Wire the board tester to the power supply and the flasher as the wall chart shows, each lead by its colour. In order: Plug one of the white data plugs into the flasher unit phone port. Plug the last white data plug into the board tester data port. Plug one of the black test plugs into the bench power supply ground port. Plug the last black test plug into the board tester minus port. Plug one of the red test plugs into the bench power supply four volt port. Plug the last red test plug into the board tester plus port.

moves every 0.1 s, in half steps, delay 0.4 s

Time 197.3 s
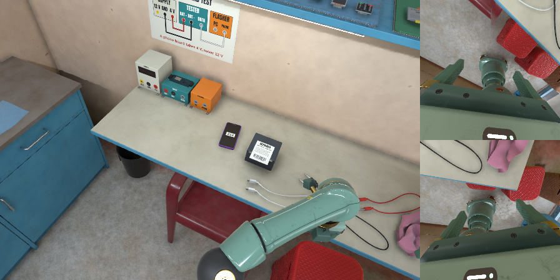C550 R672693311500600500600500492110e725654263 L575684320500600501600500493110e512644286

hold
B500501500
B502504499
R498498499 L498500499 B504507498
L497500501 B505511497
B506515495
B508518494
B510521494
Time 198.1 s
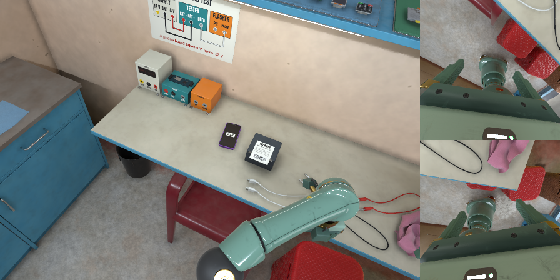C550 R671693311500600500600500492110e725654263 L574684321500600501600500492110e511644287

R500500500 B511525493
B513529491
B515532490
B516535490
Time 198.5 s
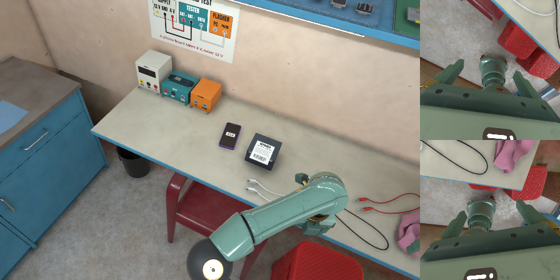C550 R666693314500600500600500491110e719654265 L569684325500600501600500491110e506644291

B517538489
B518540488
B520542487
B521545487
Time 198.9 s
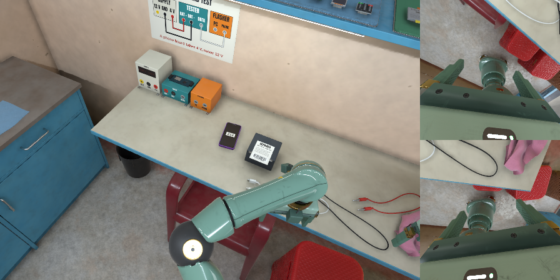C550 R657693319500600500599500488110e710654268 L560684333500600501599500488110e497644300

B522548486
B523549485
B523551485
B524553485
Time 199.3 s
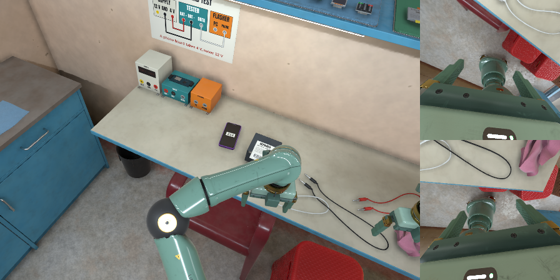C550 R644693326500600500599500484110e695654274 L548684344500600501599500485110e484644313

B525553484
B525554484
B525556483
B526556483
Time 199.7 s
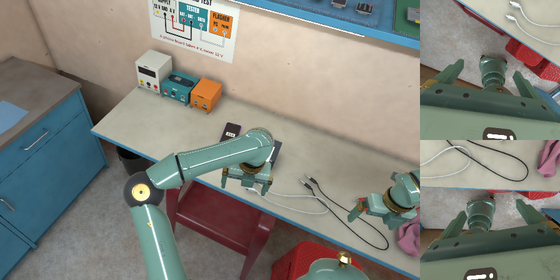C550 R629693336500600500598500480110e678654281 L534684358500600501598500480110e469644330

B526556483
B526556483
B526556483
B526556484
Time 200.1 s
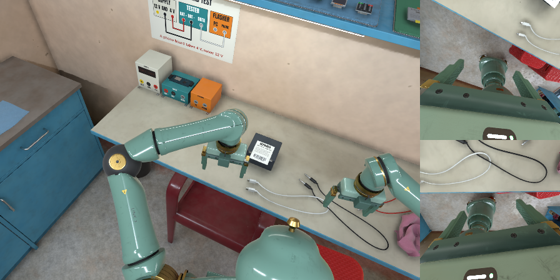C550 R613693348500600500597500475110e659654290 L519684374500600501597500475110e453644349

B526555484
B525554484
B524553484
B524551485
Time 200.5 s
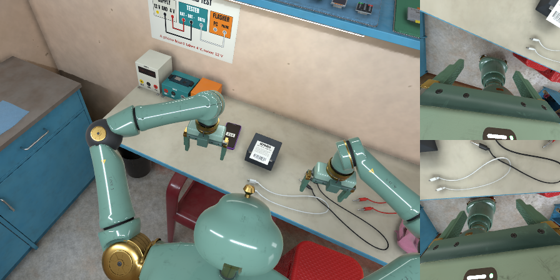C550 R597693361500600500595500470110e640654300 L504684392500600501595500470110e437644370

B523550485
B522548486
B521546486
B520543487
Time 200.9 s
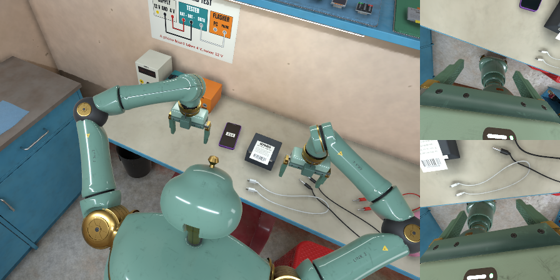C550 R583693373500600500594500466110e623654311 L491684409500600501594500466110e423644391

B519541488
R501500498 B518539489
B516536489
B515532490
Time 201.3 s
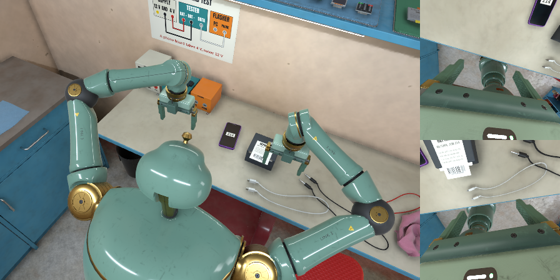C550 R570693385500600500592500462110e607654322 L481684425501600500592500462110e412644410

B514529491
B512526492
B510523493
B509520495
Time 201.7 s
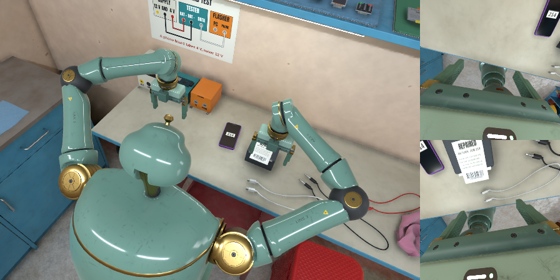C550 R561693395500600500591500458110e596654331 L473684438501600500591500459110e403644426

B507516496
B505512496
B504509497
B502505499
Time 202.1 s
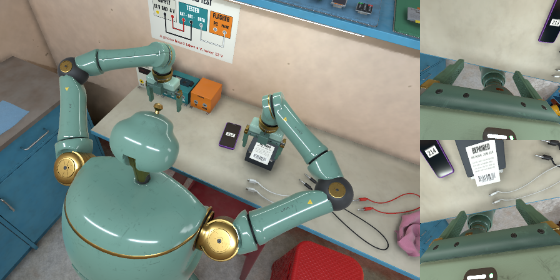C550 R555693402500600500590500456110e588654337 L468684447501600500590500457110e397644437

hold
hold
hold
hold
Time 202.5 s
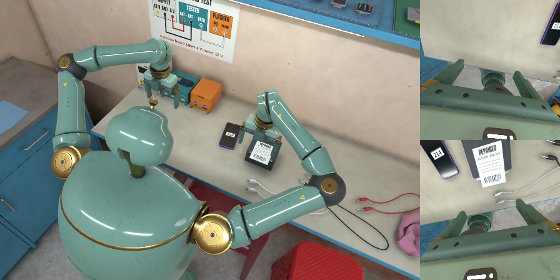C550 R552693405500600500590500456110e584654340 L466684450501600500590500456110e395644442

hold
hold
R499502497500510500460
R499504497500524500460
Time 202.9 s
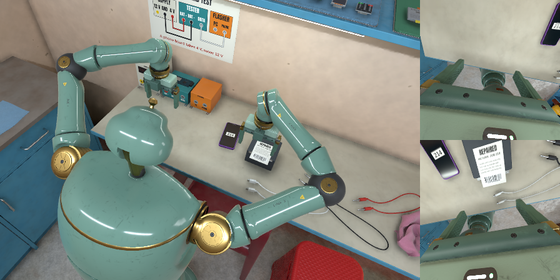C550 R552693405500600500590500456110e583654341 L465684450501600501590500456110e394644442

R499510497500544500460
R500514496500560500464
R501516494500572500500
R499518493500576500500
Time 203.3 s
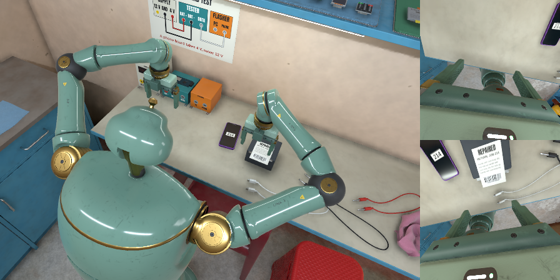C550 R552694405500600500587500451077e583654341 L465684450501600501590500456110e394644442

R499518493500576500500
R500518496500576500500
R500518496500576500500
R501518494500578500500
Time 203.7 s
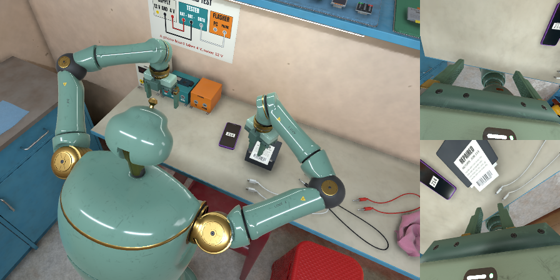C550 R552697404500600500555500417034e585657340 L465684450501600501590500456110e394644442

R499518493500578500500
R499518493500576500500
R500518496500576500500
R498518495500576500500
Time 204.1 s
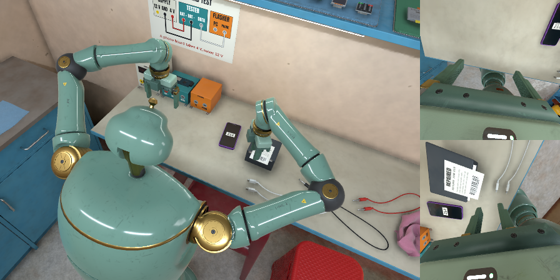C550 R552701403500600500501500400034e586661340 L465684450501600501590500456110e394644442

R499518493499578497500
R501516494499578497500
R500518496500576500500
R498518495502576501500
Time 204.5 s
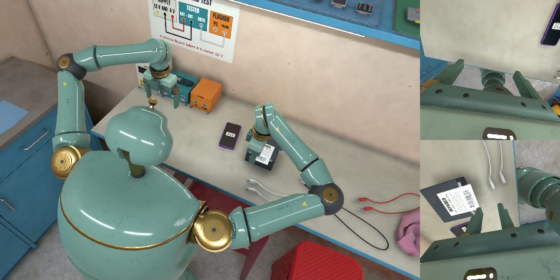C550 R552706402500600500446500416034e587665340 L465684450501600501590500456110e394644442

R499518493500578500500
R501518494500576500500
R501518494500576500500
R498518495500576500500
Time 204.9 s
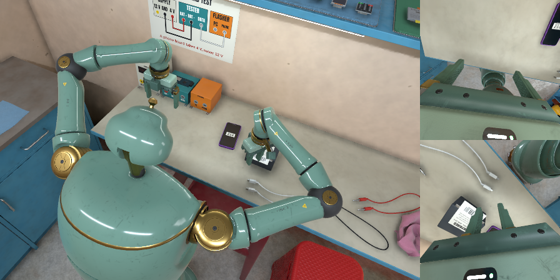C550 R552710401500600500409500459034e588669340 L465684450501600501590500456110e394644442

R498518495500576500500
R501518494501578498500
R501518494501578498500
R498518495500576500500
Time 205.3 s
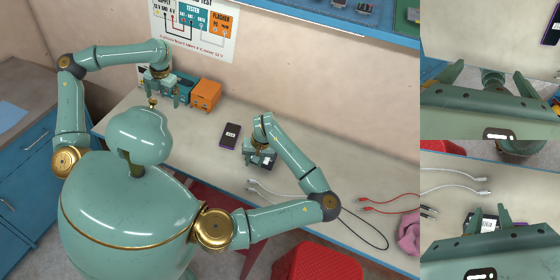C550 R552714400500600500401500516034e589674339 L465684450501600501590500456110e394644442

R498518495500576500500
R501518494498576499500
R501518494498576499500
R498518495500576500500
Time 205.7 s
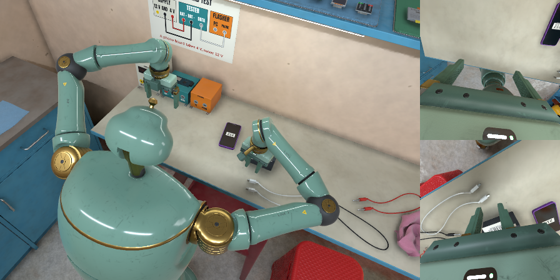C550 R552718399500600500427500568034e590679338 L465684450501600501590500456110e394644442

R498516495500574500500
R500514496500568500500
R500512496501552498500
R499508497501532498500
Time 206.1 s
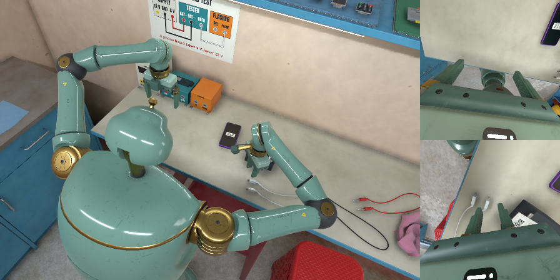C550 R552722398500600500476500597034e590683338 L465684450501600501590500456110e394644442

R499502497500514500500
hold
R500500500500500500500
R500500500
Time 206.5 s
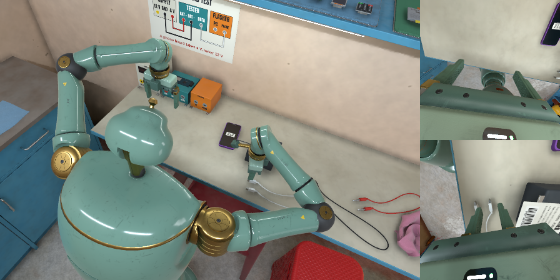C550 R552726397500600500520500598034e590688337 L465684450501600501590500456110e394644442

R498502499
R499514497
R499530497
R499542497
R499544497
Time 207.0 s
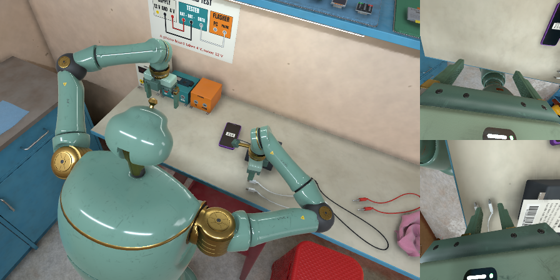C550 R552726397500600500524500597034e590688337 L465684450501600501590500456110e394644442

R499532497
R500520500
hold
hold
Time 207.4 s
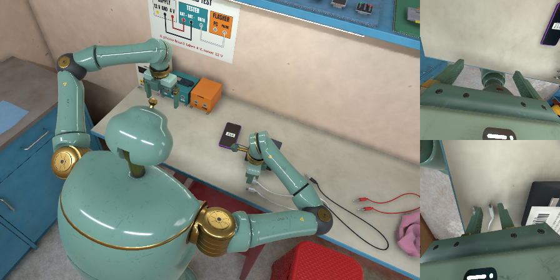C550 R552733397500600500524500597034e590691336 L465684450501600501590500456110e394644442

hold
hold
hold
hold
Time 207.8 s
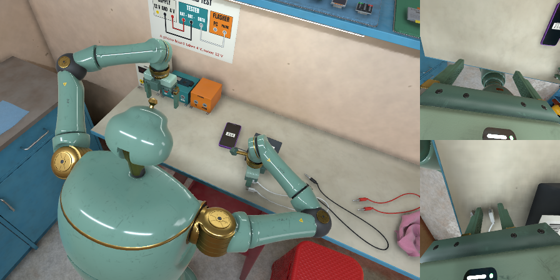C550 R552737397500600500524500597034e589694335 L465684450501600501590500456110e394644442

R499498497
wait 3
R500498500500500500466
hold
hold
R498500499
hold
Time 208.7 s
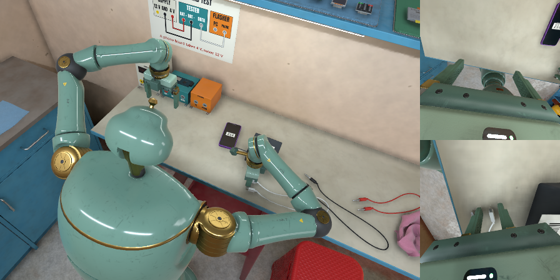C550 R552737397500600500524500597034e589694335 L465684450501600501590500456110e394644442

hold
R499490502 L498500499500500500460
R496478505 L498500499500500500460
R488456512497504501500 L500498500500500500460
R477442521495510502500 L501498498500500500460
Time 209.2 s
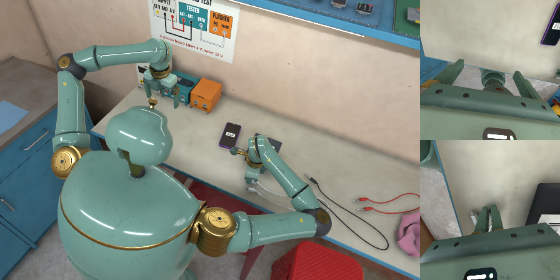C550 R552737397500600500524500597008e589694335 L465684450501600501590500456110e394644442

R455444537484528506500 L498500499500500500464
R431454554473546512500 L501500498501500498500
R422466574468558518500e451488618 L511506496500494491500
R425476589469564521500 L526516492498488481500
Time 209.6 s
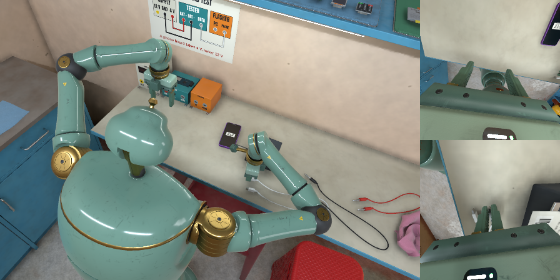C550 R551732398500600499525501597008e589692338 L465684450500600500590500456070e394644442

R428480595473566525500 L549530483499476464500
R429482597475566530500 L568544476501466450500
R431482598480566535500 L580548473505460441500
R434484597484564535500 L585550473507456437500
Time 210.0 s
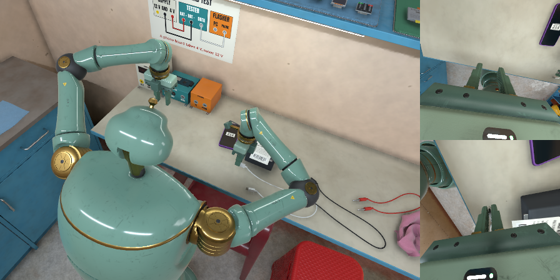C550 R538722410489598483552520583008e582687359 L466685450503600501590498457034e394644443

R437486595491564535500 L586550471510454439500
R442486588493560534500e468536516 L582548474511456441500e525544518
R459490567497546527500e459546519 L574546481510466454500e544546520
R474492543501530518500e461548513 L561542491508478468500
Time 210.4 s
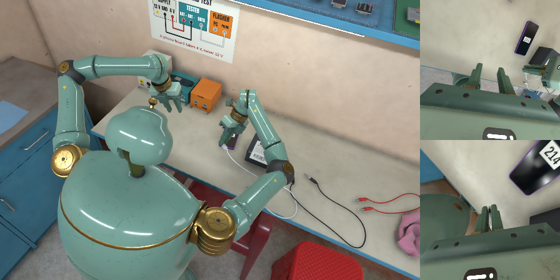C550 R522717430458588476576548543008e567692378 L480693446534594506592468478034e390654447

R488498521502516510500 L540532499504488482500
L522520501
L510508502
hold
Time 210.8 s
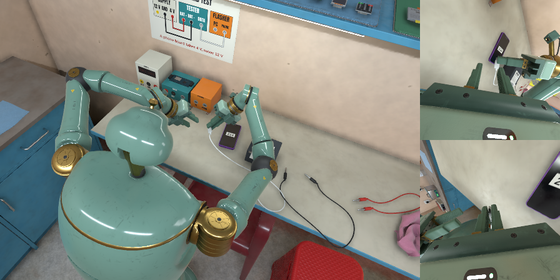C550 R510714448433573491573568508008e556700385 L498704442562573528576435501034e395663450

hold
hold
hold
hold
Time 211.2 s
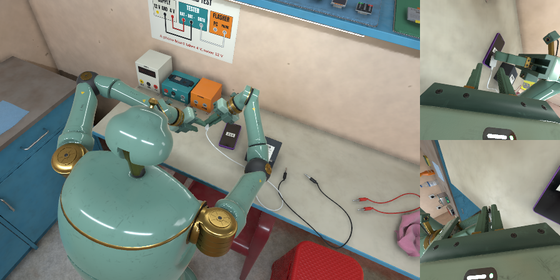C550 R508714451429570497570571503008e554704385 L504709443566568533571429504034e400668452

R498498499 L498498499
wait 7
L506502501502500501500
L513506506
L520512509504500502500
L527516512504502502500
L527518512504502502500
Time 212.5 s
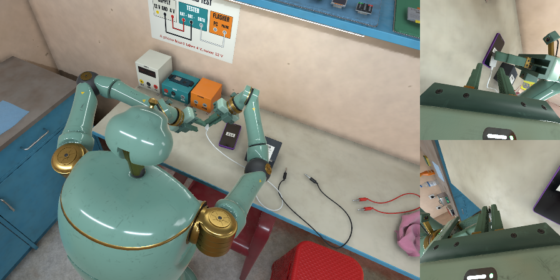C550 R508714451429570497570571503008e554704385 L504709443566567533570429504034e400668452

L522518510
L515514507
L509508504
hold
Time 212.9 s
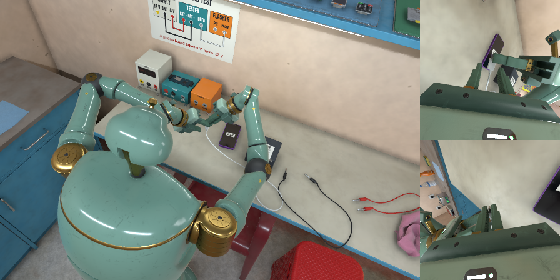C550 R508714451429570497570571503008e554703385 L508712445565568534571430502034e404670452

hold
hold
hold
hold
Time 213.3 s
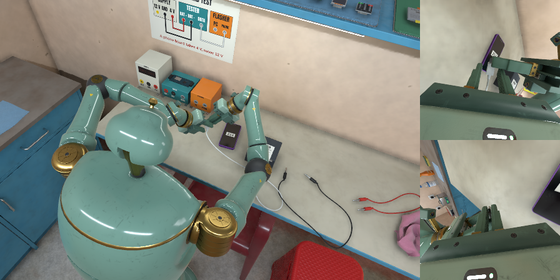C550 R508714451429571497571571503008e554703385 L512715446565567534572430501034e408672453

L502502501500500500466
hold
hold
hold
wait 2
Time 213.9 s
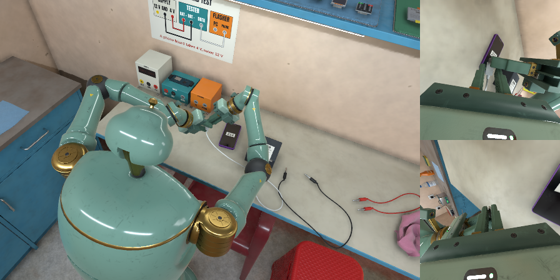C550 R509714451429571497571571503008e554703385 L512715447566567534571430501015e408672453

R495496496500500500520
hold
hold
hold
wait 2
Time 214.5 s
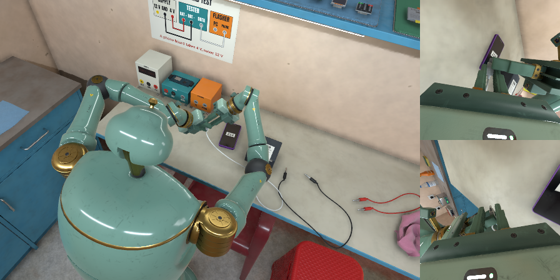C550 R508714451430571497571571504028e554704385 L512715447566567534571430501015e407672453

R508490501500500500506
R519480502500498500500
R535468496499494497500
R549462485500488491500 L497498501
R558474450504470482500 L494498508499504508500
R557492414506450472500 L488500521501512518500
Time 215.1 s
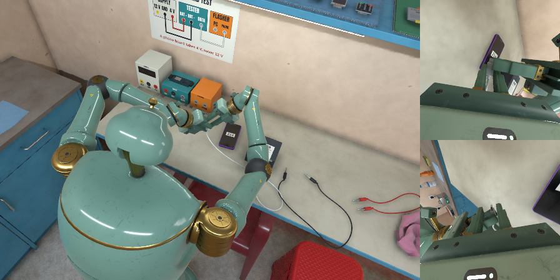C550 R509713451429571497571571503028e554703385 L512715447566567534571430501015e408673453

R556506396509442465500 L478504543502522534500
R553512392512440464500 L467506564504530550500
R551516393514440469500 L460510574507534558500
R549522397517442473500 L461516577510538560500
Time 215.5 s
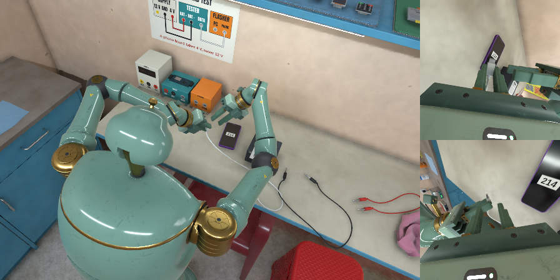C550 R518707446435575490574566513034e560693384 L511715448564569533573432500015e407672453

R547526401519446473500 L464526578513536559500
R546526404520446476500 L469536578515534553500
R544528408523448479500 L484542570514524537500
R540530413523450484500 L499542555508512521500
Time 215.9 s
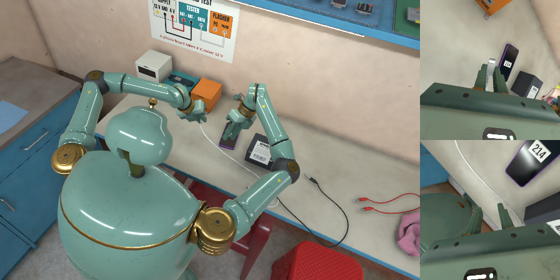C550 R531709425464590477574543551034e573685372 L505717460544586524589459482015e408666452

R538528416524454487500 L506532536505504509500
R534526425522458490500 L506520520
R523520445516470494500
R514512465509482495500
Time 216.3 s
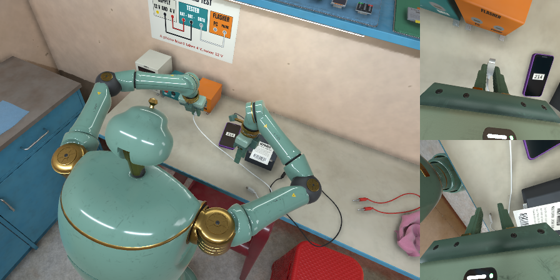C550 R541715405489598484554520582034e585683354 L499724477516596524591495458015e418667451

R507504484503490497500 L500500500
hold
hold
R498500499
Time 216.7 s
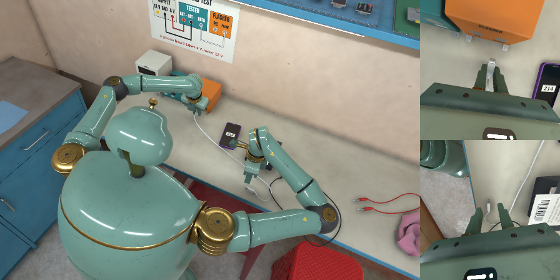C550 R549721389499600498528502596034e591685333 L500729482513596526590500457015e422671450

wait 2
L501498503
L505498504
L509498509
L512498512502502501500
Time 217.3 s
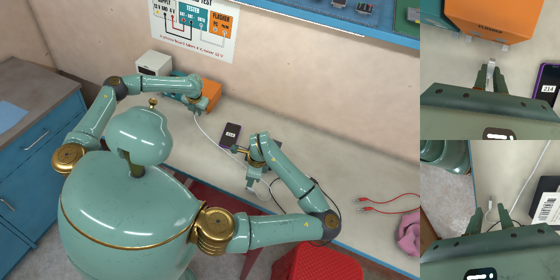C550 R550722387500600500524500597034e591685330 L500729482513596526590500457015e423671450

L513498515
L515500516
L513500515
L511498514
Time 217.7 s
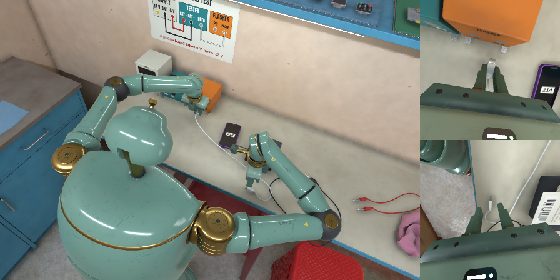C550 R550722387500600500524500597034e591685330 L501729483513596526590500457015e424671450

L509496515
L507498514
L507498514
L507498514
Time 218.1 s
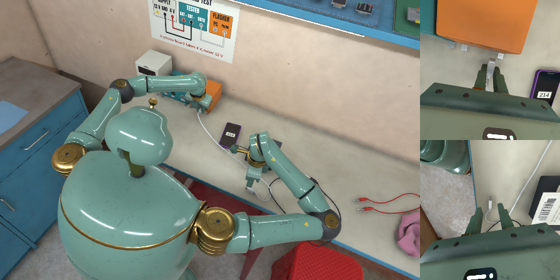C550 R550722387500600500524500597034e591685330 L504729486512596526590500456015e429673449

L507496514
L508496517
L509496515
L507496514
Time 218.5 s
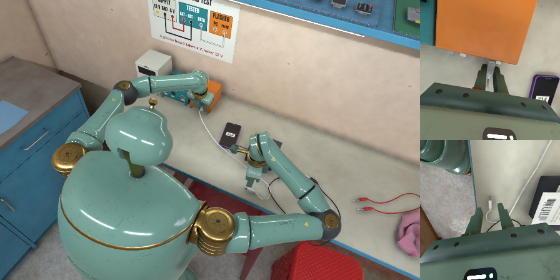C550 R550722387500600500524500597034e591685330 L506729490512596526590500456015e432674448

hold
hold
hold
hold
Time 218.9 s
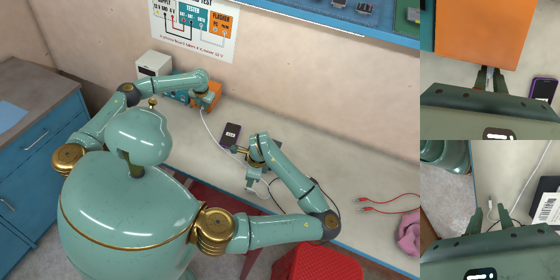C550 R550722387500600500524500597034e591685330 L507729491512596525590500456015e435675447

L504498506
L501498503
L500498500
L497498497
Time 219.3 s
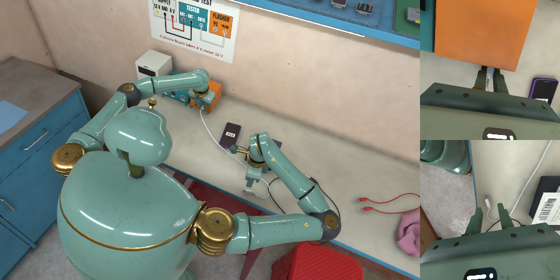C550 R550722387500600500524500597034e591685330 L507729491512596525590501456015e435675447

hold
hold
hold
L500498496500500500519
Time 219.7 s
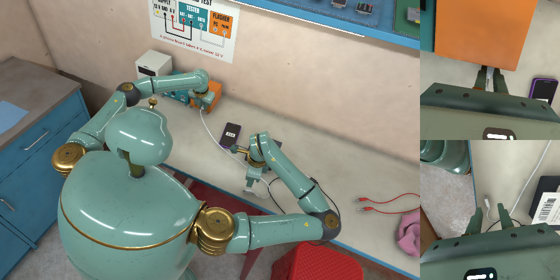C550 R550722387500600500524500597034e591685330 L507729491512596526590500456015e434675447

hold
hold
hold
hold
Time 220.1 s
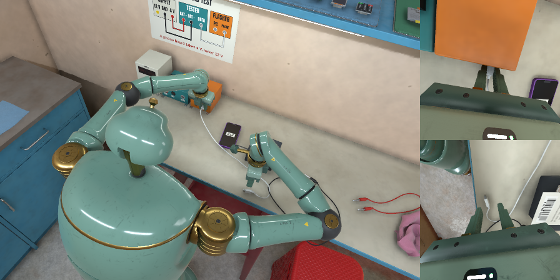C550 R550722388500600500524500597034e591685330 L507729491513596526590500456015e433675448

hold
R495510496500498500500 L495482496
R492524494500496500500 L493464490
R487540490500492500500 L488442477
R483552488502490501500 L484428467
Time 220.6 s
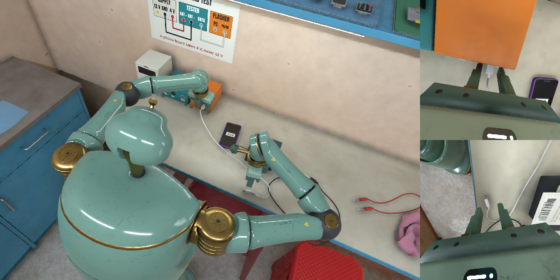C550 R550722387500600500524500597034e591685330 L507729491513596526590500456034e433675448

R487550490 L482434463e474450499
R493538492500496500500 L481452465
R497526497 L488476479
R498516499 L495492491
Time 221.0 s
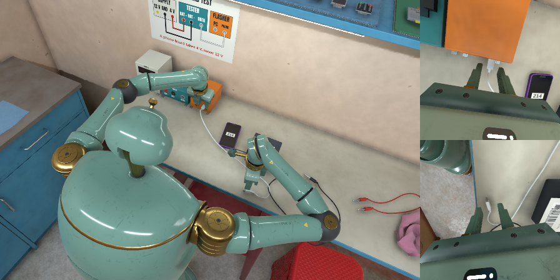C550 R548727386500600500520500598034e591687329 L505722489513596527590500456034e430670448

R500506500
hold
hold
R500498500501500498466
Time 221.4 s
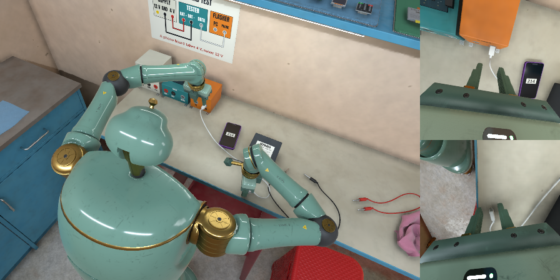C550 R547736385500600500517500599034e591691328 L502712482513595527590500456034e425662448

hold
hold
hold
hold
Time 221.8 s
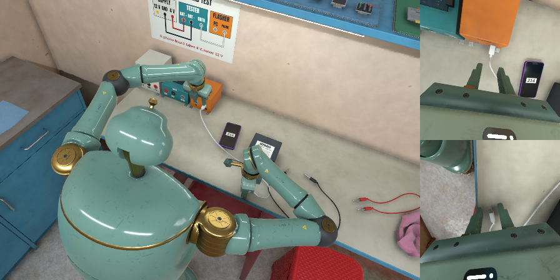C550 R547737385500600500517500599034e591692327 L502712482513596527590500456034e425662448

L500498500
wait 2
R497490501
R496478505500502500500
R492460514497506501500e498478528
R483446527495512502500
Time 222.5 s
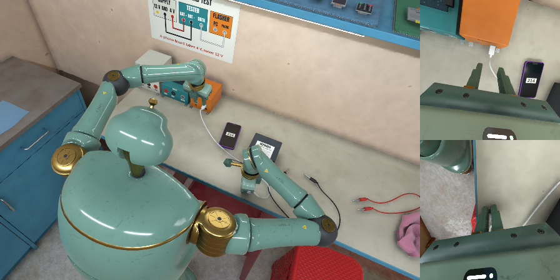C550 R547737385500600500517500599008e591692328 L502712482513596526590500456034e425662448

R472444551487528505500
R461452572479546508500
R451462588473560512500
R447470592473566516500
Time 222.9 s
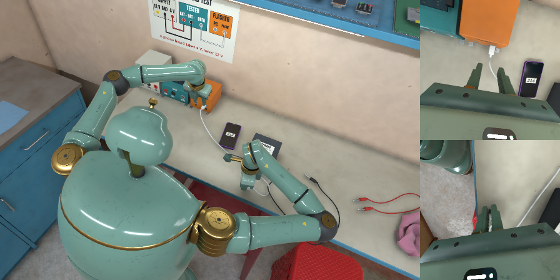C550 R545731388500600499520501598008e591689330 L502712482513596527590500456034e425662448

R445476592476568520500
R447480592478570523500 L498498495498500499500
R447484592483570527500 L496496480495496491500
R446486594487568529500 L494492460489492480500
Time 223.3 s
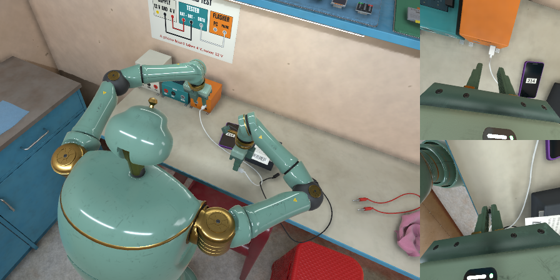C550 R536721404489598483553520583008e585686353 L502712482513596526590500456034e425662448

R446488594490570531500 L489484427484488462500
R447490592494570532500 L485478399478482446500
R449492589499568532500 L481474382476478436500
R453492584502562529500e442580522 L483478378475478434500
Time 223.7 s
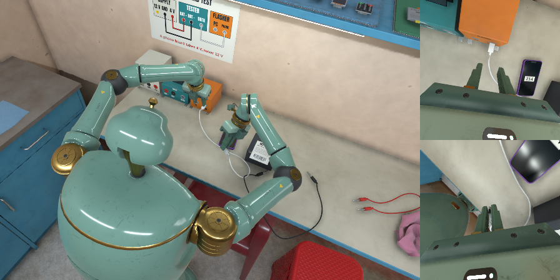C550 R524717424462590479580543542008e574691370 L502712479517596524590495458034e423662448

R467496564503548521500e434578520 L496492393479482440500
R482498540504532515500e441562515 L510504415485486451500
R494500519504516506500e464536506 L519512449491492472500
L517514481
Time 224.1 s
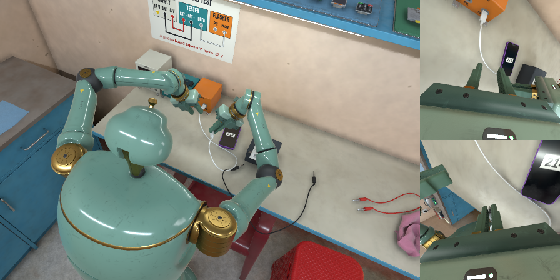C550 R512714443437577500577563499008e563703379 L499707458551584517585454474034e401663451

R502500501 L511510496
L503502499
hold
hold
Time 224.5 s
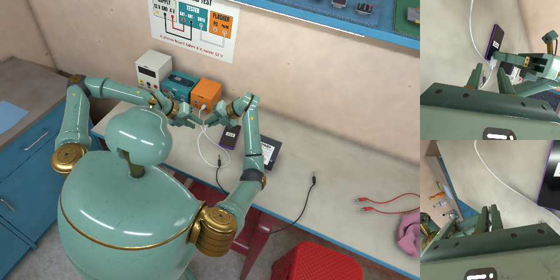C550 R508714450431571514570570486008e551715382 L501708444572568516570430486034e391671451

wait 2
L504502500
L513506501501500498500
L521510503
L527514503501500498500
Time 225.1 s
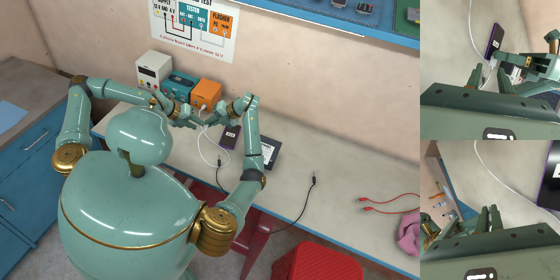C550 R508714451431571514570570486008e551715382 L502709444572568515569429486034e392672452

L526514505501500498500
L521514503
L514512502
L509508500
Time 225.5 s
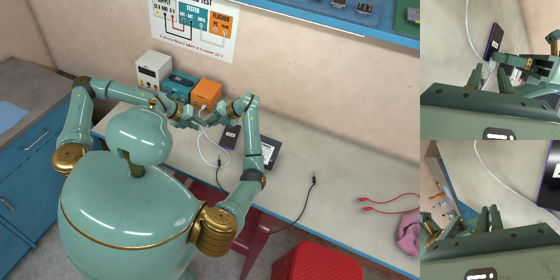C550 R508714451431571514570570486008e551715382 L506711445572567515569429485034e394674452

L504502500
hold
hold
hold
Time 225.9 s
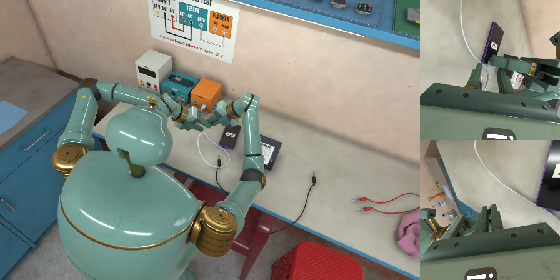C550 R508714451431571514570570486008e551715382 L510714446573567516568429485034e399676453

L498500499500500500466
hold
hold
hold
hold
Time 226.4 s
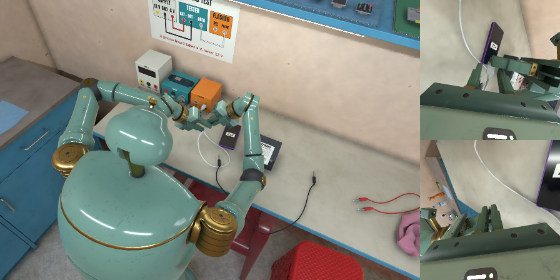C550 R508714451431571514570570486008e551715382 L510714446573567516568429485034e399677453

hold
R501498498500502500520
hold
L501498498
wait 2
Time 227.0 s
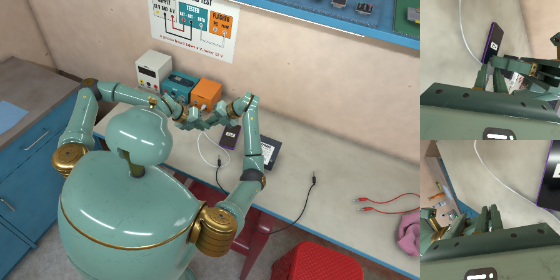C550 R508714451431571514570570486008e551715382 L510714446573567515568428485015e399677453

hold
R507492499502498501506
R516482499
R533470495
R551462488499498497500 L497498501
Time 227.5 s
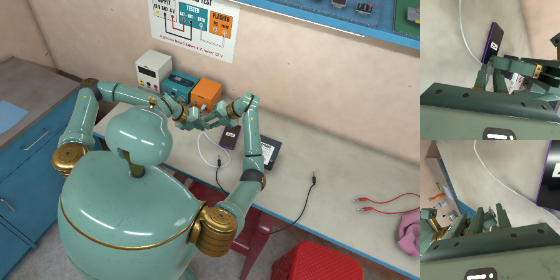C550 R508714451431571514570570485028e551715382 L510714446573567516568429485015e399677453

R573470470500492489500 L488498512502502505500
R588486452504486482500 L474498528504506515500
R595498442505484478500 L456500553507510527500
R596502438506482476500 L439500576511512538500
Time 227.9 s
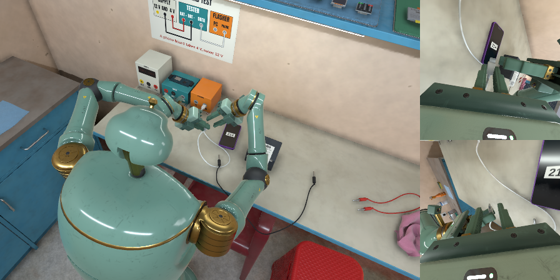C550 R514709450431571514570570486034e554712382 L510714446573567516568429485015e399677453

R597506436506480476500 L427502588513514543500
R595506436508480477500 L422506590514514546500
R594508437508480477500 L421514592516514547500
R592510438510480478500 L423520592516514547500
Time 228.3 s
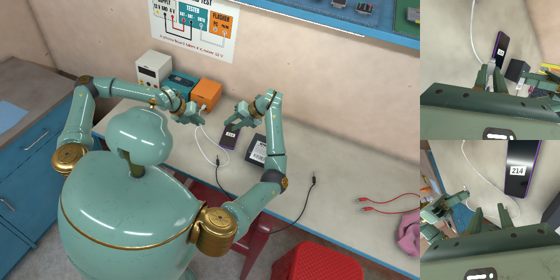C550 R533707440440579511579561496034e567704375 L503715454563576515577440479015e396673452

R588514441511480481500 L429528593517512545500
R588514441511480481500 L438536588517512541500
R587516443513480482500 L463542577514508528500
R585516444512480483500 L486544564510504518500
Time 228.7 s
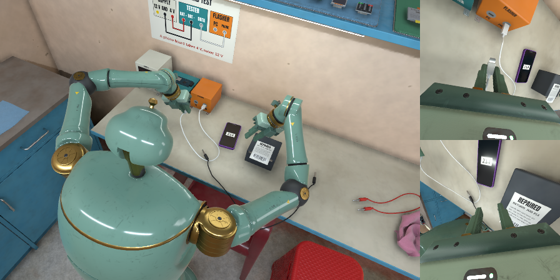C550 R554709427453588509588546512034e580697361 L486717474537591518589471465015e394668451

R585518444514480484500 L501534542
R584518446514480484500 L504522524
R579516446516482485500
R579518446516482485500 L501502503
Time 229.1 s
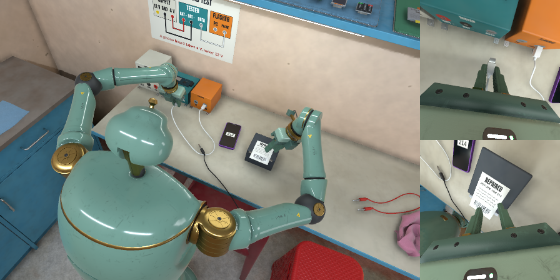C550 R574712415463592512590532529034e587693345 L476725491515596524590497457015e398669452

R579520448515480487500 L501498498502500501500
R578520450517480488500
R573518452516482490500
R564516456515484491500
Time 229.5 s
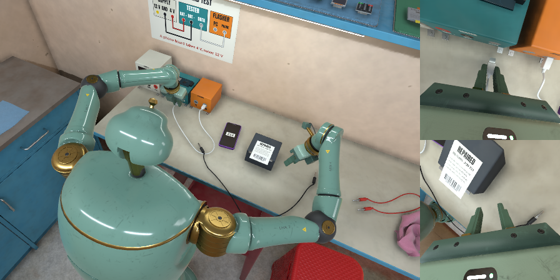C550 R592716404471594518587518545034e590692330 L476729496513596526590499456015e402672453

R547512469511488494500 L500500500
R531506479507492494500
R515502491
L498498499
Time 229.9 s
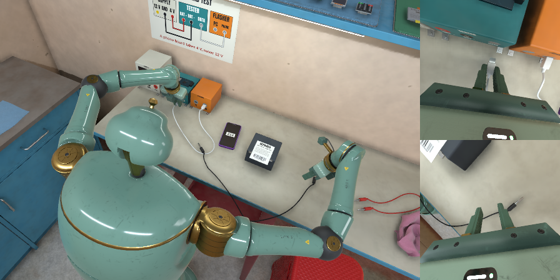C550 R609721394475593526581505559034e591691318 L476729496513596526590500456015e402672453

R498498499
hold
hold
L501498503
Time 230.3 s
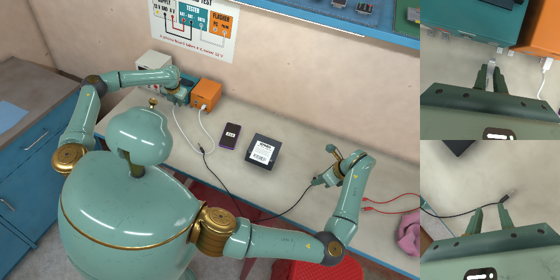C550 R615723390477593529578500563034e591690314 L476729496513596526590500457015e403672453

L502500510
L503502517500502500500
L503502521
L504500520
L506498516
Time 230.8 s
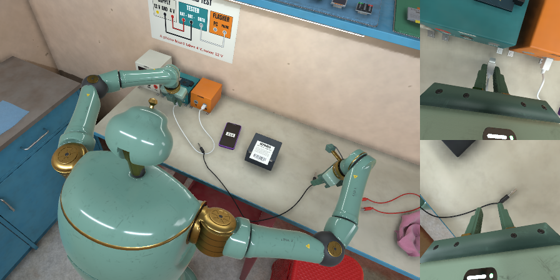C550 R615722390477593529578500563034e591690314 L477729497513596526590500456015e403672453

L507498514
L505498513
L506498511
L508498512
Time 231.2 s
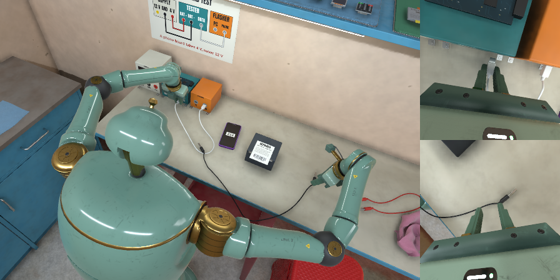C550 R615722390477593529578500563034e591690314 L478730501513596526590500456015e406674453

L509498515503500499500
L508498517
L508498517
L506498511
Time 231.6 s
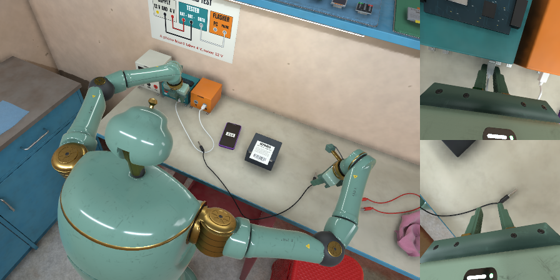C550 R614722390477593529578500563034e591690314 L479730503513596526590500456015e409674453

hold
hold
L503498508
L500498504
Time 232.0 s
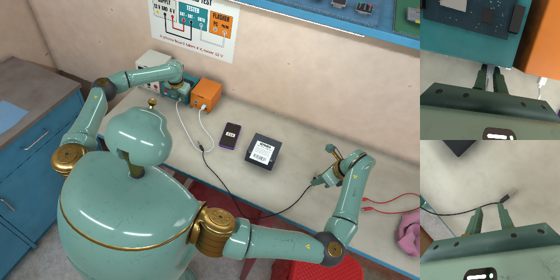C550 R614722390477593529578500563034e591690314 L479730505512596525590500456015e411675453

L500498500e491492500
L497498497e491490500
hold
hold
hold
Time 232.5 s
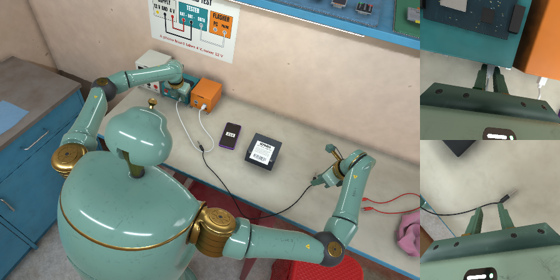C550 R614722390477593529578500563034e591690314 L479730505513596526590500456015e411675453

L499498497500500500519
hold
hold
hold
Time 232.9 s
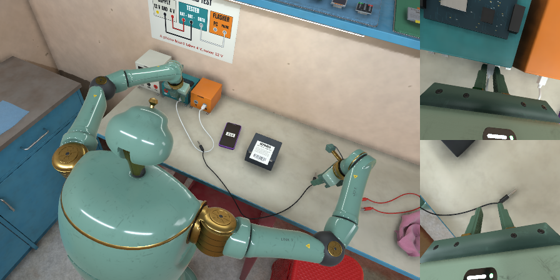C550 R615722390477593529578500563034e591690314 L479730505513595527590500456015e410674453

hold
hold
R502502501500508500500 L496482494
R503506503500520500500 L494464489
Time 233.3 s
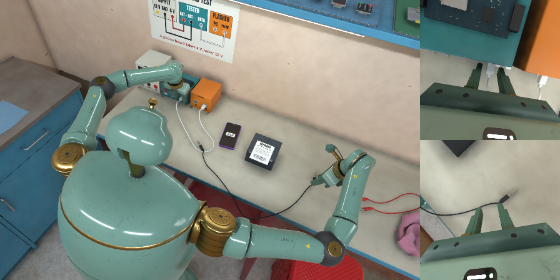C550 R615722390477593529578500563034e591690314 L479730505513595527590500456034e409674453

R505510509500536500500 L488442477
R508514512500550500500 L484430468
R509516515501560498500 L482436463
R510518518503566499500 L481452465
R511518518503566499500 L488474479
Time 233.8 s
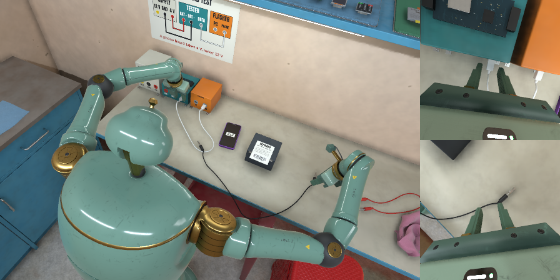C550 R615724391480593531584500554034e590691313 L479725503513595527590500456034e408672453

R512520517500566500500
R511524518500566500500
R510528516503564499500
R507530510503546499500 L499498497
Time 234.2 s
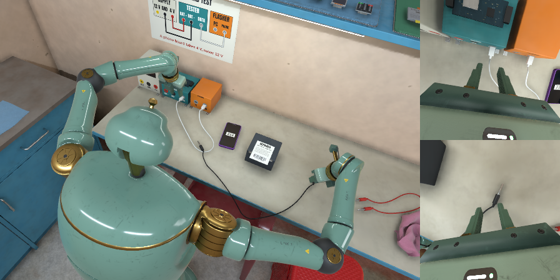C550 R617728395496593537599500511034e590693310 L475712496514595527590500456034e402664451

R502530505500524500500
R501524503500510500500
R500514500
hold
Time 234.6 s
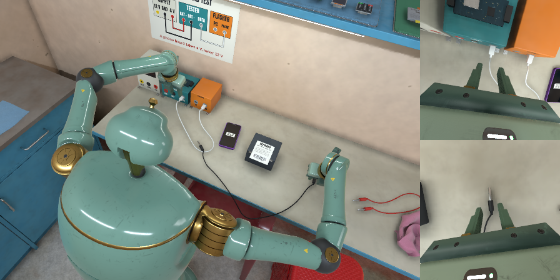C550 R620734398513593535594500465034e589696311 L475712496513595527590500456034e401664451

R499500497
hold
hold
R498500499500500500466
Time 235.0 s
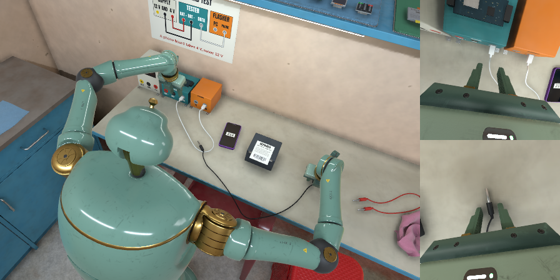C550 R620738399516593534591500458034e589698312 L475712495513595527590500456034e401664451

hold
hold
R501500498
hold
hold
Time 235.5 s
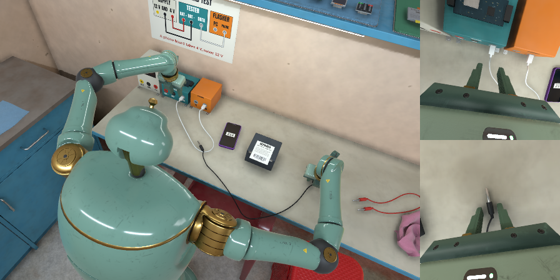C550 R620738399515593534591500458016e589698311 L475712495513595527590500456034e401664451

hold
R500490500 L491492481
R500478500 L481482460
R493456497 L467472441
R485438493 L462468428
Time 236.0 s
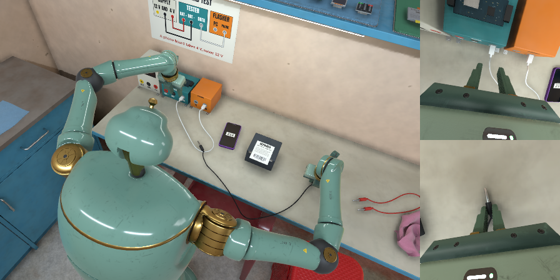C550 R620738399515593534591500458012e589698311 L475712495513595527590500456034e401664451

R465424486 L466470434
R444416479 L476478452497500501500
R430412475 L486488474
R427412473
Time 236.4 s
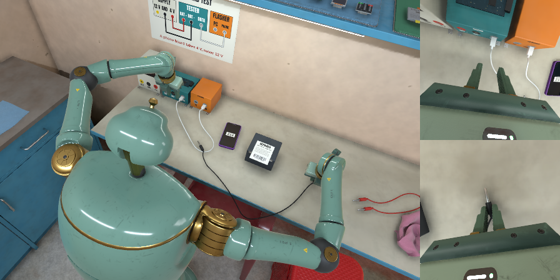C550 R620733399515593534591500458012e589697312 L471709488513595527590500456034e395661450

R428414474
R428414474
R428414474
R428414474499500502500
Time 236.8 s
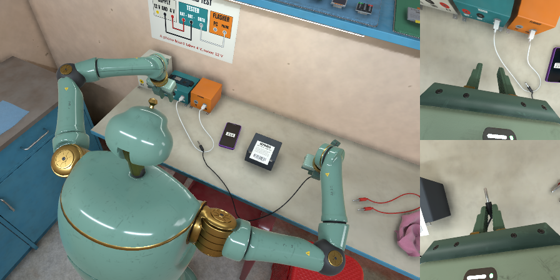C550 R609716395516592535591500458012e590690308 L466704478513595527590500456034e388657447

R430418475
R436424477
R452444485
R469464490499500502500e500470511
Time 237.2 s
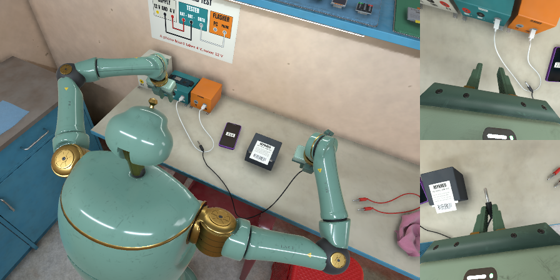C550 R594697389516592535591500459012e590685308 L466704477513596527590500456034e388657447

R485482495e499480497
Re499492497
hold
hold
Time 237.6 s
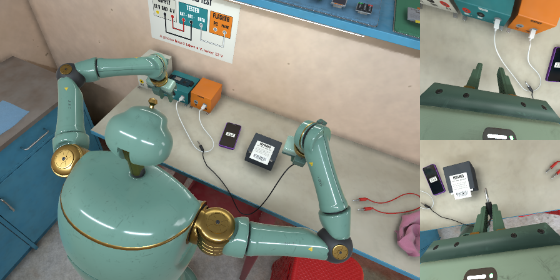C550 R581681384516593534591500458012e591678314 L466704477513596527590500456034e388657447

hold
B501504500
B501513500
B502523500
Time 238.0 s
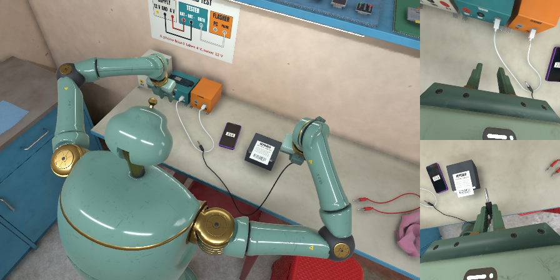C550 R579679383515593534591500459012e591676313 L466704477513596527590500456034e388657447

B503531500
B504540500
B505548500
B505554501
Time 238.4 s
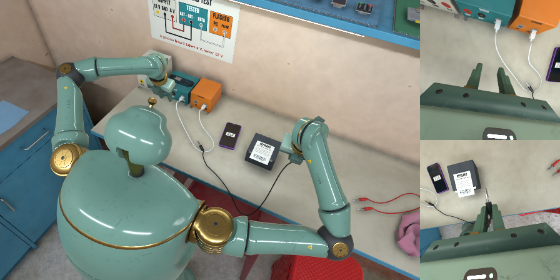C550 R578679384515593534591501459012e588676315 L465704478513596527590501456034e386657449

B506560501
B506564500
B506567500
B507569501
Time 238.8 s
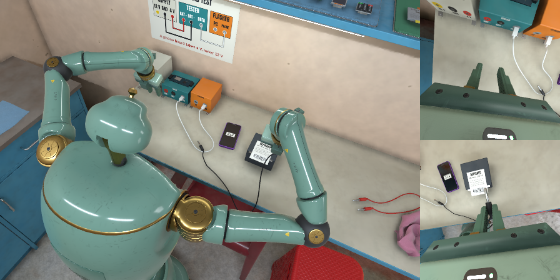C550 R563679393515593534591500459012e574676324 L450704487513596527590500456034e372657457

B507569501
R500500500 B507567500
B506563500
B506560501
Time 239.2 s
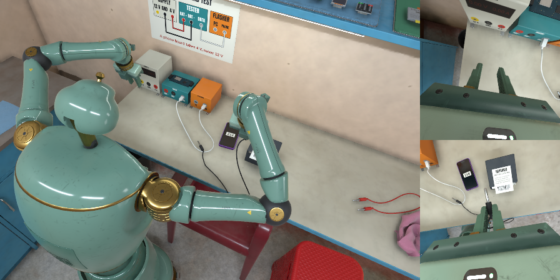C550 R539679408515593534591500459012e551676338 L426704502513596527590500456034e348657472

B505554501
B505547500
B504539500
B503531500
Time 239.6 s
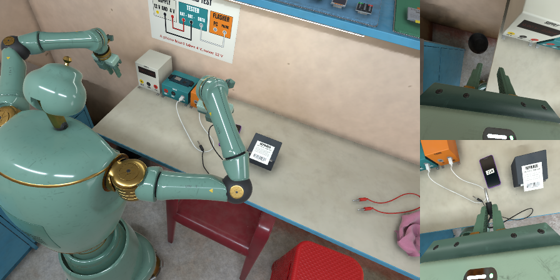C550 R514679424515593534591500459012e526676354 L401704517513596526590500456034e323657487

B502521500
B501511500
hold
hold
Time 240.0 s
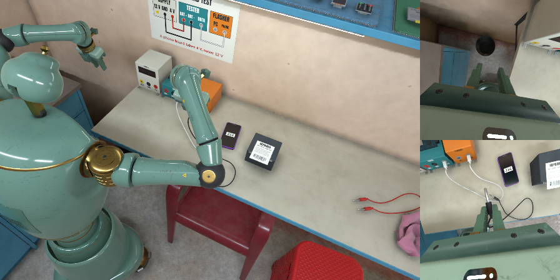C550 R496679435515593534591500459012e508676365 L383704529513596526590500456034e305657498

hold
L498500499
hold
hold
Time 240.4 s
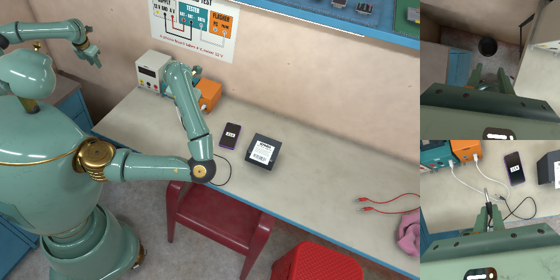C550 R491679438515593534591500459012e503676368 L378704531513596527590500456034e300657501

hold
R494502499500488500500
R484508501500474500500
R472516503500454500500
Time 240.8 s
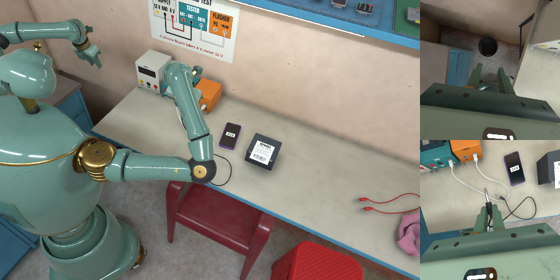C550 R491679438515593534591500459012e503676368 L378704531513596527590500456034e300657501

R463522503500436500500
R458524505499426502500
R455524506499422502500
R455524508500422500500
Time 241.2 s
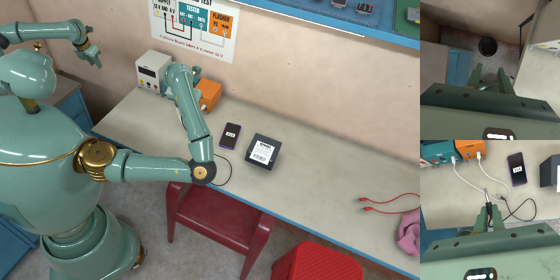C550 R490680438512593535595500468012e503677367 L378704531513596527590500456034e300657501

R455524508500422500500
R454524510499420502500
R456524511499420502500
R455522512500422500500
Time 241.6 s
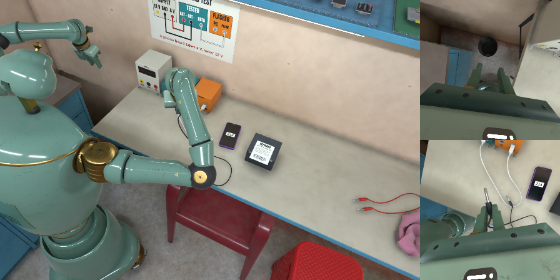C550 R481685439493593536598500520012e503680366 L378704531513596527590500456034e300657501

R455520512500422500500
R455520512499422502500
R454522514501420503500
R453520516502420501500
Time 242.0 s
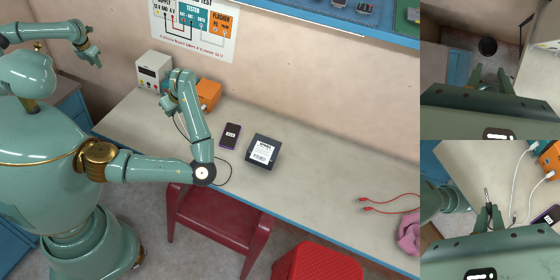C550 R472691441473593525569500572012e504683371 L378704531513596527590500456034e300657501

R455518517502422501500
R455518517500422500500
R457518518500420500500
R460518521502420501500
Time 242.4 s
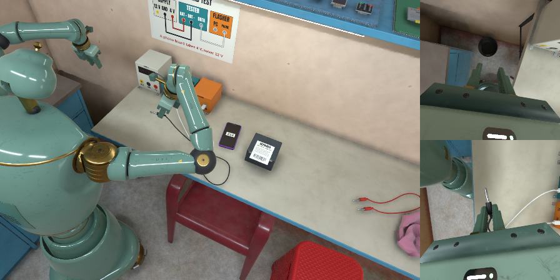C550 R462696444463593506517501599012e504683383 L378704531513596527590500456034e300657501

R461518524502422501500
R462516526502422501500
R465516528502420501500
R469514530502420501500
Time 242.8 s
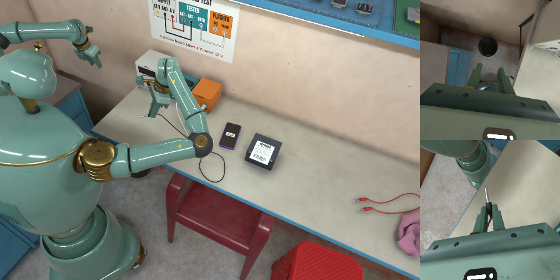C550 R452700448466593484458501591012e501680398 L378704531513596527590500456034e300657501

R470514532502422501500
R472514533502422501500
R473514536502420501500
R476514539502420501500
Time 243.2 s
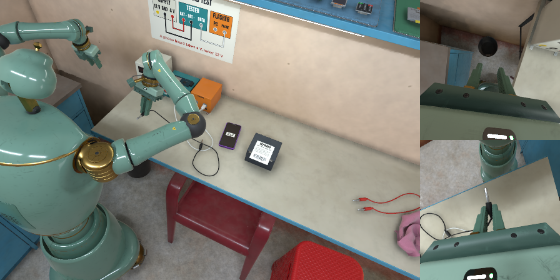C550 R444704454481593467414500551012e494673413 L378704531513596527590500456034e300657501

R477514540502420501500
R479512541502422501500
R483512543502422501500
R484512545502420501500e457484527
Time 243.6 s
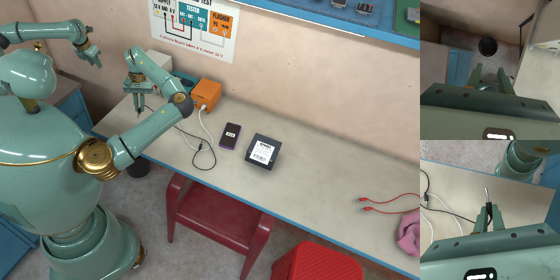C550 R437708461502593462400500494012e483663426 L378704531513596527590500456034e300657501

R486512546502420501500e463490523
R486512546502420501500e470490517
R487512547502420501500e476492513
R487510549502422501500e482496510
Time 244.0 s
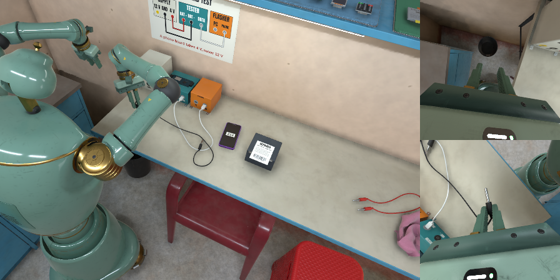C550 R433711470523593470421500439012e471656434 L378704531513596527590500456034e300657501

R487510549502422501500
R487512549502420501500
R487512549502420501500
R487512547501420503500
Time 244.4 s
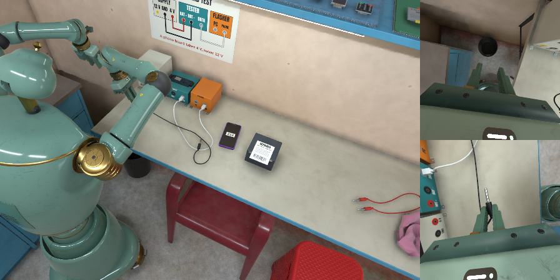C550 R430714481536593489470500405012e464654438 L378704531513596527590500456034e300657501

R489512548501420503500
R489516552502422501500
R492522556502424501500e516532503
R500530559500436500500e515540505
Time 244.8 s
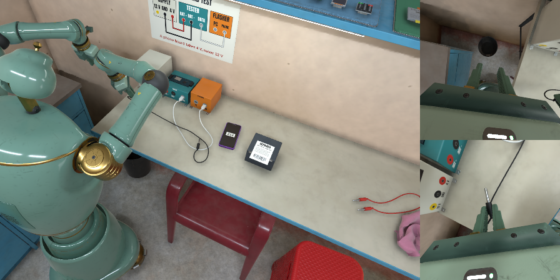C550 R427716492536593511529500404012e462654439 L378704531513596527590500456034e300657501

R509536557502454501500
R510532542502474501500
R508520521
R505508509
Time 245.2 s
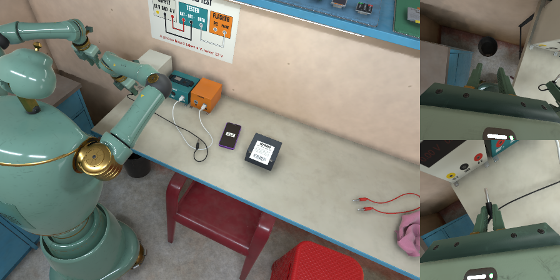C550 R424720503524593529578500437012e465658439 L378704531513596527590500456034e300657501

hold
hold
hold
R502500501
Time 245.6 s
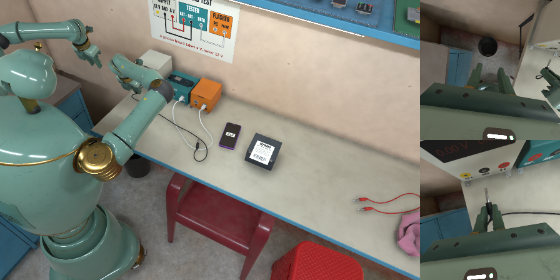C550 R426727513517593534590500456012e466665441 L378704531513596527590500456034e300657501

R506502507499500502500
R509504513
R512506517497500501500
R515506520
R515504520
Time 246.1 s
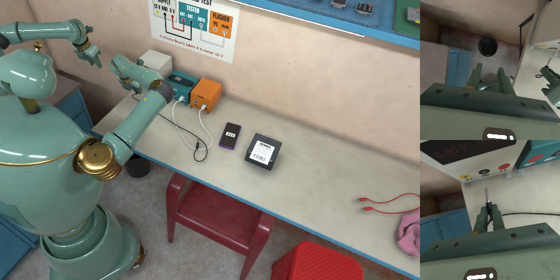C550 R426727513516593534590500456012e466665441 L378704531513596527590500456034e300657501

R515502520
R512500521
R511500520
R511500520
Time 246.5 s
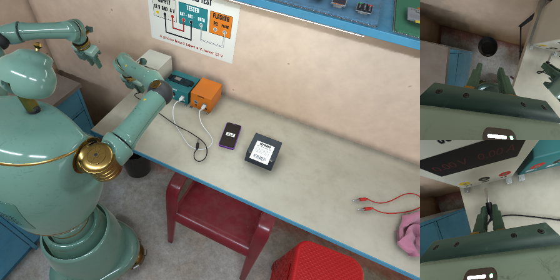C550 R429728517516593532590500456012e465667442 L378704531513596527590500456034e300657501

R511500520
R512500521
R513500524
R513500524
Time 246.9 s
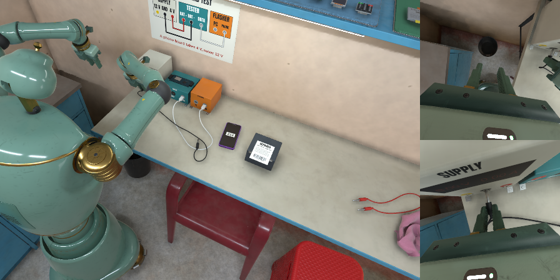C550 R431729522515593532590500456012e463668443 L378704531513596527590500456034e300657501

R514500522
R510500516503500499500
hold
hold
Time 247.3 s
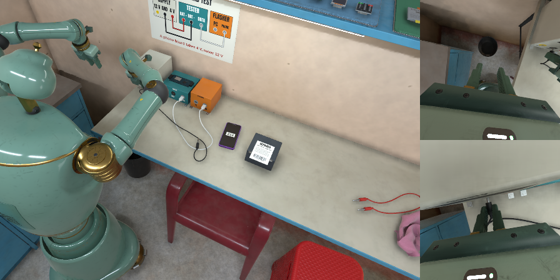C550 R433729525515594531590500456012e460669445 L378704531513595527590500456034e300657501

hold
R506500507
R503500503
R501500498
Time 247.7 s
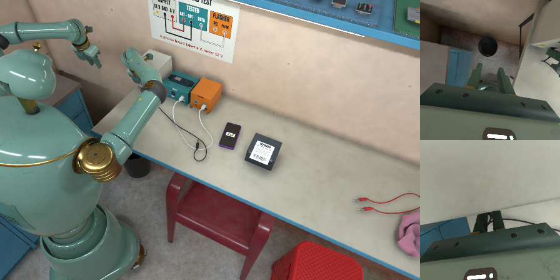C550 R434729527515594531590500456012e459670446 L378704531513595527590500456034e300657501

R500500496
hold
hold
R499498497500500500522
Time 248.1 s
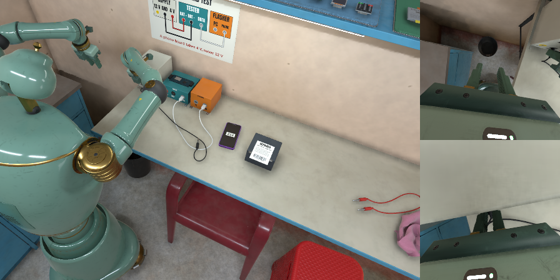C550 R434729527515594532590500456012e459670446 L378704531513596527590500456034e300657501

hold
hold
R499498497
hold
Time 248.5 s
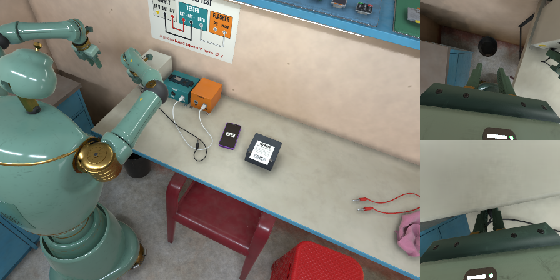C550 R434729527515593532590500456012e460670445 L378704531513596527590500456034e300657501

hold
R498488495
R495476491
R493454486
R493434486
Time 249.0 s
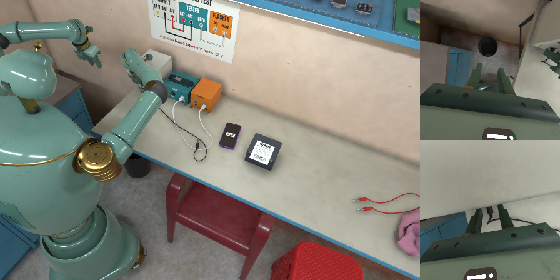C550 R434729527515593532590500456034e460670445 L378704531513596527590500456034e300657501

R499420497
R503414508
R504430511
R505454509
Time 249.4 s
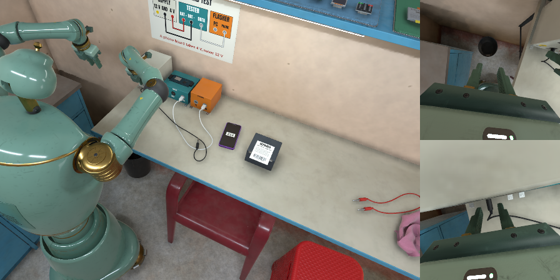C550 R433724525515593533590500456034e461666444 L378704531513596527590500456034e300657501

R504476506
hold
hold
hold
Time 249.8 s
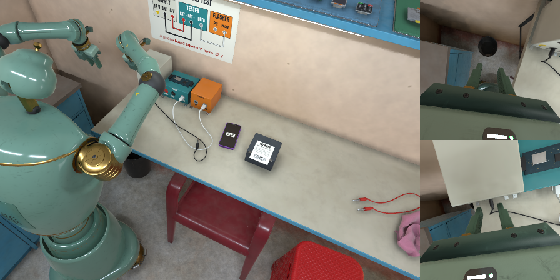C550 R433707526515593532590500456034e458657443 L378704531513596527590500456034e300657501

B500499500
B500494500
B500487500
B500480500
B500474500
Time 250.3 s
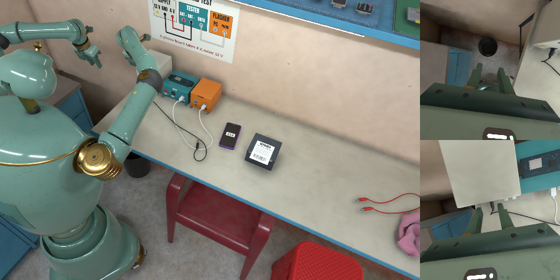C550 R434704527515593532590500456034e457656443 L378704531513596527590500456034e300657501

B500468500
B500461500
B500455500
B501450500
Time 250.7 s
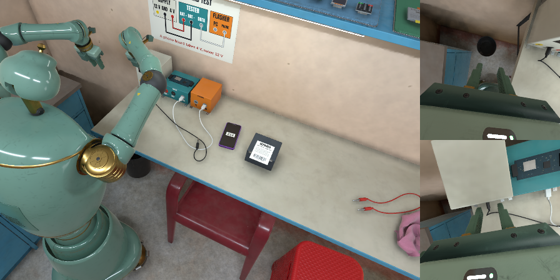C550 R438704524515593532590500456034e461656441 L382704529513596527590500456034e305657498

B501445500
B500441500
B500437500
B500434500
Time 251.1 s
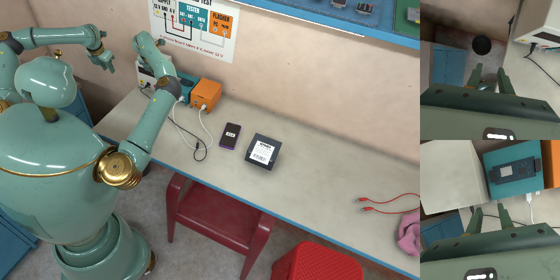C550 R453704517515593532590500456034e476656434 L397704522513596527590500456034e319657491

B500432500
B500429500
B501428500
B501428500
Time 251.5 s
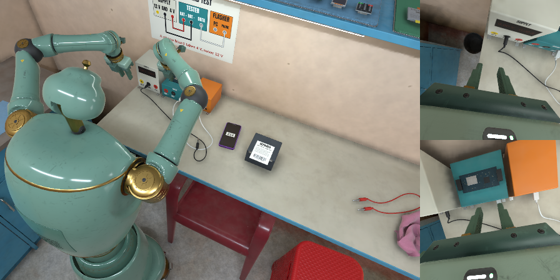C550 R476704506515593532590500456034e499656423 L420704511513596527590500456034e342657480

B500428500
B500429500
B500430500
B500432500
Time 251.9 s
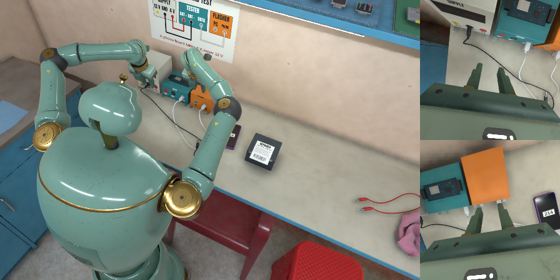C550 R504704493515593532590500456034e527656410 L448704498513596527590500456034e370657467

B501435500
B501438500
B500442500
B500447500
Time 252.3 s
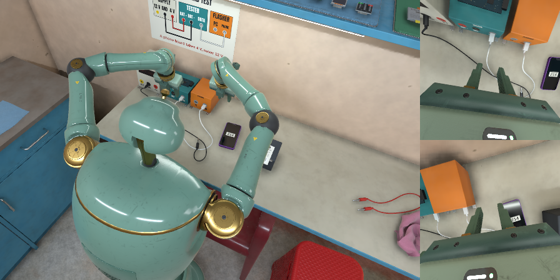C550 R532704480515593532590500456034e554656396 L476704484513596527590500456034e398657454

B500452500
B500457499
B500463499
B500470500
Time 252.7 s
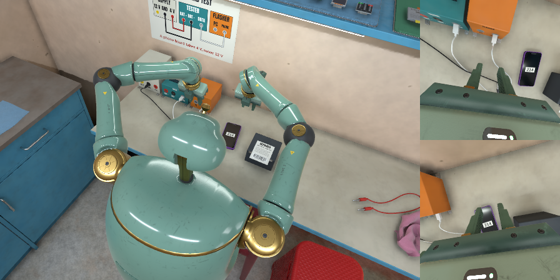C550 R556704468515593532590500456034e579656385 L500704473513596527590500456034e422657442

B500476500
B500482500
B500489500
hold
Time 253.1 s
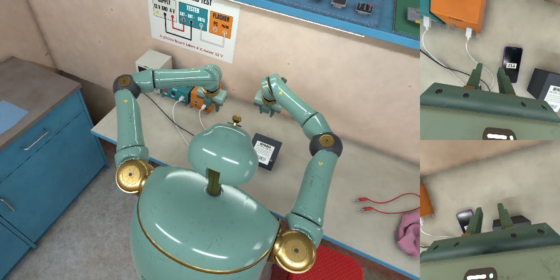C550 R574704460515593532590501456034e596656376 L518704464513596527590500456034e440657434

hold
hold
hold
L500500496500498500500
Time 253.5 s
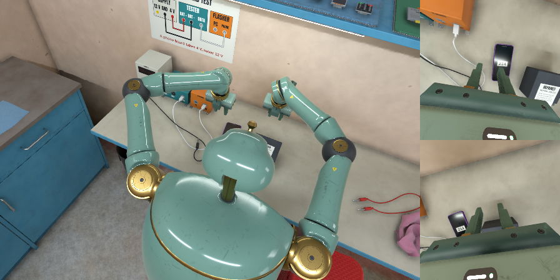C550 R581704456515593532590501456034e603656373 L525704461513596527590500456034e447657431

L492506490500490500500
L480516480503478499500
L465532460504460500500
L453546444504442500500
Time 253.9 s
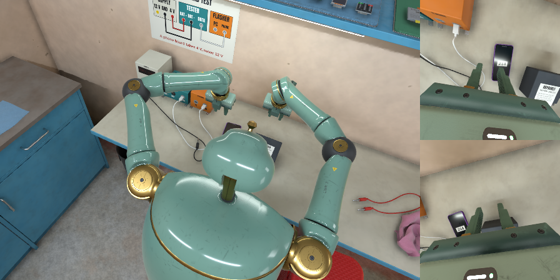C550 R581704456515593532590500456034e603656373 L525704461513596527590500456034e447657431

L445556438506432501500
L443560437506432501500
L449558439506436501500
L454552446504444502500
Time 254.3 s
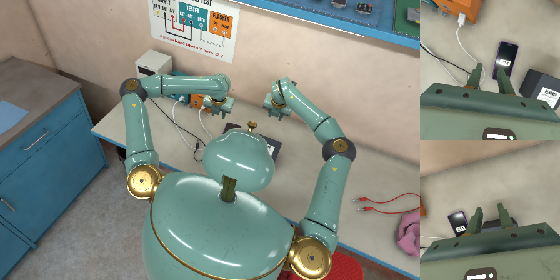C550 R581704456515593532590500456034e603656373 L521708456508595530596500472034e444656430

L467538461502458501500
L478524475502474501500
L488510488501488503500
L495502496499496502500
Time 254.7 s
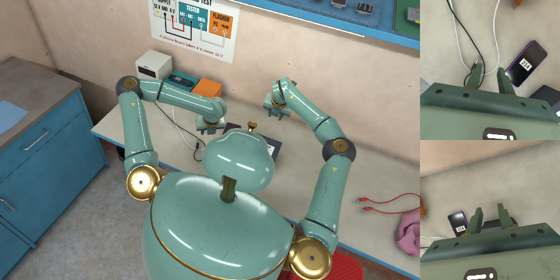C550 R581704456515593532590500456034e603656373 L510721443493593535598500521034e443652428

hold
hold
L500502500500508500489
L497504501500518500500
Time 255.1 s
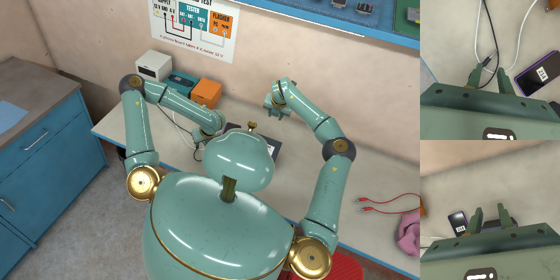C550 R581704456515593532590500456034e603656373 L504727438485593534591500542034e446650428

L492508503500534500500
L488514503498548499500
L488522503499554497500
L487528505501554498500
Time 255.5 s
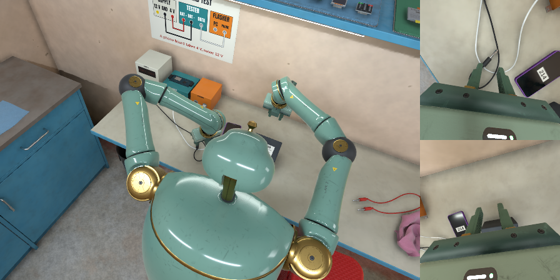C550 R581704456515593532590500456034e603656373 L504728438485593534592500540023e446650428

L490530502500540500500
L496528500500520500500
L498520499
L498512499500502500500
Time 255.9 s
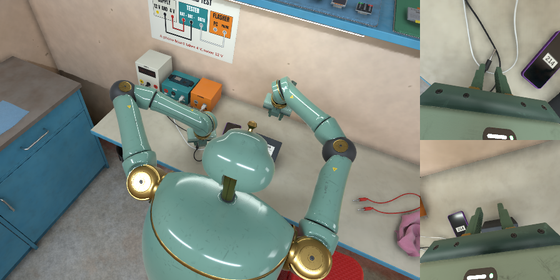C550 R581704456515593532590500456034e603656373 L502731439497593537600500509023e435658428

hold
hold
hold
L498508499500496500500
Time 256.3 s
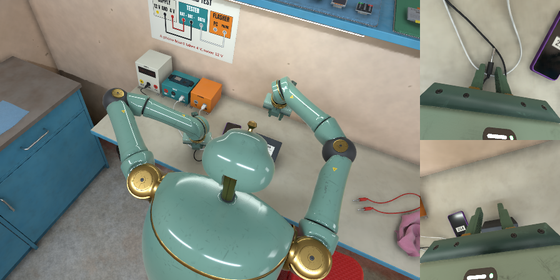C550 R581704456515593532590500456034e603656373 L501736439504593537599500490023e430665427

L497508501500492500500
L497508501498494499500
hold
hold
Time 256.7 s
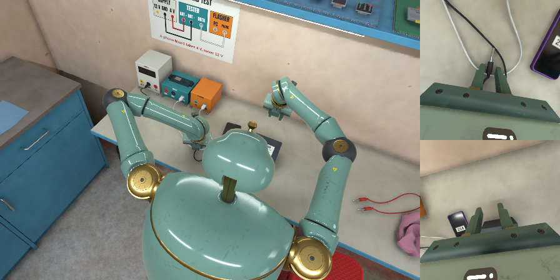C550 R581704456515593532590500456034e603656373 L501737439504593537599500489023e430665427

hold
hold
hold
L498510499498498499500
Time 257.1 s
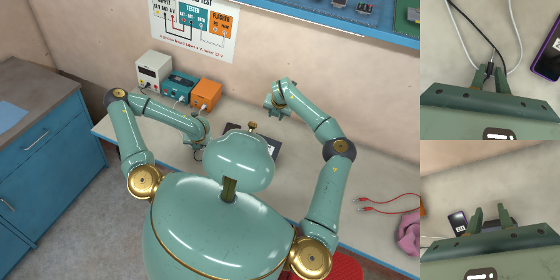C550 R581704456515593532590500456034e603656373 L501737439503593537600500492023e430665427

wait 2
L497506501498498499495
L499502502
L501500503
L500502504
L498506504
L499508502
L499510502
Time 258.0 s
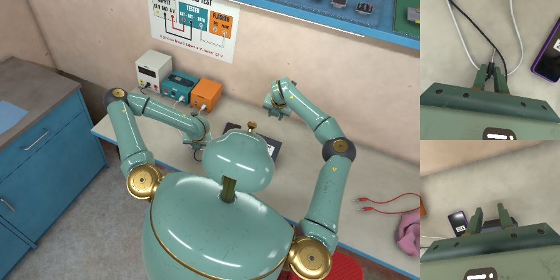C550 R581704456515593532590500456034e603656373 L501736439502593537600500493018e430665427

L499512502
hold
hold
L499504502
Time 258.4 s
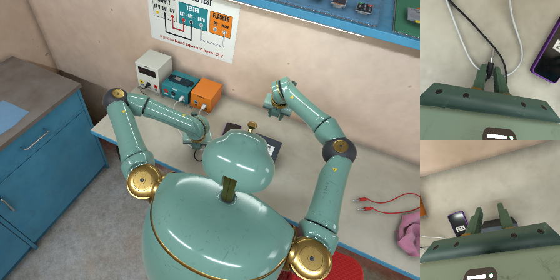C550 R581704456515593532590500456034e603656373 L501737440503593537600500493018e430665427

L500496500
L500494500
L500494500
L498496504501502498500
L499500508
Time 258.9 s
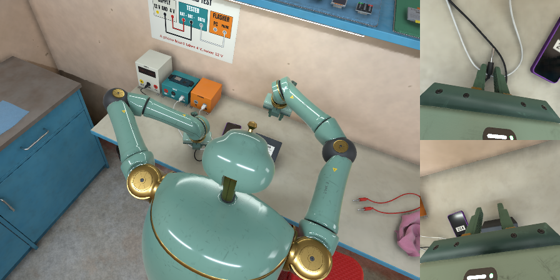C550 R581704456515593532590500456034e603656373 L501736440502593537600500493018e430665427

L499504506500502500500
L501506503
L501508498
L499510497
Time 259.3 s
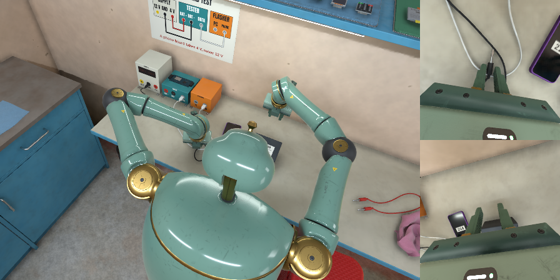C550 R581704456515593532590500456034e603656373 L501736440503593537600500492018e429665427

L498508499
L498510499
hold
hold
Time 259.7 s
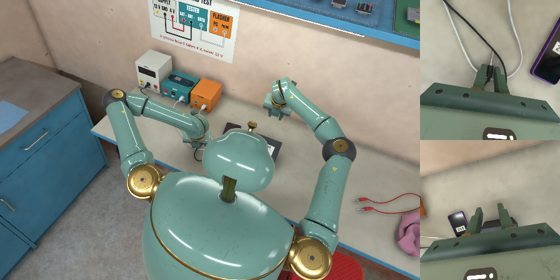C550 R581704456515593532590500456034e603656373 L501737441503593537600500492018e429666427

L498510499498500499482
hold
hold
hold
hold
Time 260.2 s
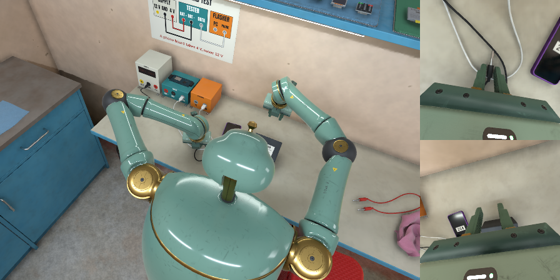C550 R581704456515593532590500456034e603656373 L501737441503593537600500491018e429666427

hold
R507500494500510500500 L499500502
R516502485500524500500 L498488505
R530502472500542500500 L493462516500500500500
R541502459500558500500 L484440526502504501500
R548504452500570500500 L466438546502508501500
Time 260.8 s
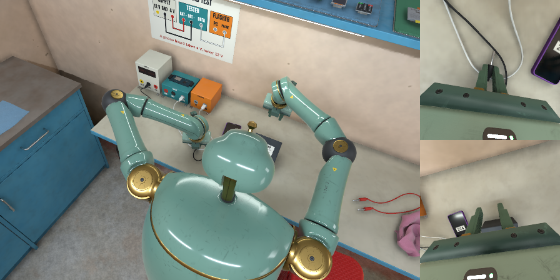C550 R581704456515593532590500456034e603656373 L500737441504593537600500491012e429666427

R553504452498574499500 L448444566500512500500
R553506452498576499500 L437452581500514500500
R554506450498576499500 L432460586502516501500
R554508448498576499500 L431470589502518501500
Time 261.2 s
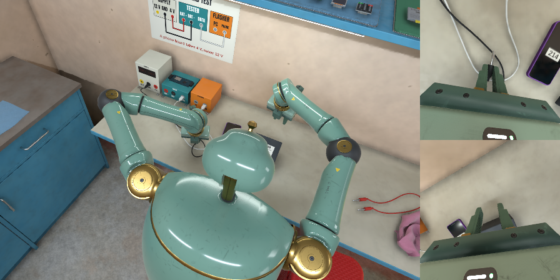C550 R587705451524593527573501432034e606654371 L499730445504593537600499490012e425664424

R554508450498576499500 L427482592502520501500
R553508452498576499500 L425500593503520499500
R554508450498576499500 L427512592503518499500
R554510448498576499500 L433522590504516500500
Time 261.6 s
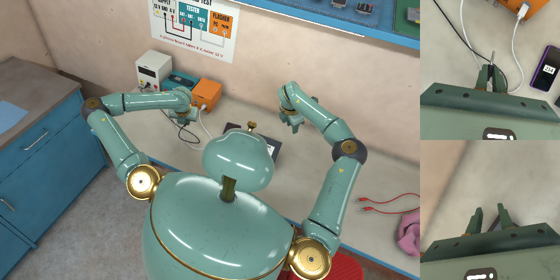C550 R599706441534593510525501403034e609652368 L485719461508593536598499480012e413668416

R554510450498576499500 L442530588504516502500
R553510452498574499500e531518485 L465538576504512502500e523500522
R554510450498574499500 L489540563502506501500
R554512448498574499500 L503530541
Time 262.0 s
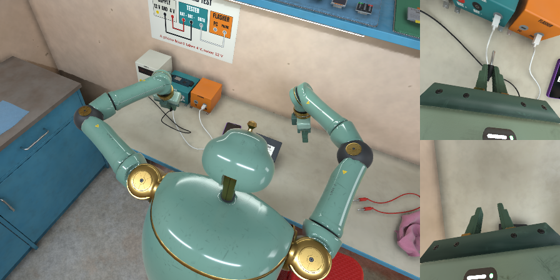C550 R610708430534593489468500405034e612653366 L469718481514593534594498466012e408673413

R554512450498576499500 L508520521
R552510449498576499500 L507510508
R552512449498574499500
R552514449500574500500
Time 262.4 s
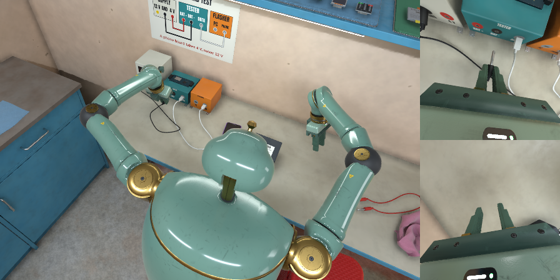C550 R622710420523593472422500437034e619656363 L461726497517593534590499457012e412674417

R554514450500574500500
R554512450498574499500
R553514452498574499500
R551516451501576498500
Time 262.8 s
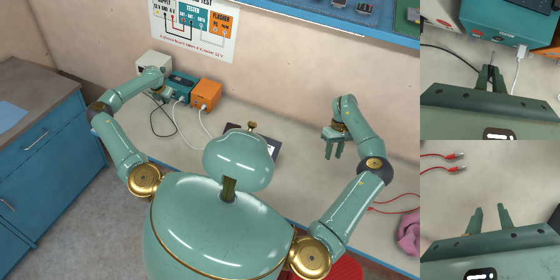C550 R634713409504593463401500490034e627659357 L462729500517593534590499457012e415675419

R552516449501576498500
R554516450498574499500
R553516452500574500500
R550516452500572500500
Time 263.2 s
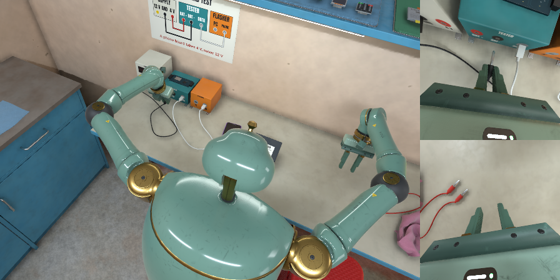C550 R646716399483593467411500545034e637664346 L462729500517593534590499457012e415675419

R547514455500566500500
R535510466500550500500
R521506479500530500500
R509502491500514500500
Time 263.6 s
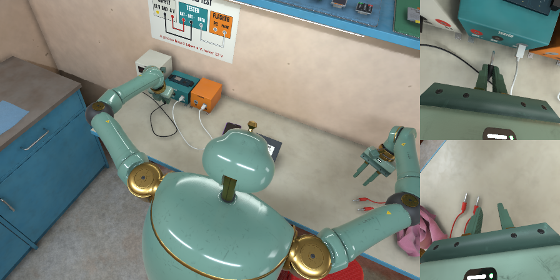C550 R658720388468593481449500586034e645670332 L462729500517593534590499457012e415675419

hold
hold
hold
L501498503
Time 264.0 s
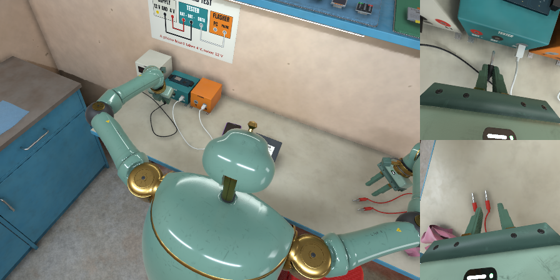C550 R666723381463593495485500599034e648674322 L462729500517593534590499457012e415675419

L503498508502502501500
L507500514
L511500520
L511500520
L511498520
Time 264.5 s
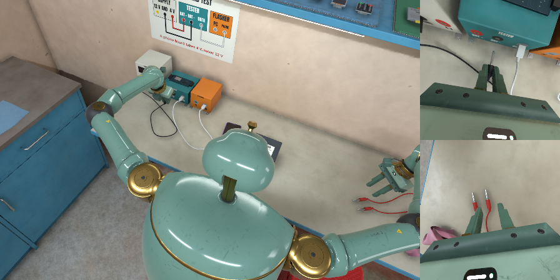C550 R666723381463593495487500599034e648674321 L462729501517593534590499457012e415675420

L510498522500500500500
L510498522
L514500528
L517500536
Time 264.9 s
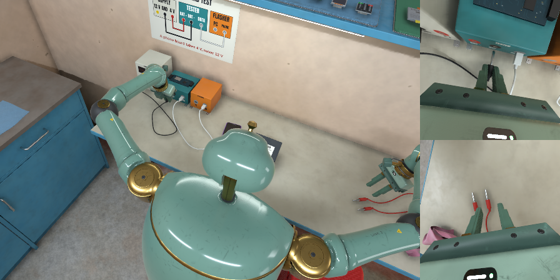C550 R666723381463593495487500599034e648674321 L464729504517592534590500456012e419674422

L515506535
L508504521
L508502521
L506502516
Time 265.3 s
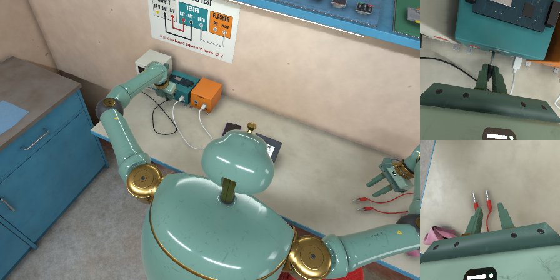C550 R666722380463593496487499599034e648674321 L465728507517593533590499456012e424674425

hold
hold
hold
L499504502
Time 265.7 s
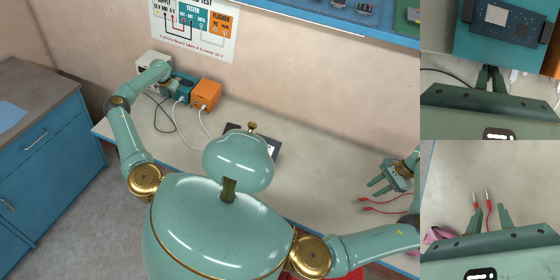C550 R666723381463593495487500599034e648674321 L468729512517593533590500456012e428675428

L497506497
hold
hold
L499504497497500501522
hold
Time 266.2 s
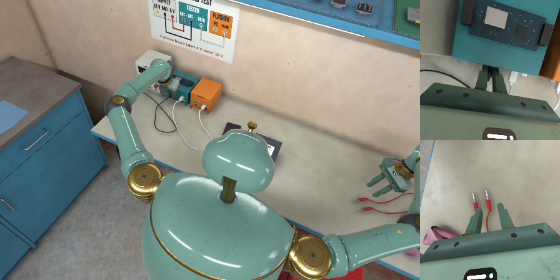C550 R666723381463593495487500599034e648674321 L468729512517593534590500456012e428675428

L499504497
hold
hold
hold
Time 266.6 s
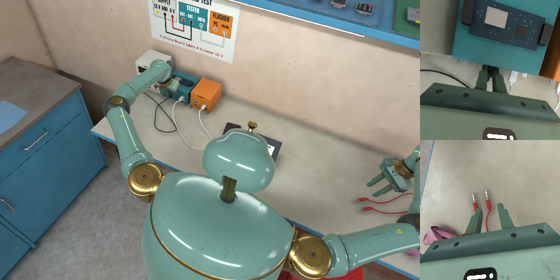C550 R666723381463593495487500599034e648674321 L468729512517592535590500456017e428675428

hold
R497510497 L496484494
R496524494 L493466486
R494540489 L487444475e473474481
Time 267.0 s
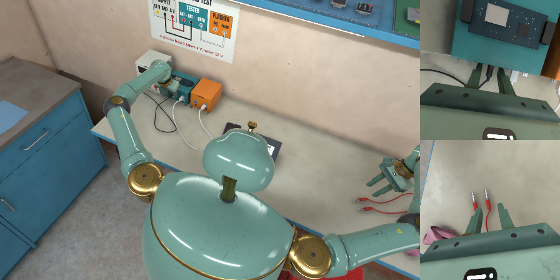C550 R666723381463593495487500599034e648674321 L468730512517593534590500456034e428675428

R494552489 L483430466
R495548491 L483434464
R497538497 L485450469
R498524499 L490474482
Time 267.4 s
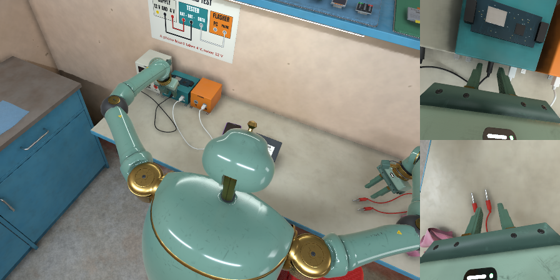C550 R666726380463593495487500599034e649676320 L467725510517593534590500456034e426674427

R499514497
L499498497
hold
R500500500
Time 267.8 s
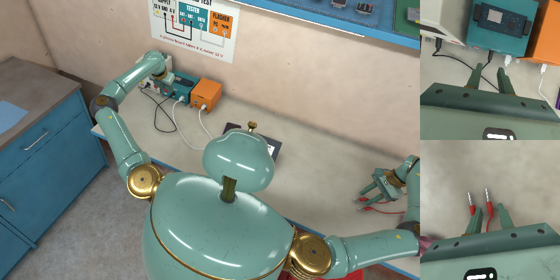C550 R665736379463593495487500599034e649680318 L464712503517592534590500457034e419669422

hold
R500500500498500499466
hold
hold
hold
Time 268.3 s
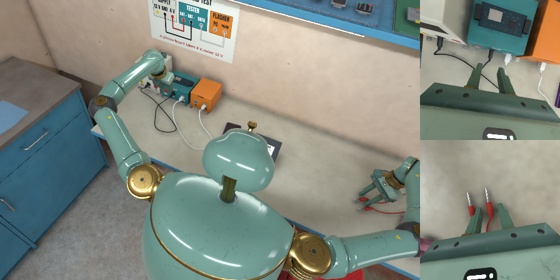C550 R665737379463593495487500599034e649681318 L463712503517593534590500456034e419669421

hold
hold
hold
hold
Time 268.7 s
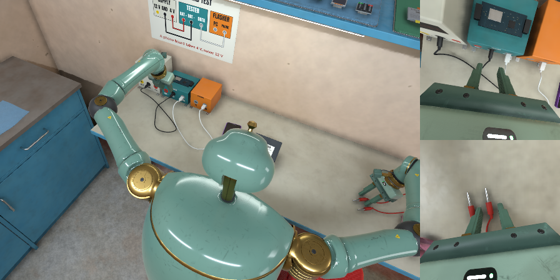C550 R665737379463593495487501599034e649681318 L463712503517593534590500456034e419669421

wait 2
R501492498
R499480497
R489458495
R476440489
R450436475
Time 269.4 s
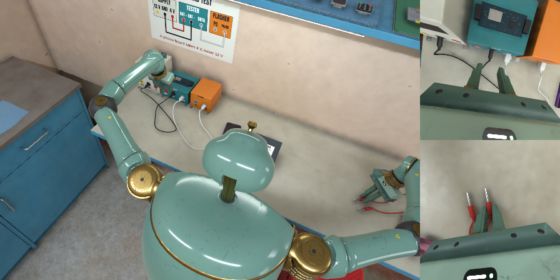C550 R665737379463593495487501599012e649681319 L463712503517593534590500456034e419669421

R422442460
R408444451
R405444452501500503500
R404446454
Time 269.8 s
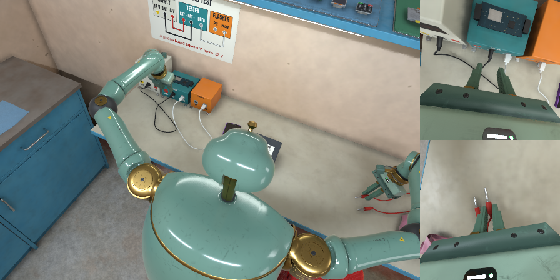C550 R662728377464593495487500599012e650678315 L464712503517593534590500456034e419669421

R405446452499500502500
R409448454
R416452457
R438464467
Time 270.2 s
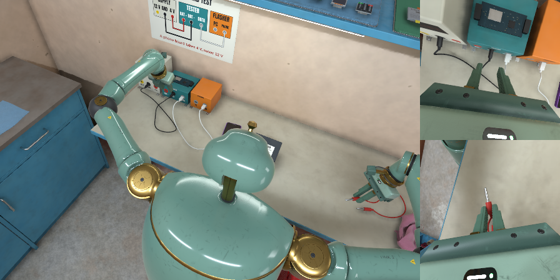C550 R642716367464593496487500599012e650676300 L463712503517593534590500456034e419669421

R461476480
R480488491
hold
hold
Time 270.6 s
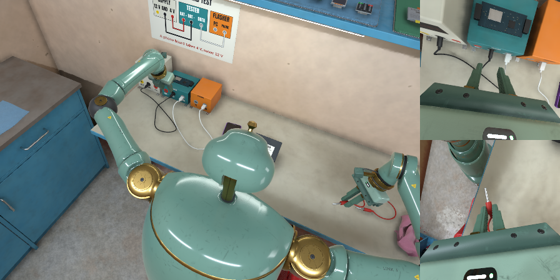C550 R624706358464593496487500599012e649676291 L463712503517593534590500456034e419669421

hold
B500501500
B500505500
B500511500
B500518500
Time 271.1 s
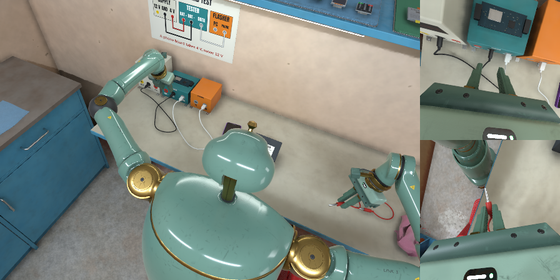C550 R621704356463593495487500599012e649676290 L464712503517593534590500456034e419669421

B500524501
B500529501
B500535500
B500540500
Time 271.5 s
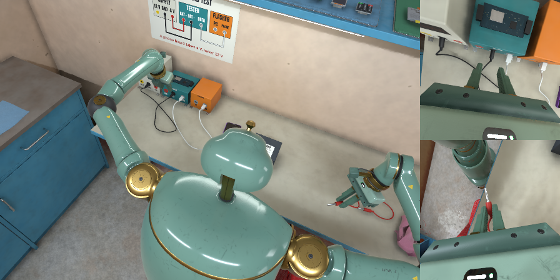C550 R619704357463593495487500599012e646676291 L462712504516593534590500456034e417669422

B500545501
B500549501
B500553501
B500556501
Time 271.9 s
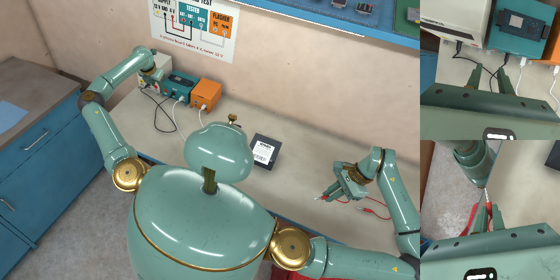C550 R608704362463593495487500599012e635676296 L450712509516593534590500457034e405669428

B500559500
B500562501
B500564501
B500564501
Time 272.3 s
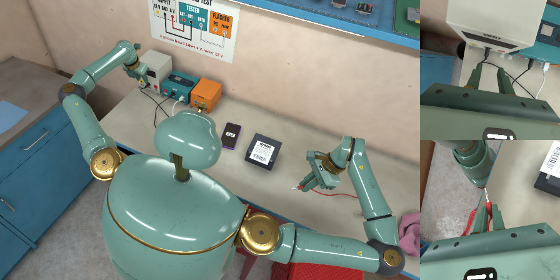C550 R588704372463593495487500599012e616676306 L431712518516593534590500457034e386669437

B500565501
B500565501
B500564501
B500562501
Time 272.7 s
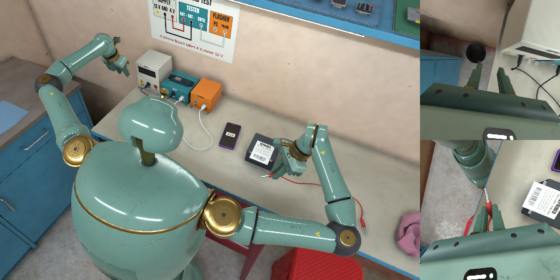C550 R564704384463593495486500599012e593676318 L406712530516593534590500457034e362669448

B500561500
B500558500
B500555501
B500552501
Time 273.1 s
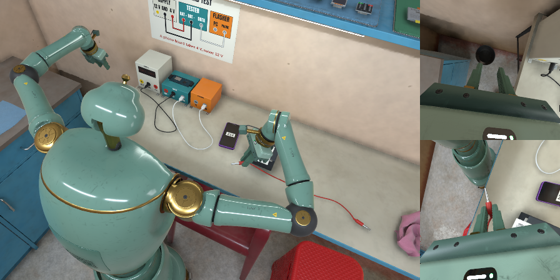C550 R539703396464593495486500599012e567676330 L380712542516593534590500457034e336669460

B500548501
B500543501
B500538500
B500533500
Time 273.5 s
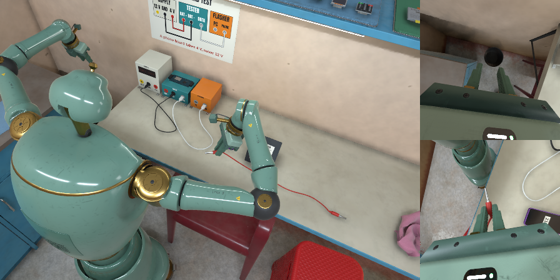C550 R515703407464593495486500599012e544676341 L357712553516593534590500457034e313669470

B500527501
B500521501
B500516500
B500510500
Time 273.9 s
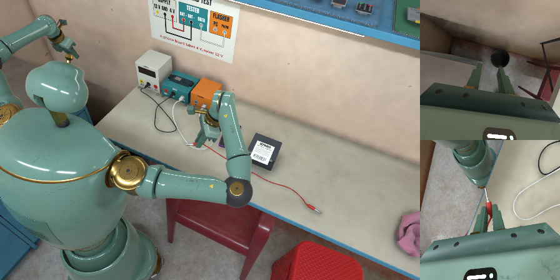C550 R498703416464593495486500599012e527676350 L339712561516593534591500458034e296669478

hold
hold
R501500498500498500500
R495500506500488500500
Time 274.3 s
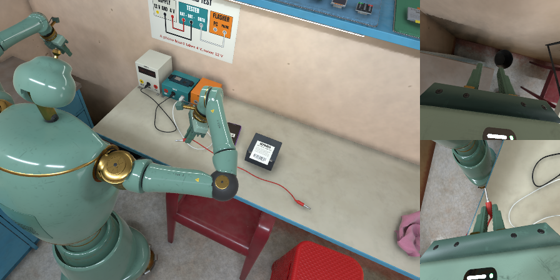C550 R489703420464593495486500599012e518676354 L330712565516593534591500458034e287669482

R487502518500476500500
R479506532500456500500
R471510544500436500500
R465510552500426500500
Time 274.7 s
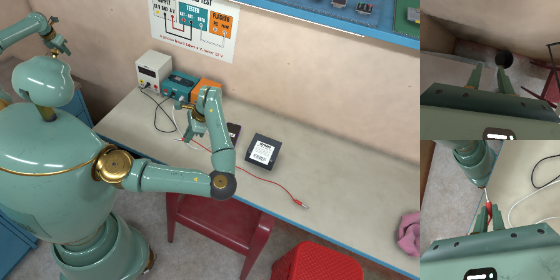C550 R488704420464593494485500599012e517676355 L329712565516593534591500458034e286669483

R462510555502424501500
R462510555502422501500
R464510554502420501500
R464510554502420501500
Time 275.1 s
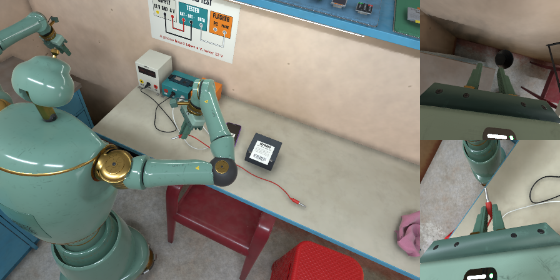C550 R484705427467593483454501589012e518673368 L329712565516593534591500458034e286669483

R464512556502422501500
R462510555502422501500
R464510554502422501500
R464510554502420501500
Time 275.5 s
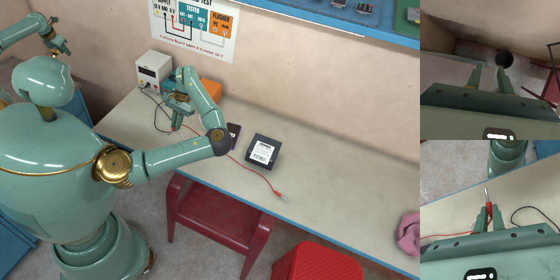C550 R476707439482593467412500548012e514666391 L329712565516593534591500458034e286669483

R464510556502420501500
R464510556502422501500
R464510556502422501500
R463512553502420501500
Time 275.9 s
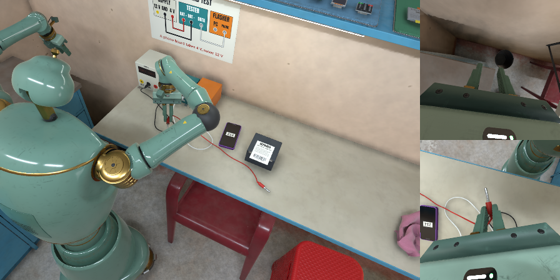C550 R468710451504593462400500491012e504659409 L329712565516593534591500458034e286669483

R463512553502420501500
R464510556504420502500
R464510556504420502500
R464510554502422501500
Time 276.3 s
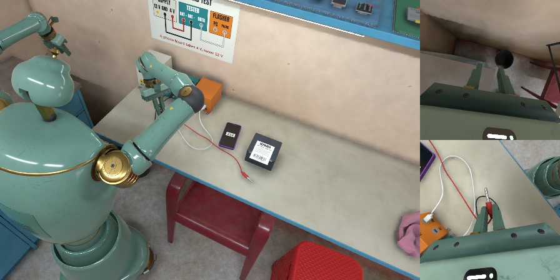C550 R460713463524593471423500436012e491654422 L329712565516593534591500458034e286669483

R464510554502422501500
R464510556501420503500
R462510555501420503500
R464510556502420501500
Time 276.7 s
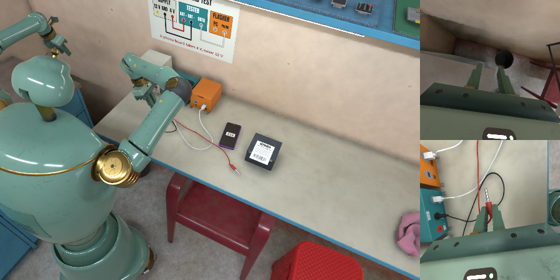C550 R451715475536593490473500404012e481652429 L329712565516593534591500458034e286669483

R464512556502420501500
R465514559501422503500e505528509
R470518561501424503500
R483530562503438503500
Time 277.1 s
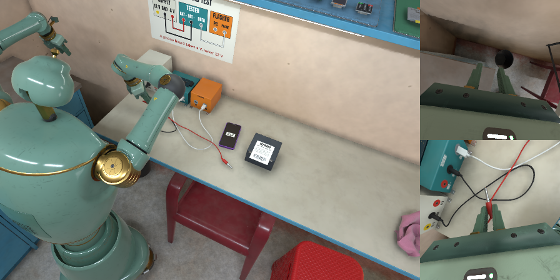C550 R443718487536593511532499405012e476652432 L329712565516593534591500458034e286669483

R495538559504456502500
R504532544502476501500
R509520524
R507508508
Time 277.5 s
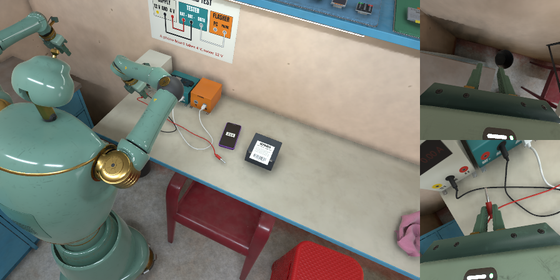C550 R435721500523593529579499439012e475657435 L329712565516593534591500458034e286669483

hold
hold
hold
hold
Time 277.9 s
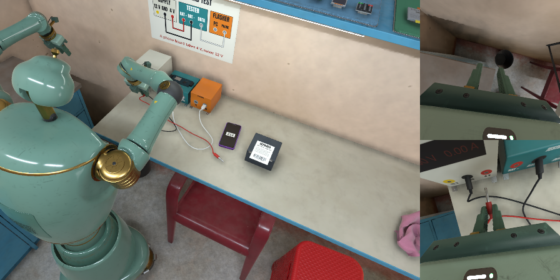C550 R435728510516593534590500457012e474664438 L329712565516593534591500458034e286669483

hold
hold
R503500503
R507500508
R513502510
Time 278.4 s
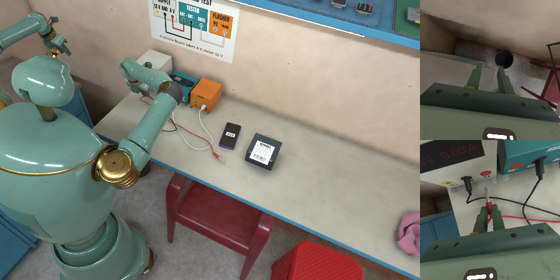C550 R436728510516593534590500457012e474664438 L329712565516593534591500458034e286669483

R518502515
R518502519
R515502520
R514500522
R512498521
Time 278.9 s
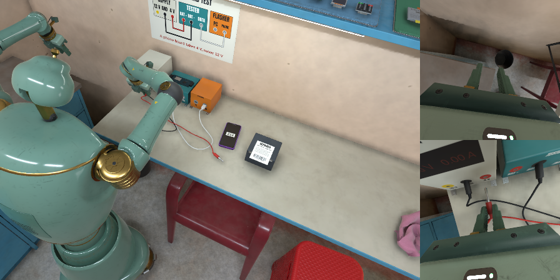C550 R437728512516593534590500457012e474664438 L329712565516593534591500458034e286669483

R513498524
R513500524
R513500524
R514500522
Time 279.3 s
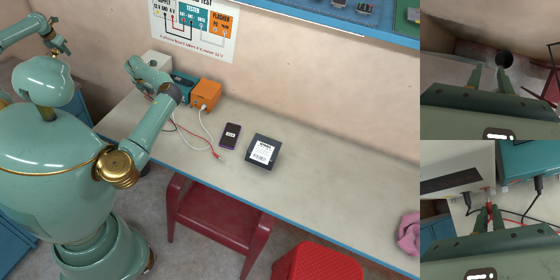C550 R440729516516593533590500457012e473666439 L329712565516593534591500458034e286669483

R515500524
R515500524
hold
hold
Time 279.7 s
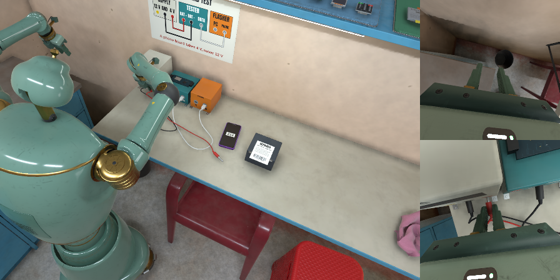C550 R442729520516593533590500456012e471668440 L329712565516593534591500458034e286669483

R506500505
R504500502
R501500498
R500498496
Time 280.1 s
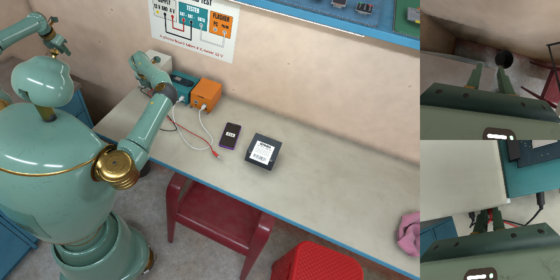C550 R443729522515593532590500456012e469669441 L329712565516593534591500458034e286669483

hold
R500498496500502500500
hold
hold
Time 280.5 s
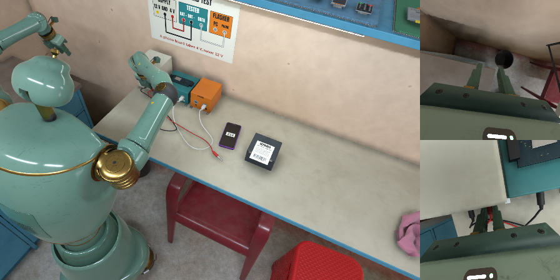C550 R443729522516593533590500457012e470668441 L329712565516593534591500458034e286669483

R500498496500500500522
hold
hold
hold
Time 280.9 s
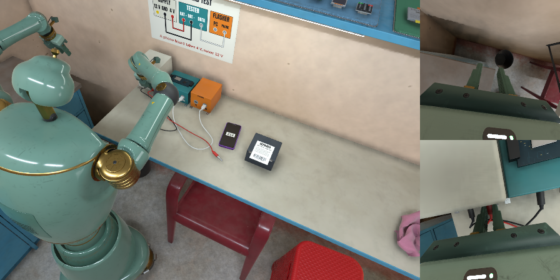C550 R443729522516593534590500456012e470668441 L329712565516593534591500458034e286669483

hold
hold
hold
R498488495
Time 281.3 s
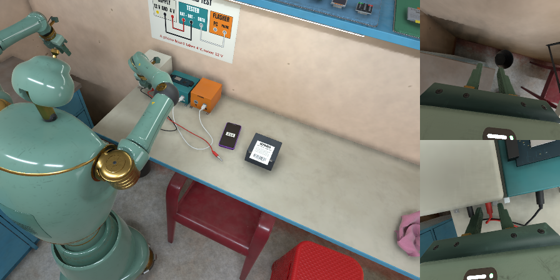C550 R443729522516593534590500456034e470668440 L329712565516593534591500458034e286669483

R496476489500502500500
R497456477500506500500
R505442460500514500500
R531452437500534500500
R558470416498554499500
R572482405497564501500
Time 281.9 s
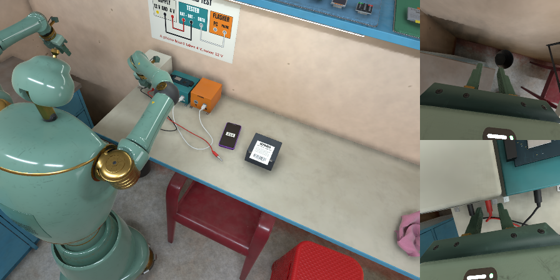C550 R443727521516593534590500456034e471666440 L329712565516593534591500458034e286669483

R575484402498568499500e555476451
R574486404498568499500e548478452
R573486406498566499500e544480452
R571488407498566499500
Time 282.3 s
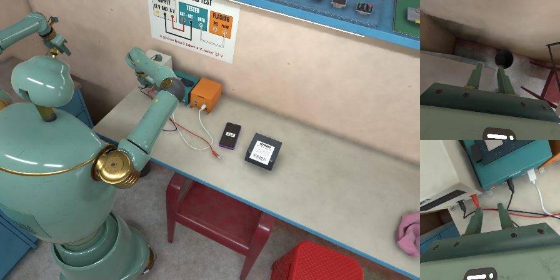C550 R449717509524593529577501436034e478657433 L329712565516593534591500458034e286669483

R570488409497564501500
R569488411497562501500
R568488412498562499500
R567488416498562499500
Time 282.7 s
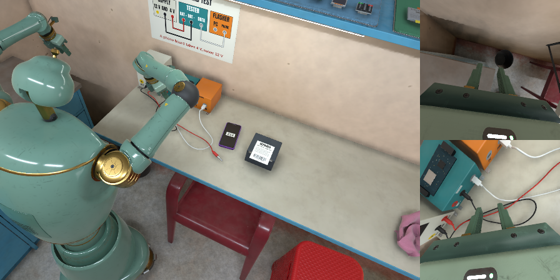C550 R466714489535593515537501407034e490652422 L329712565516593534591500458034e286669483

R565488415496560498500
R564488417496558498500
R563488419498558499500
R560488422498556499500
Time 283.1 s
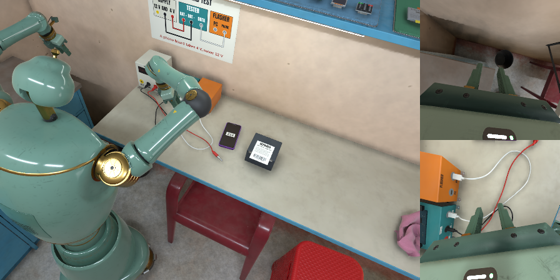C550 R481711470537593498491501400034e499650410 L329712565516593534591500458034e286669483

R555490428498550499500
R539492448498538499500
R526494466498524499500
R512498483498512499500
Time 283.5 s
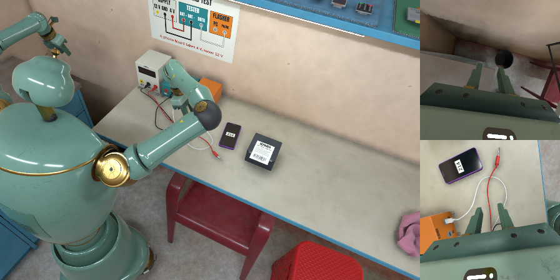C550 R495709453532593482450501413034e506649396 L329712565516593534591500458034e286669483

hold
R501500498
hold
R501500498
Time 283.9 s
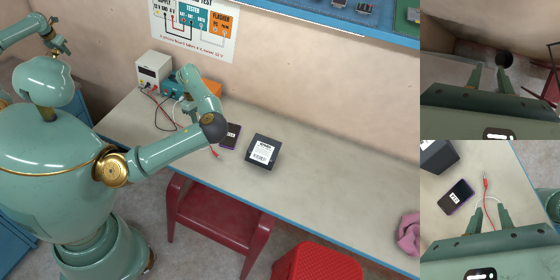C550 R504707442526593473428500431034e510650386 L329712565516593534591500458034e286669483

R505508494
R512520488
R524538480
R535554472502498501500
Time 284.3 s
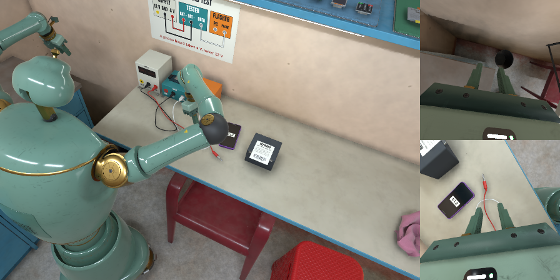C550 R505707441525593473426500432034e510650386 L329712565516593534591500458034e286669483

R540564465
R541566464
R540568465
R536566468500498500500
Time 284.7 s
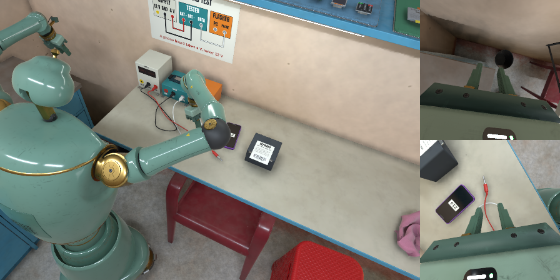C550 R509714438526593473427500432034e512653384 L329712565516593534591500458034e286669483

R523554478
R509542489
R503526497
R500514500
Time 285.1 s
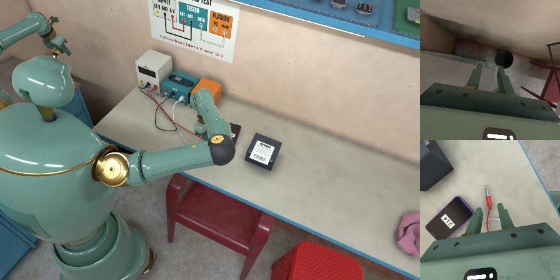C550 R518729431525593473427500431034e516662376 L329712565516593534591500458034e286669483

R498506499
hold
hold
R497500501500502500500
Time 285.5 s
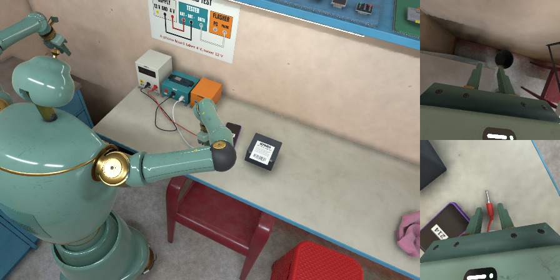C550 R520737429526593473428500431034e517667374 L329712565516593534591500458034e286669483

R496500505
R496498505499502502500
hold
hold
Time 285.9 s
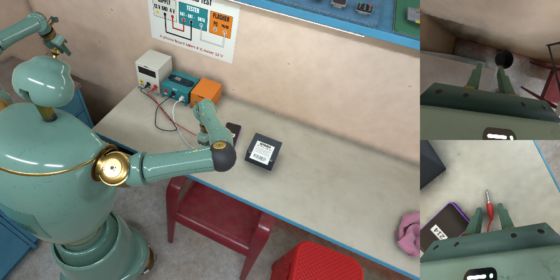C550 R520737429526593474428501431034e517667374 L329712565516593534591500458034e286669483

hold
R500500500500500500466
R500500500
hold
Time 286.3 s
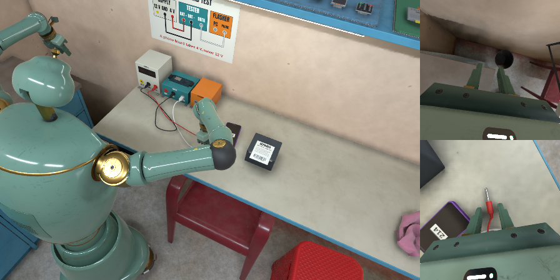C550 R520737430525593473427500432034e517667375 L329712565516593534591500458034e286669483

hold
hold
hold
R497490501
R496476505
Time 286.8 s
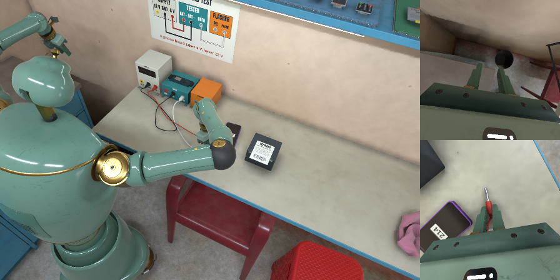C550 R520737430525593473427500432012e517667375 L329712565516593534591500458034e286669483

R487456514500494500500
R475442526498486499500
R452442547499468497500
R433450564499450497500
R420460574497438497500
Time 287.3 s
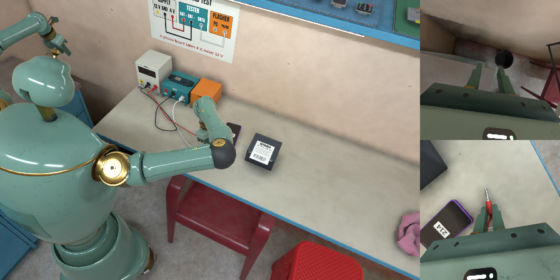C550 R519734431525593473427500432012e517666375 L329712565516593534591500458034e286669483

R415466580499432497500
R413472581499430497500
R412478583500430496500
R412486583502428496500
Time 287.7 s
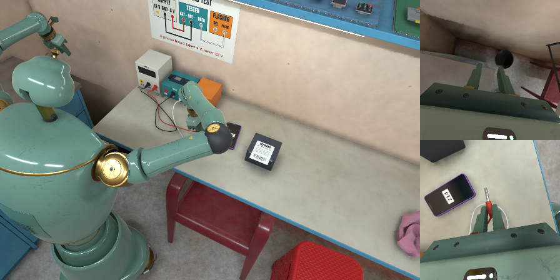C550 R507722442534592480449500414012e514658383 L329712565516593534591500458034e286669483

R411492585503428499500
R411498585503428497500
R409506584503428497500
R409512584503428497500
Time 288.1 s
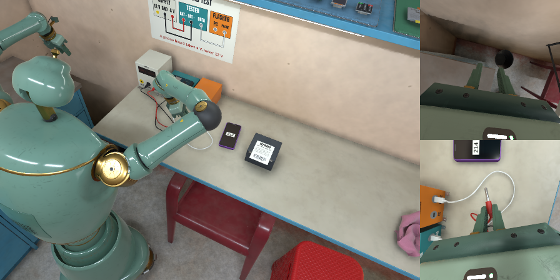C550 R488717459543590499499499400012e506651399 L329712565516593534591500458034e286669483

R414518584505428498500
R415522585505430498500
R425526582504436500500e479538546
R453534575504452500500
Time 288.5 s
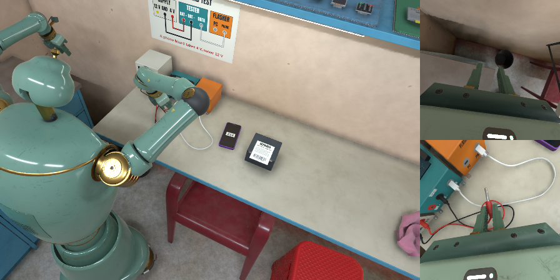C550 R468717477540589522551499414012e497649413 L329712565516593534591500458034e286669483

R483540562504470500500
R500534544504486502500
R508522526
hold
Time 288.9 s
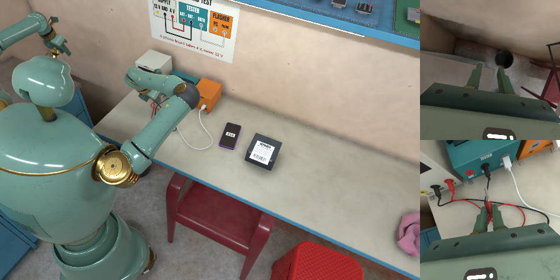C550 R451722495526588540585499448012e489654424 L329712565516593534591500458034e286669483

R504502502
hold
hold
R504500502
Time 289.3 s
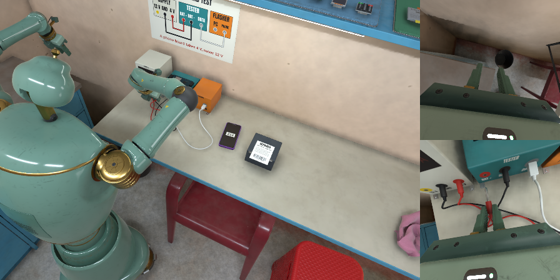C550 R450729503521587544590500456012e487661429 L329712565516593534591500458034e286669483

R506500505
R511502514
R515502520
R515502520
R513500519500500500500
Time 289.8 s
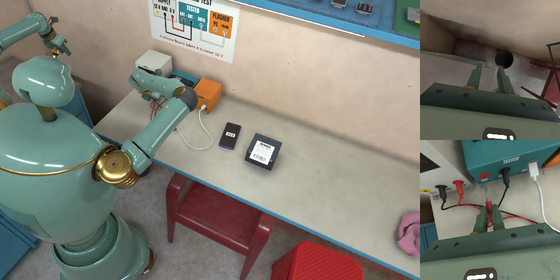C550 R450729504521587544590500456012e488662429 L329712565516593534591500458034e286669483

R512498521
R512498523
R514500526
R513500524
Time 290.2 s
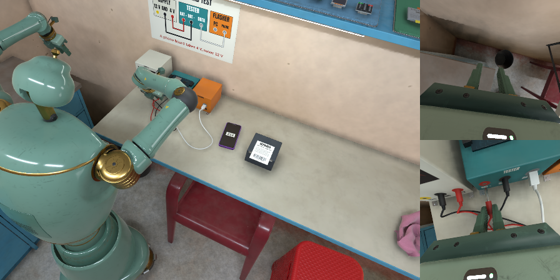C550 R453730508521587544590500456012e487663429 L329712565516593534591500458034e286669483

R514500522
R513502524
R515502524
R511502518
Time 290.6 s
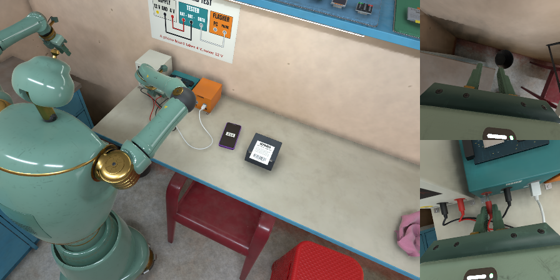C550 R455729512521588544590500456012e486664431 L329712565516593534591500458034e286669483

hold
hold
hold
R506500507
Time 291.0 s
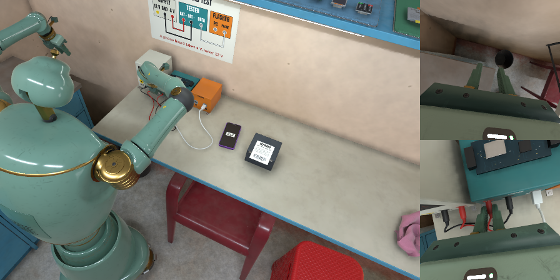C550 R457729516521588543590500456012e484665432 L329712565516593534591500458034e286669483

R503500503
R500500500
R500500496
hold
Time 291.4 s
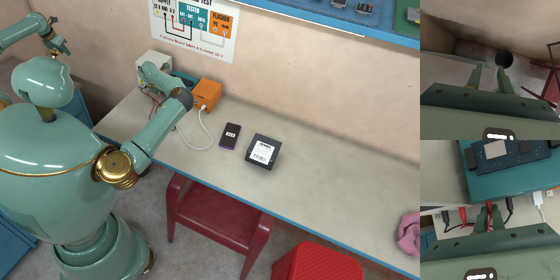C550 R457729516521588543590500456012e484665432 L329712565516593534591500458034e286669483

hold
hold
R499498497498500499522
hold
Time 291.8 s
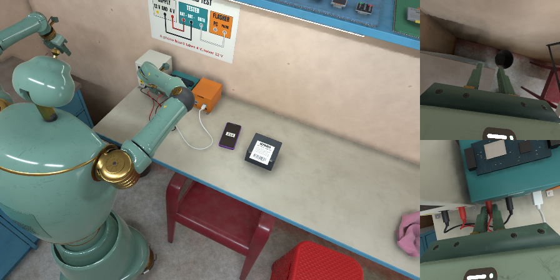C550 R457729516521587544590500456012e485665432 L329712565516593534591500458034e286669483

R499498497500500500500
hold
hold
hold
R498488495
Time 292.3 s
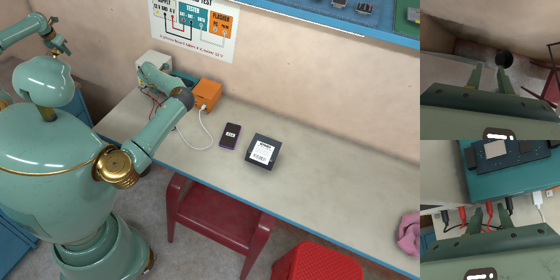C550 R457729515521588543590500456034e485665432 L329712565516593534591500458034e286669483

R494476489
R488458477
R483440464
R475426449
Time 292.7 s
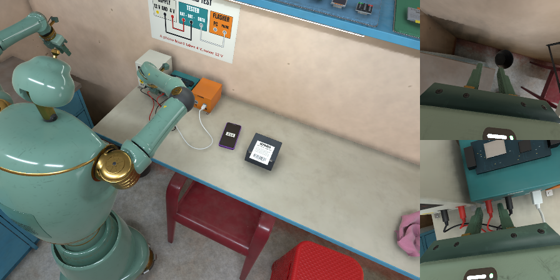C550 R457729515521588543590500456034e485665432 L329712565516593534591500458034e286669483

R467418437
R467418432
R468424435
R477444450
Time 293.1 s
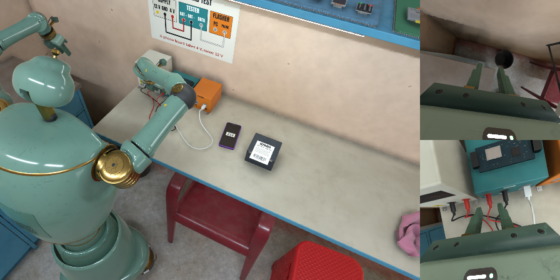C550 R454719509521587544590500456034e486659429 L329712565516593534591500458034e286669483

R484464468
R492484483
R498494495
hold
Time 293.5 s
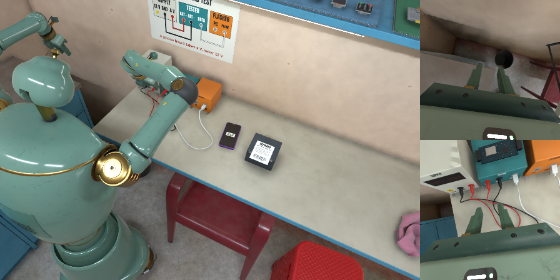C550 R447702495521587544590500456034e487646421 L329712565516593534591500458034e286669483

hold
hold
hold
hold
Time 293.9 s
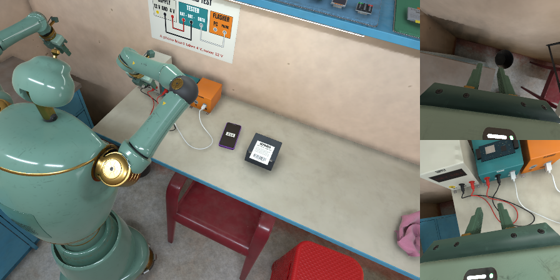C550 R446699493521588543590500456034e487643419 L329712565516593534591500458034e286669483

hold
hold
hold
hold
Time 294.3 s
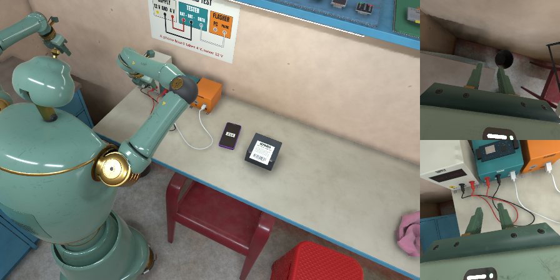C550 R446699493521588543590500456034e487643419 L329712565516593534591500458034e286669483

hold
hold
hold
hold
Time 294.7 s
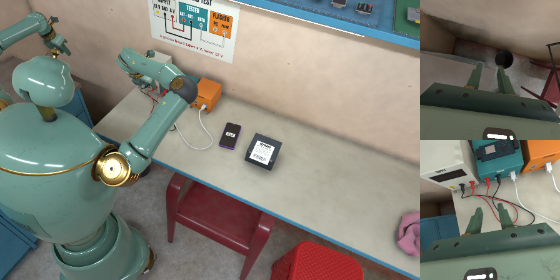C550 R446699493521588543590500456034e487643419 L329712565516593534591500458034e286669483

done
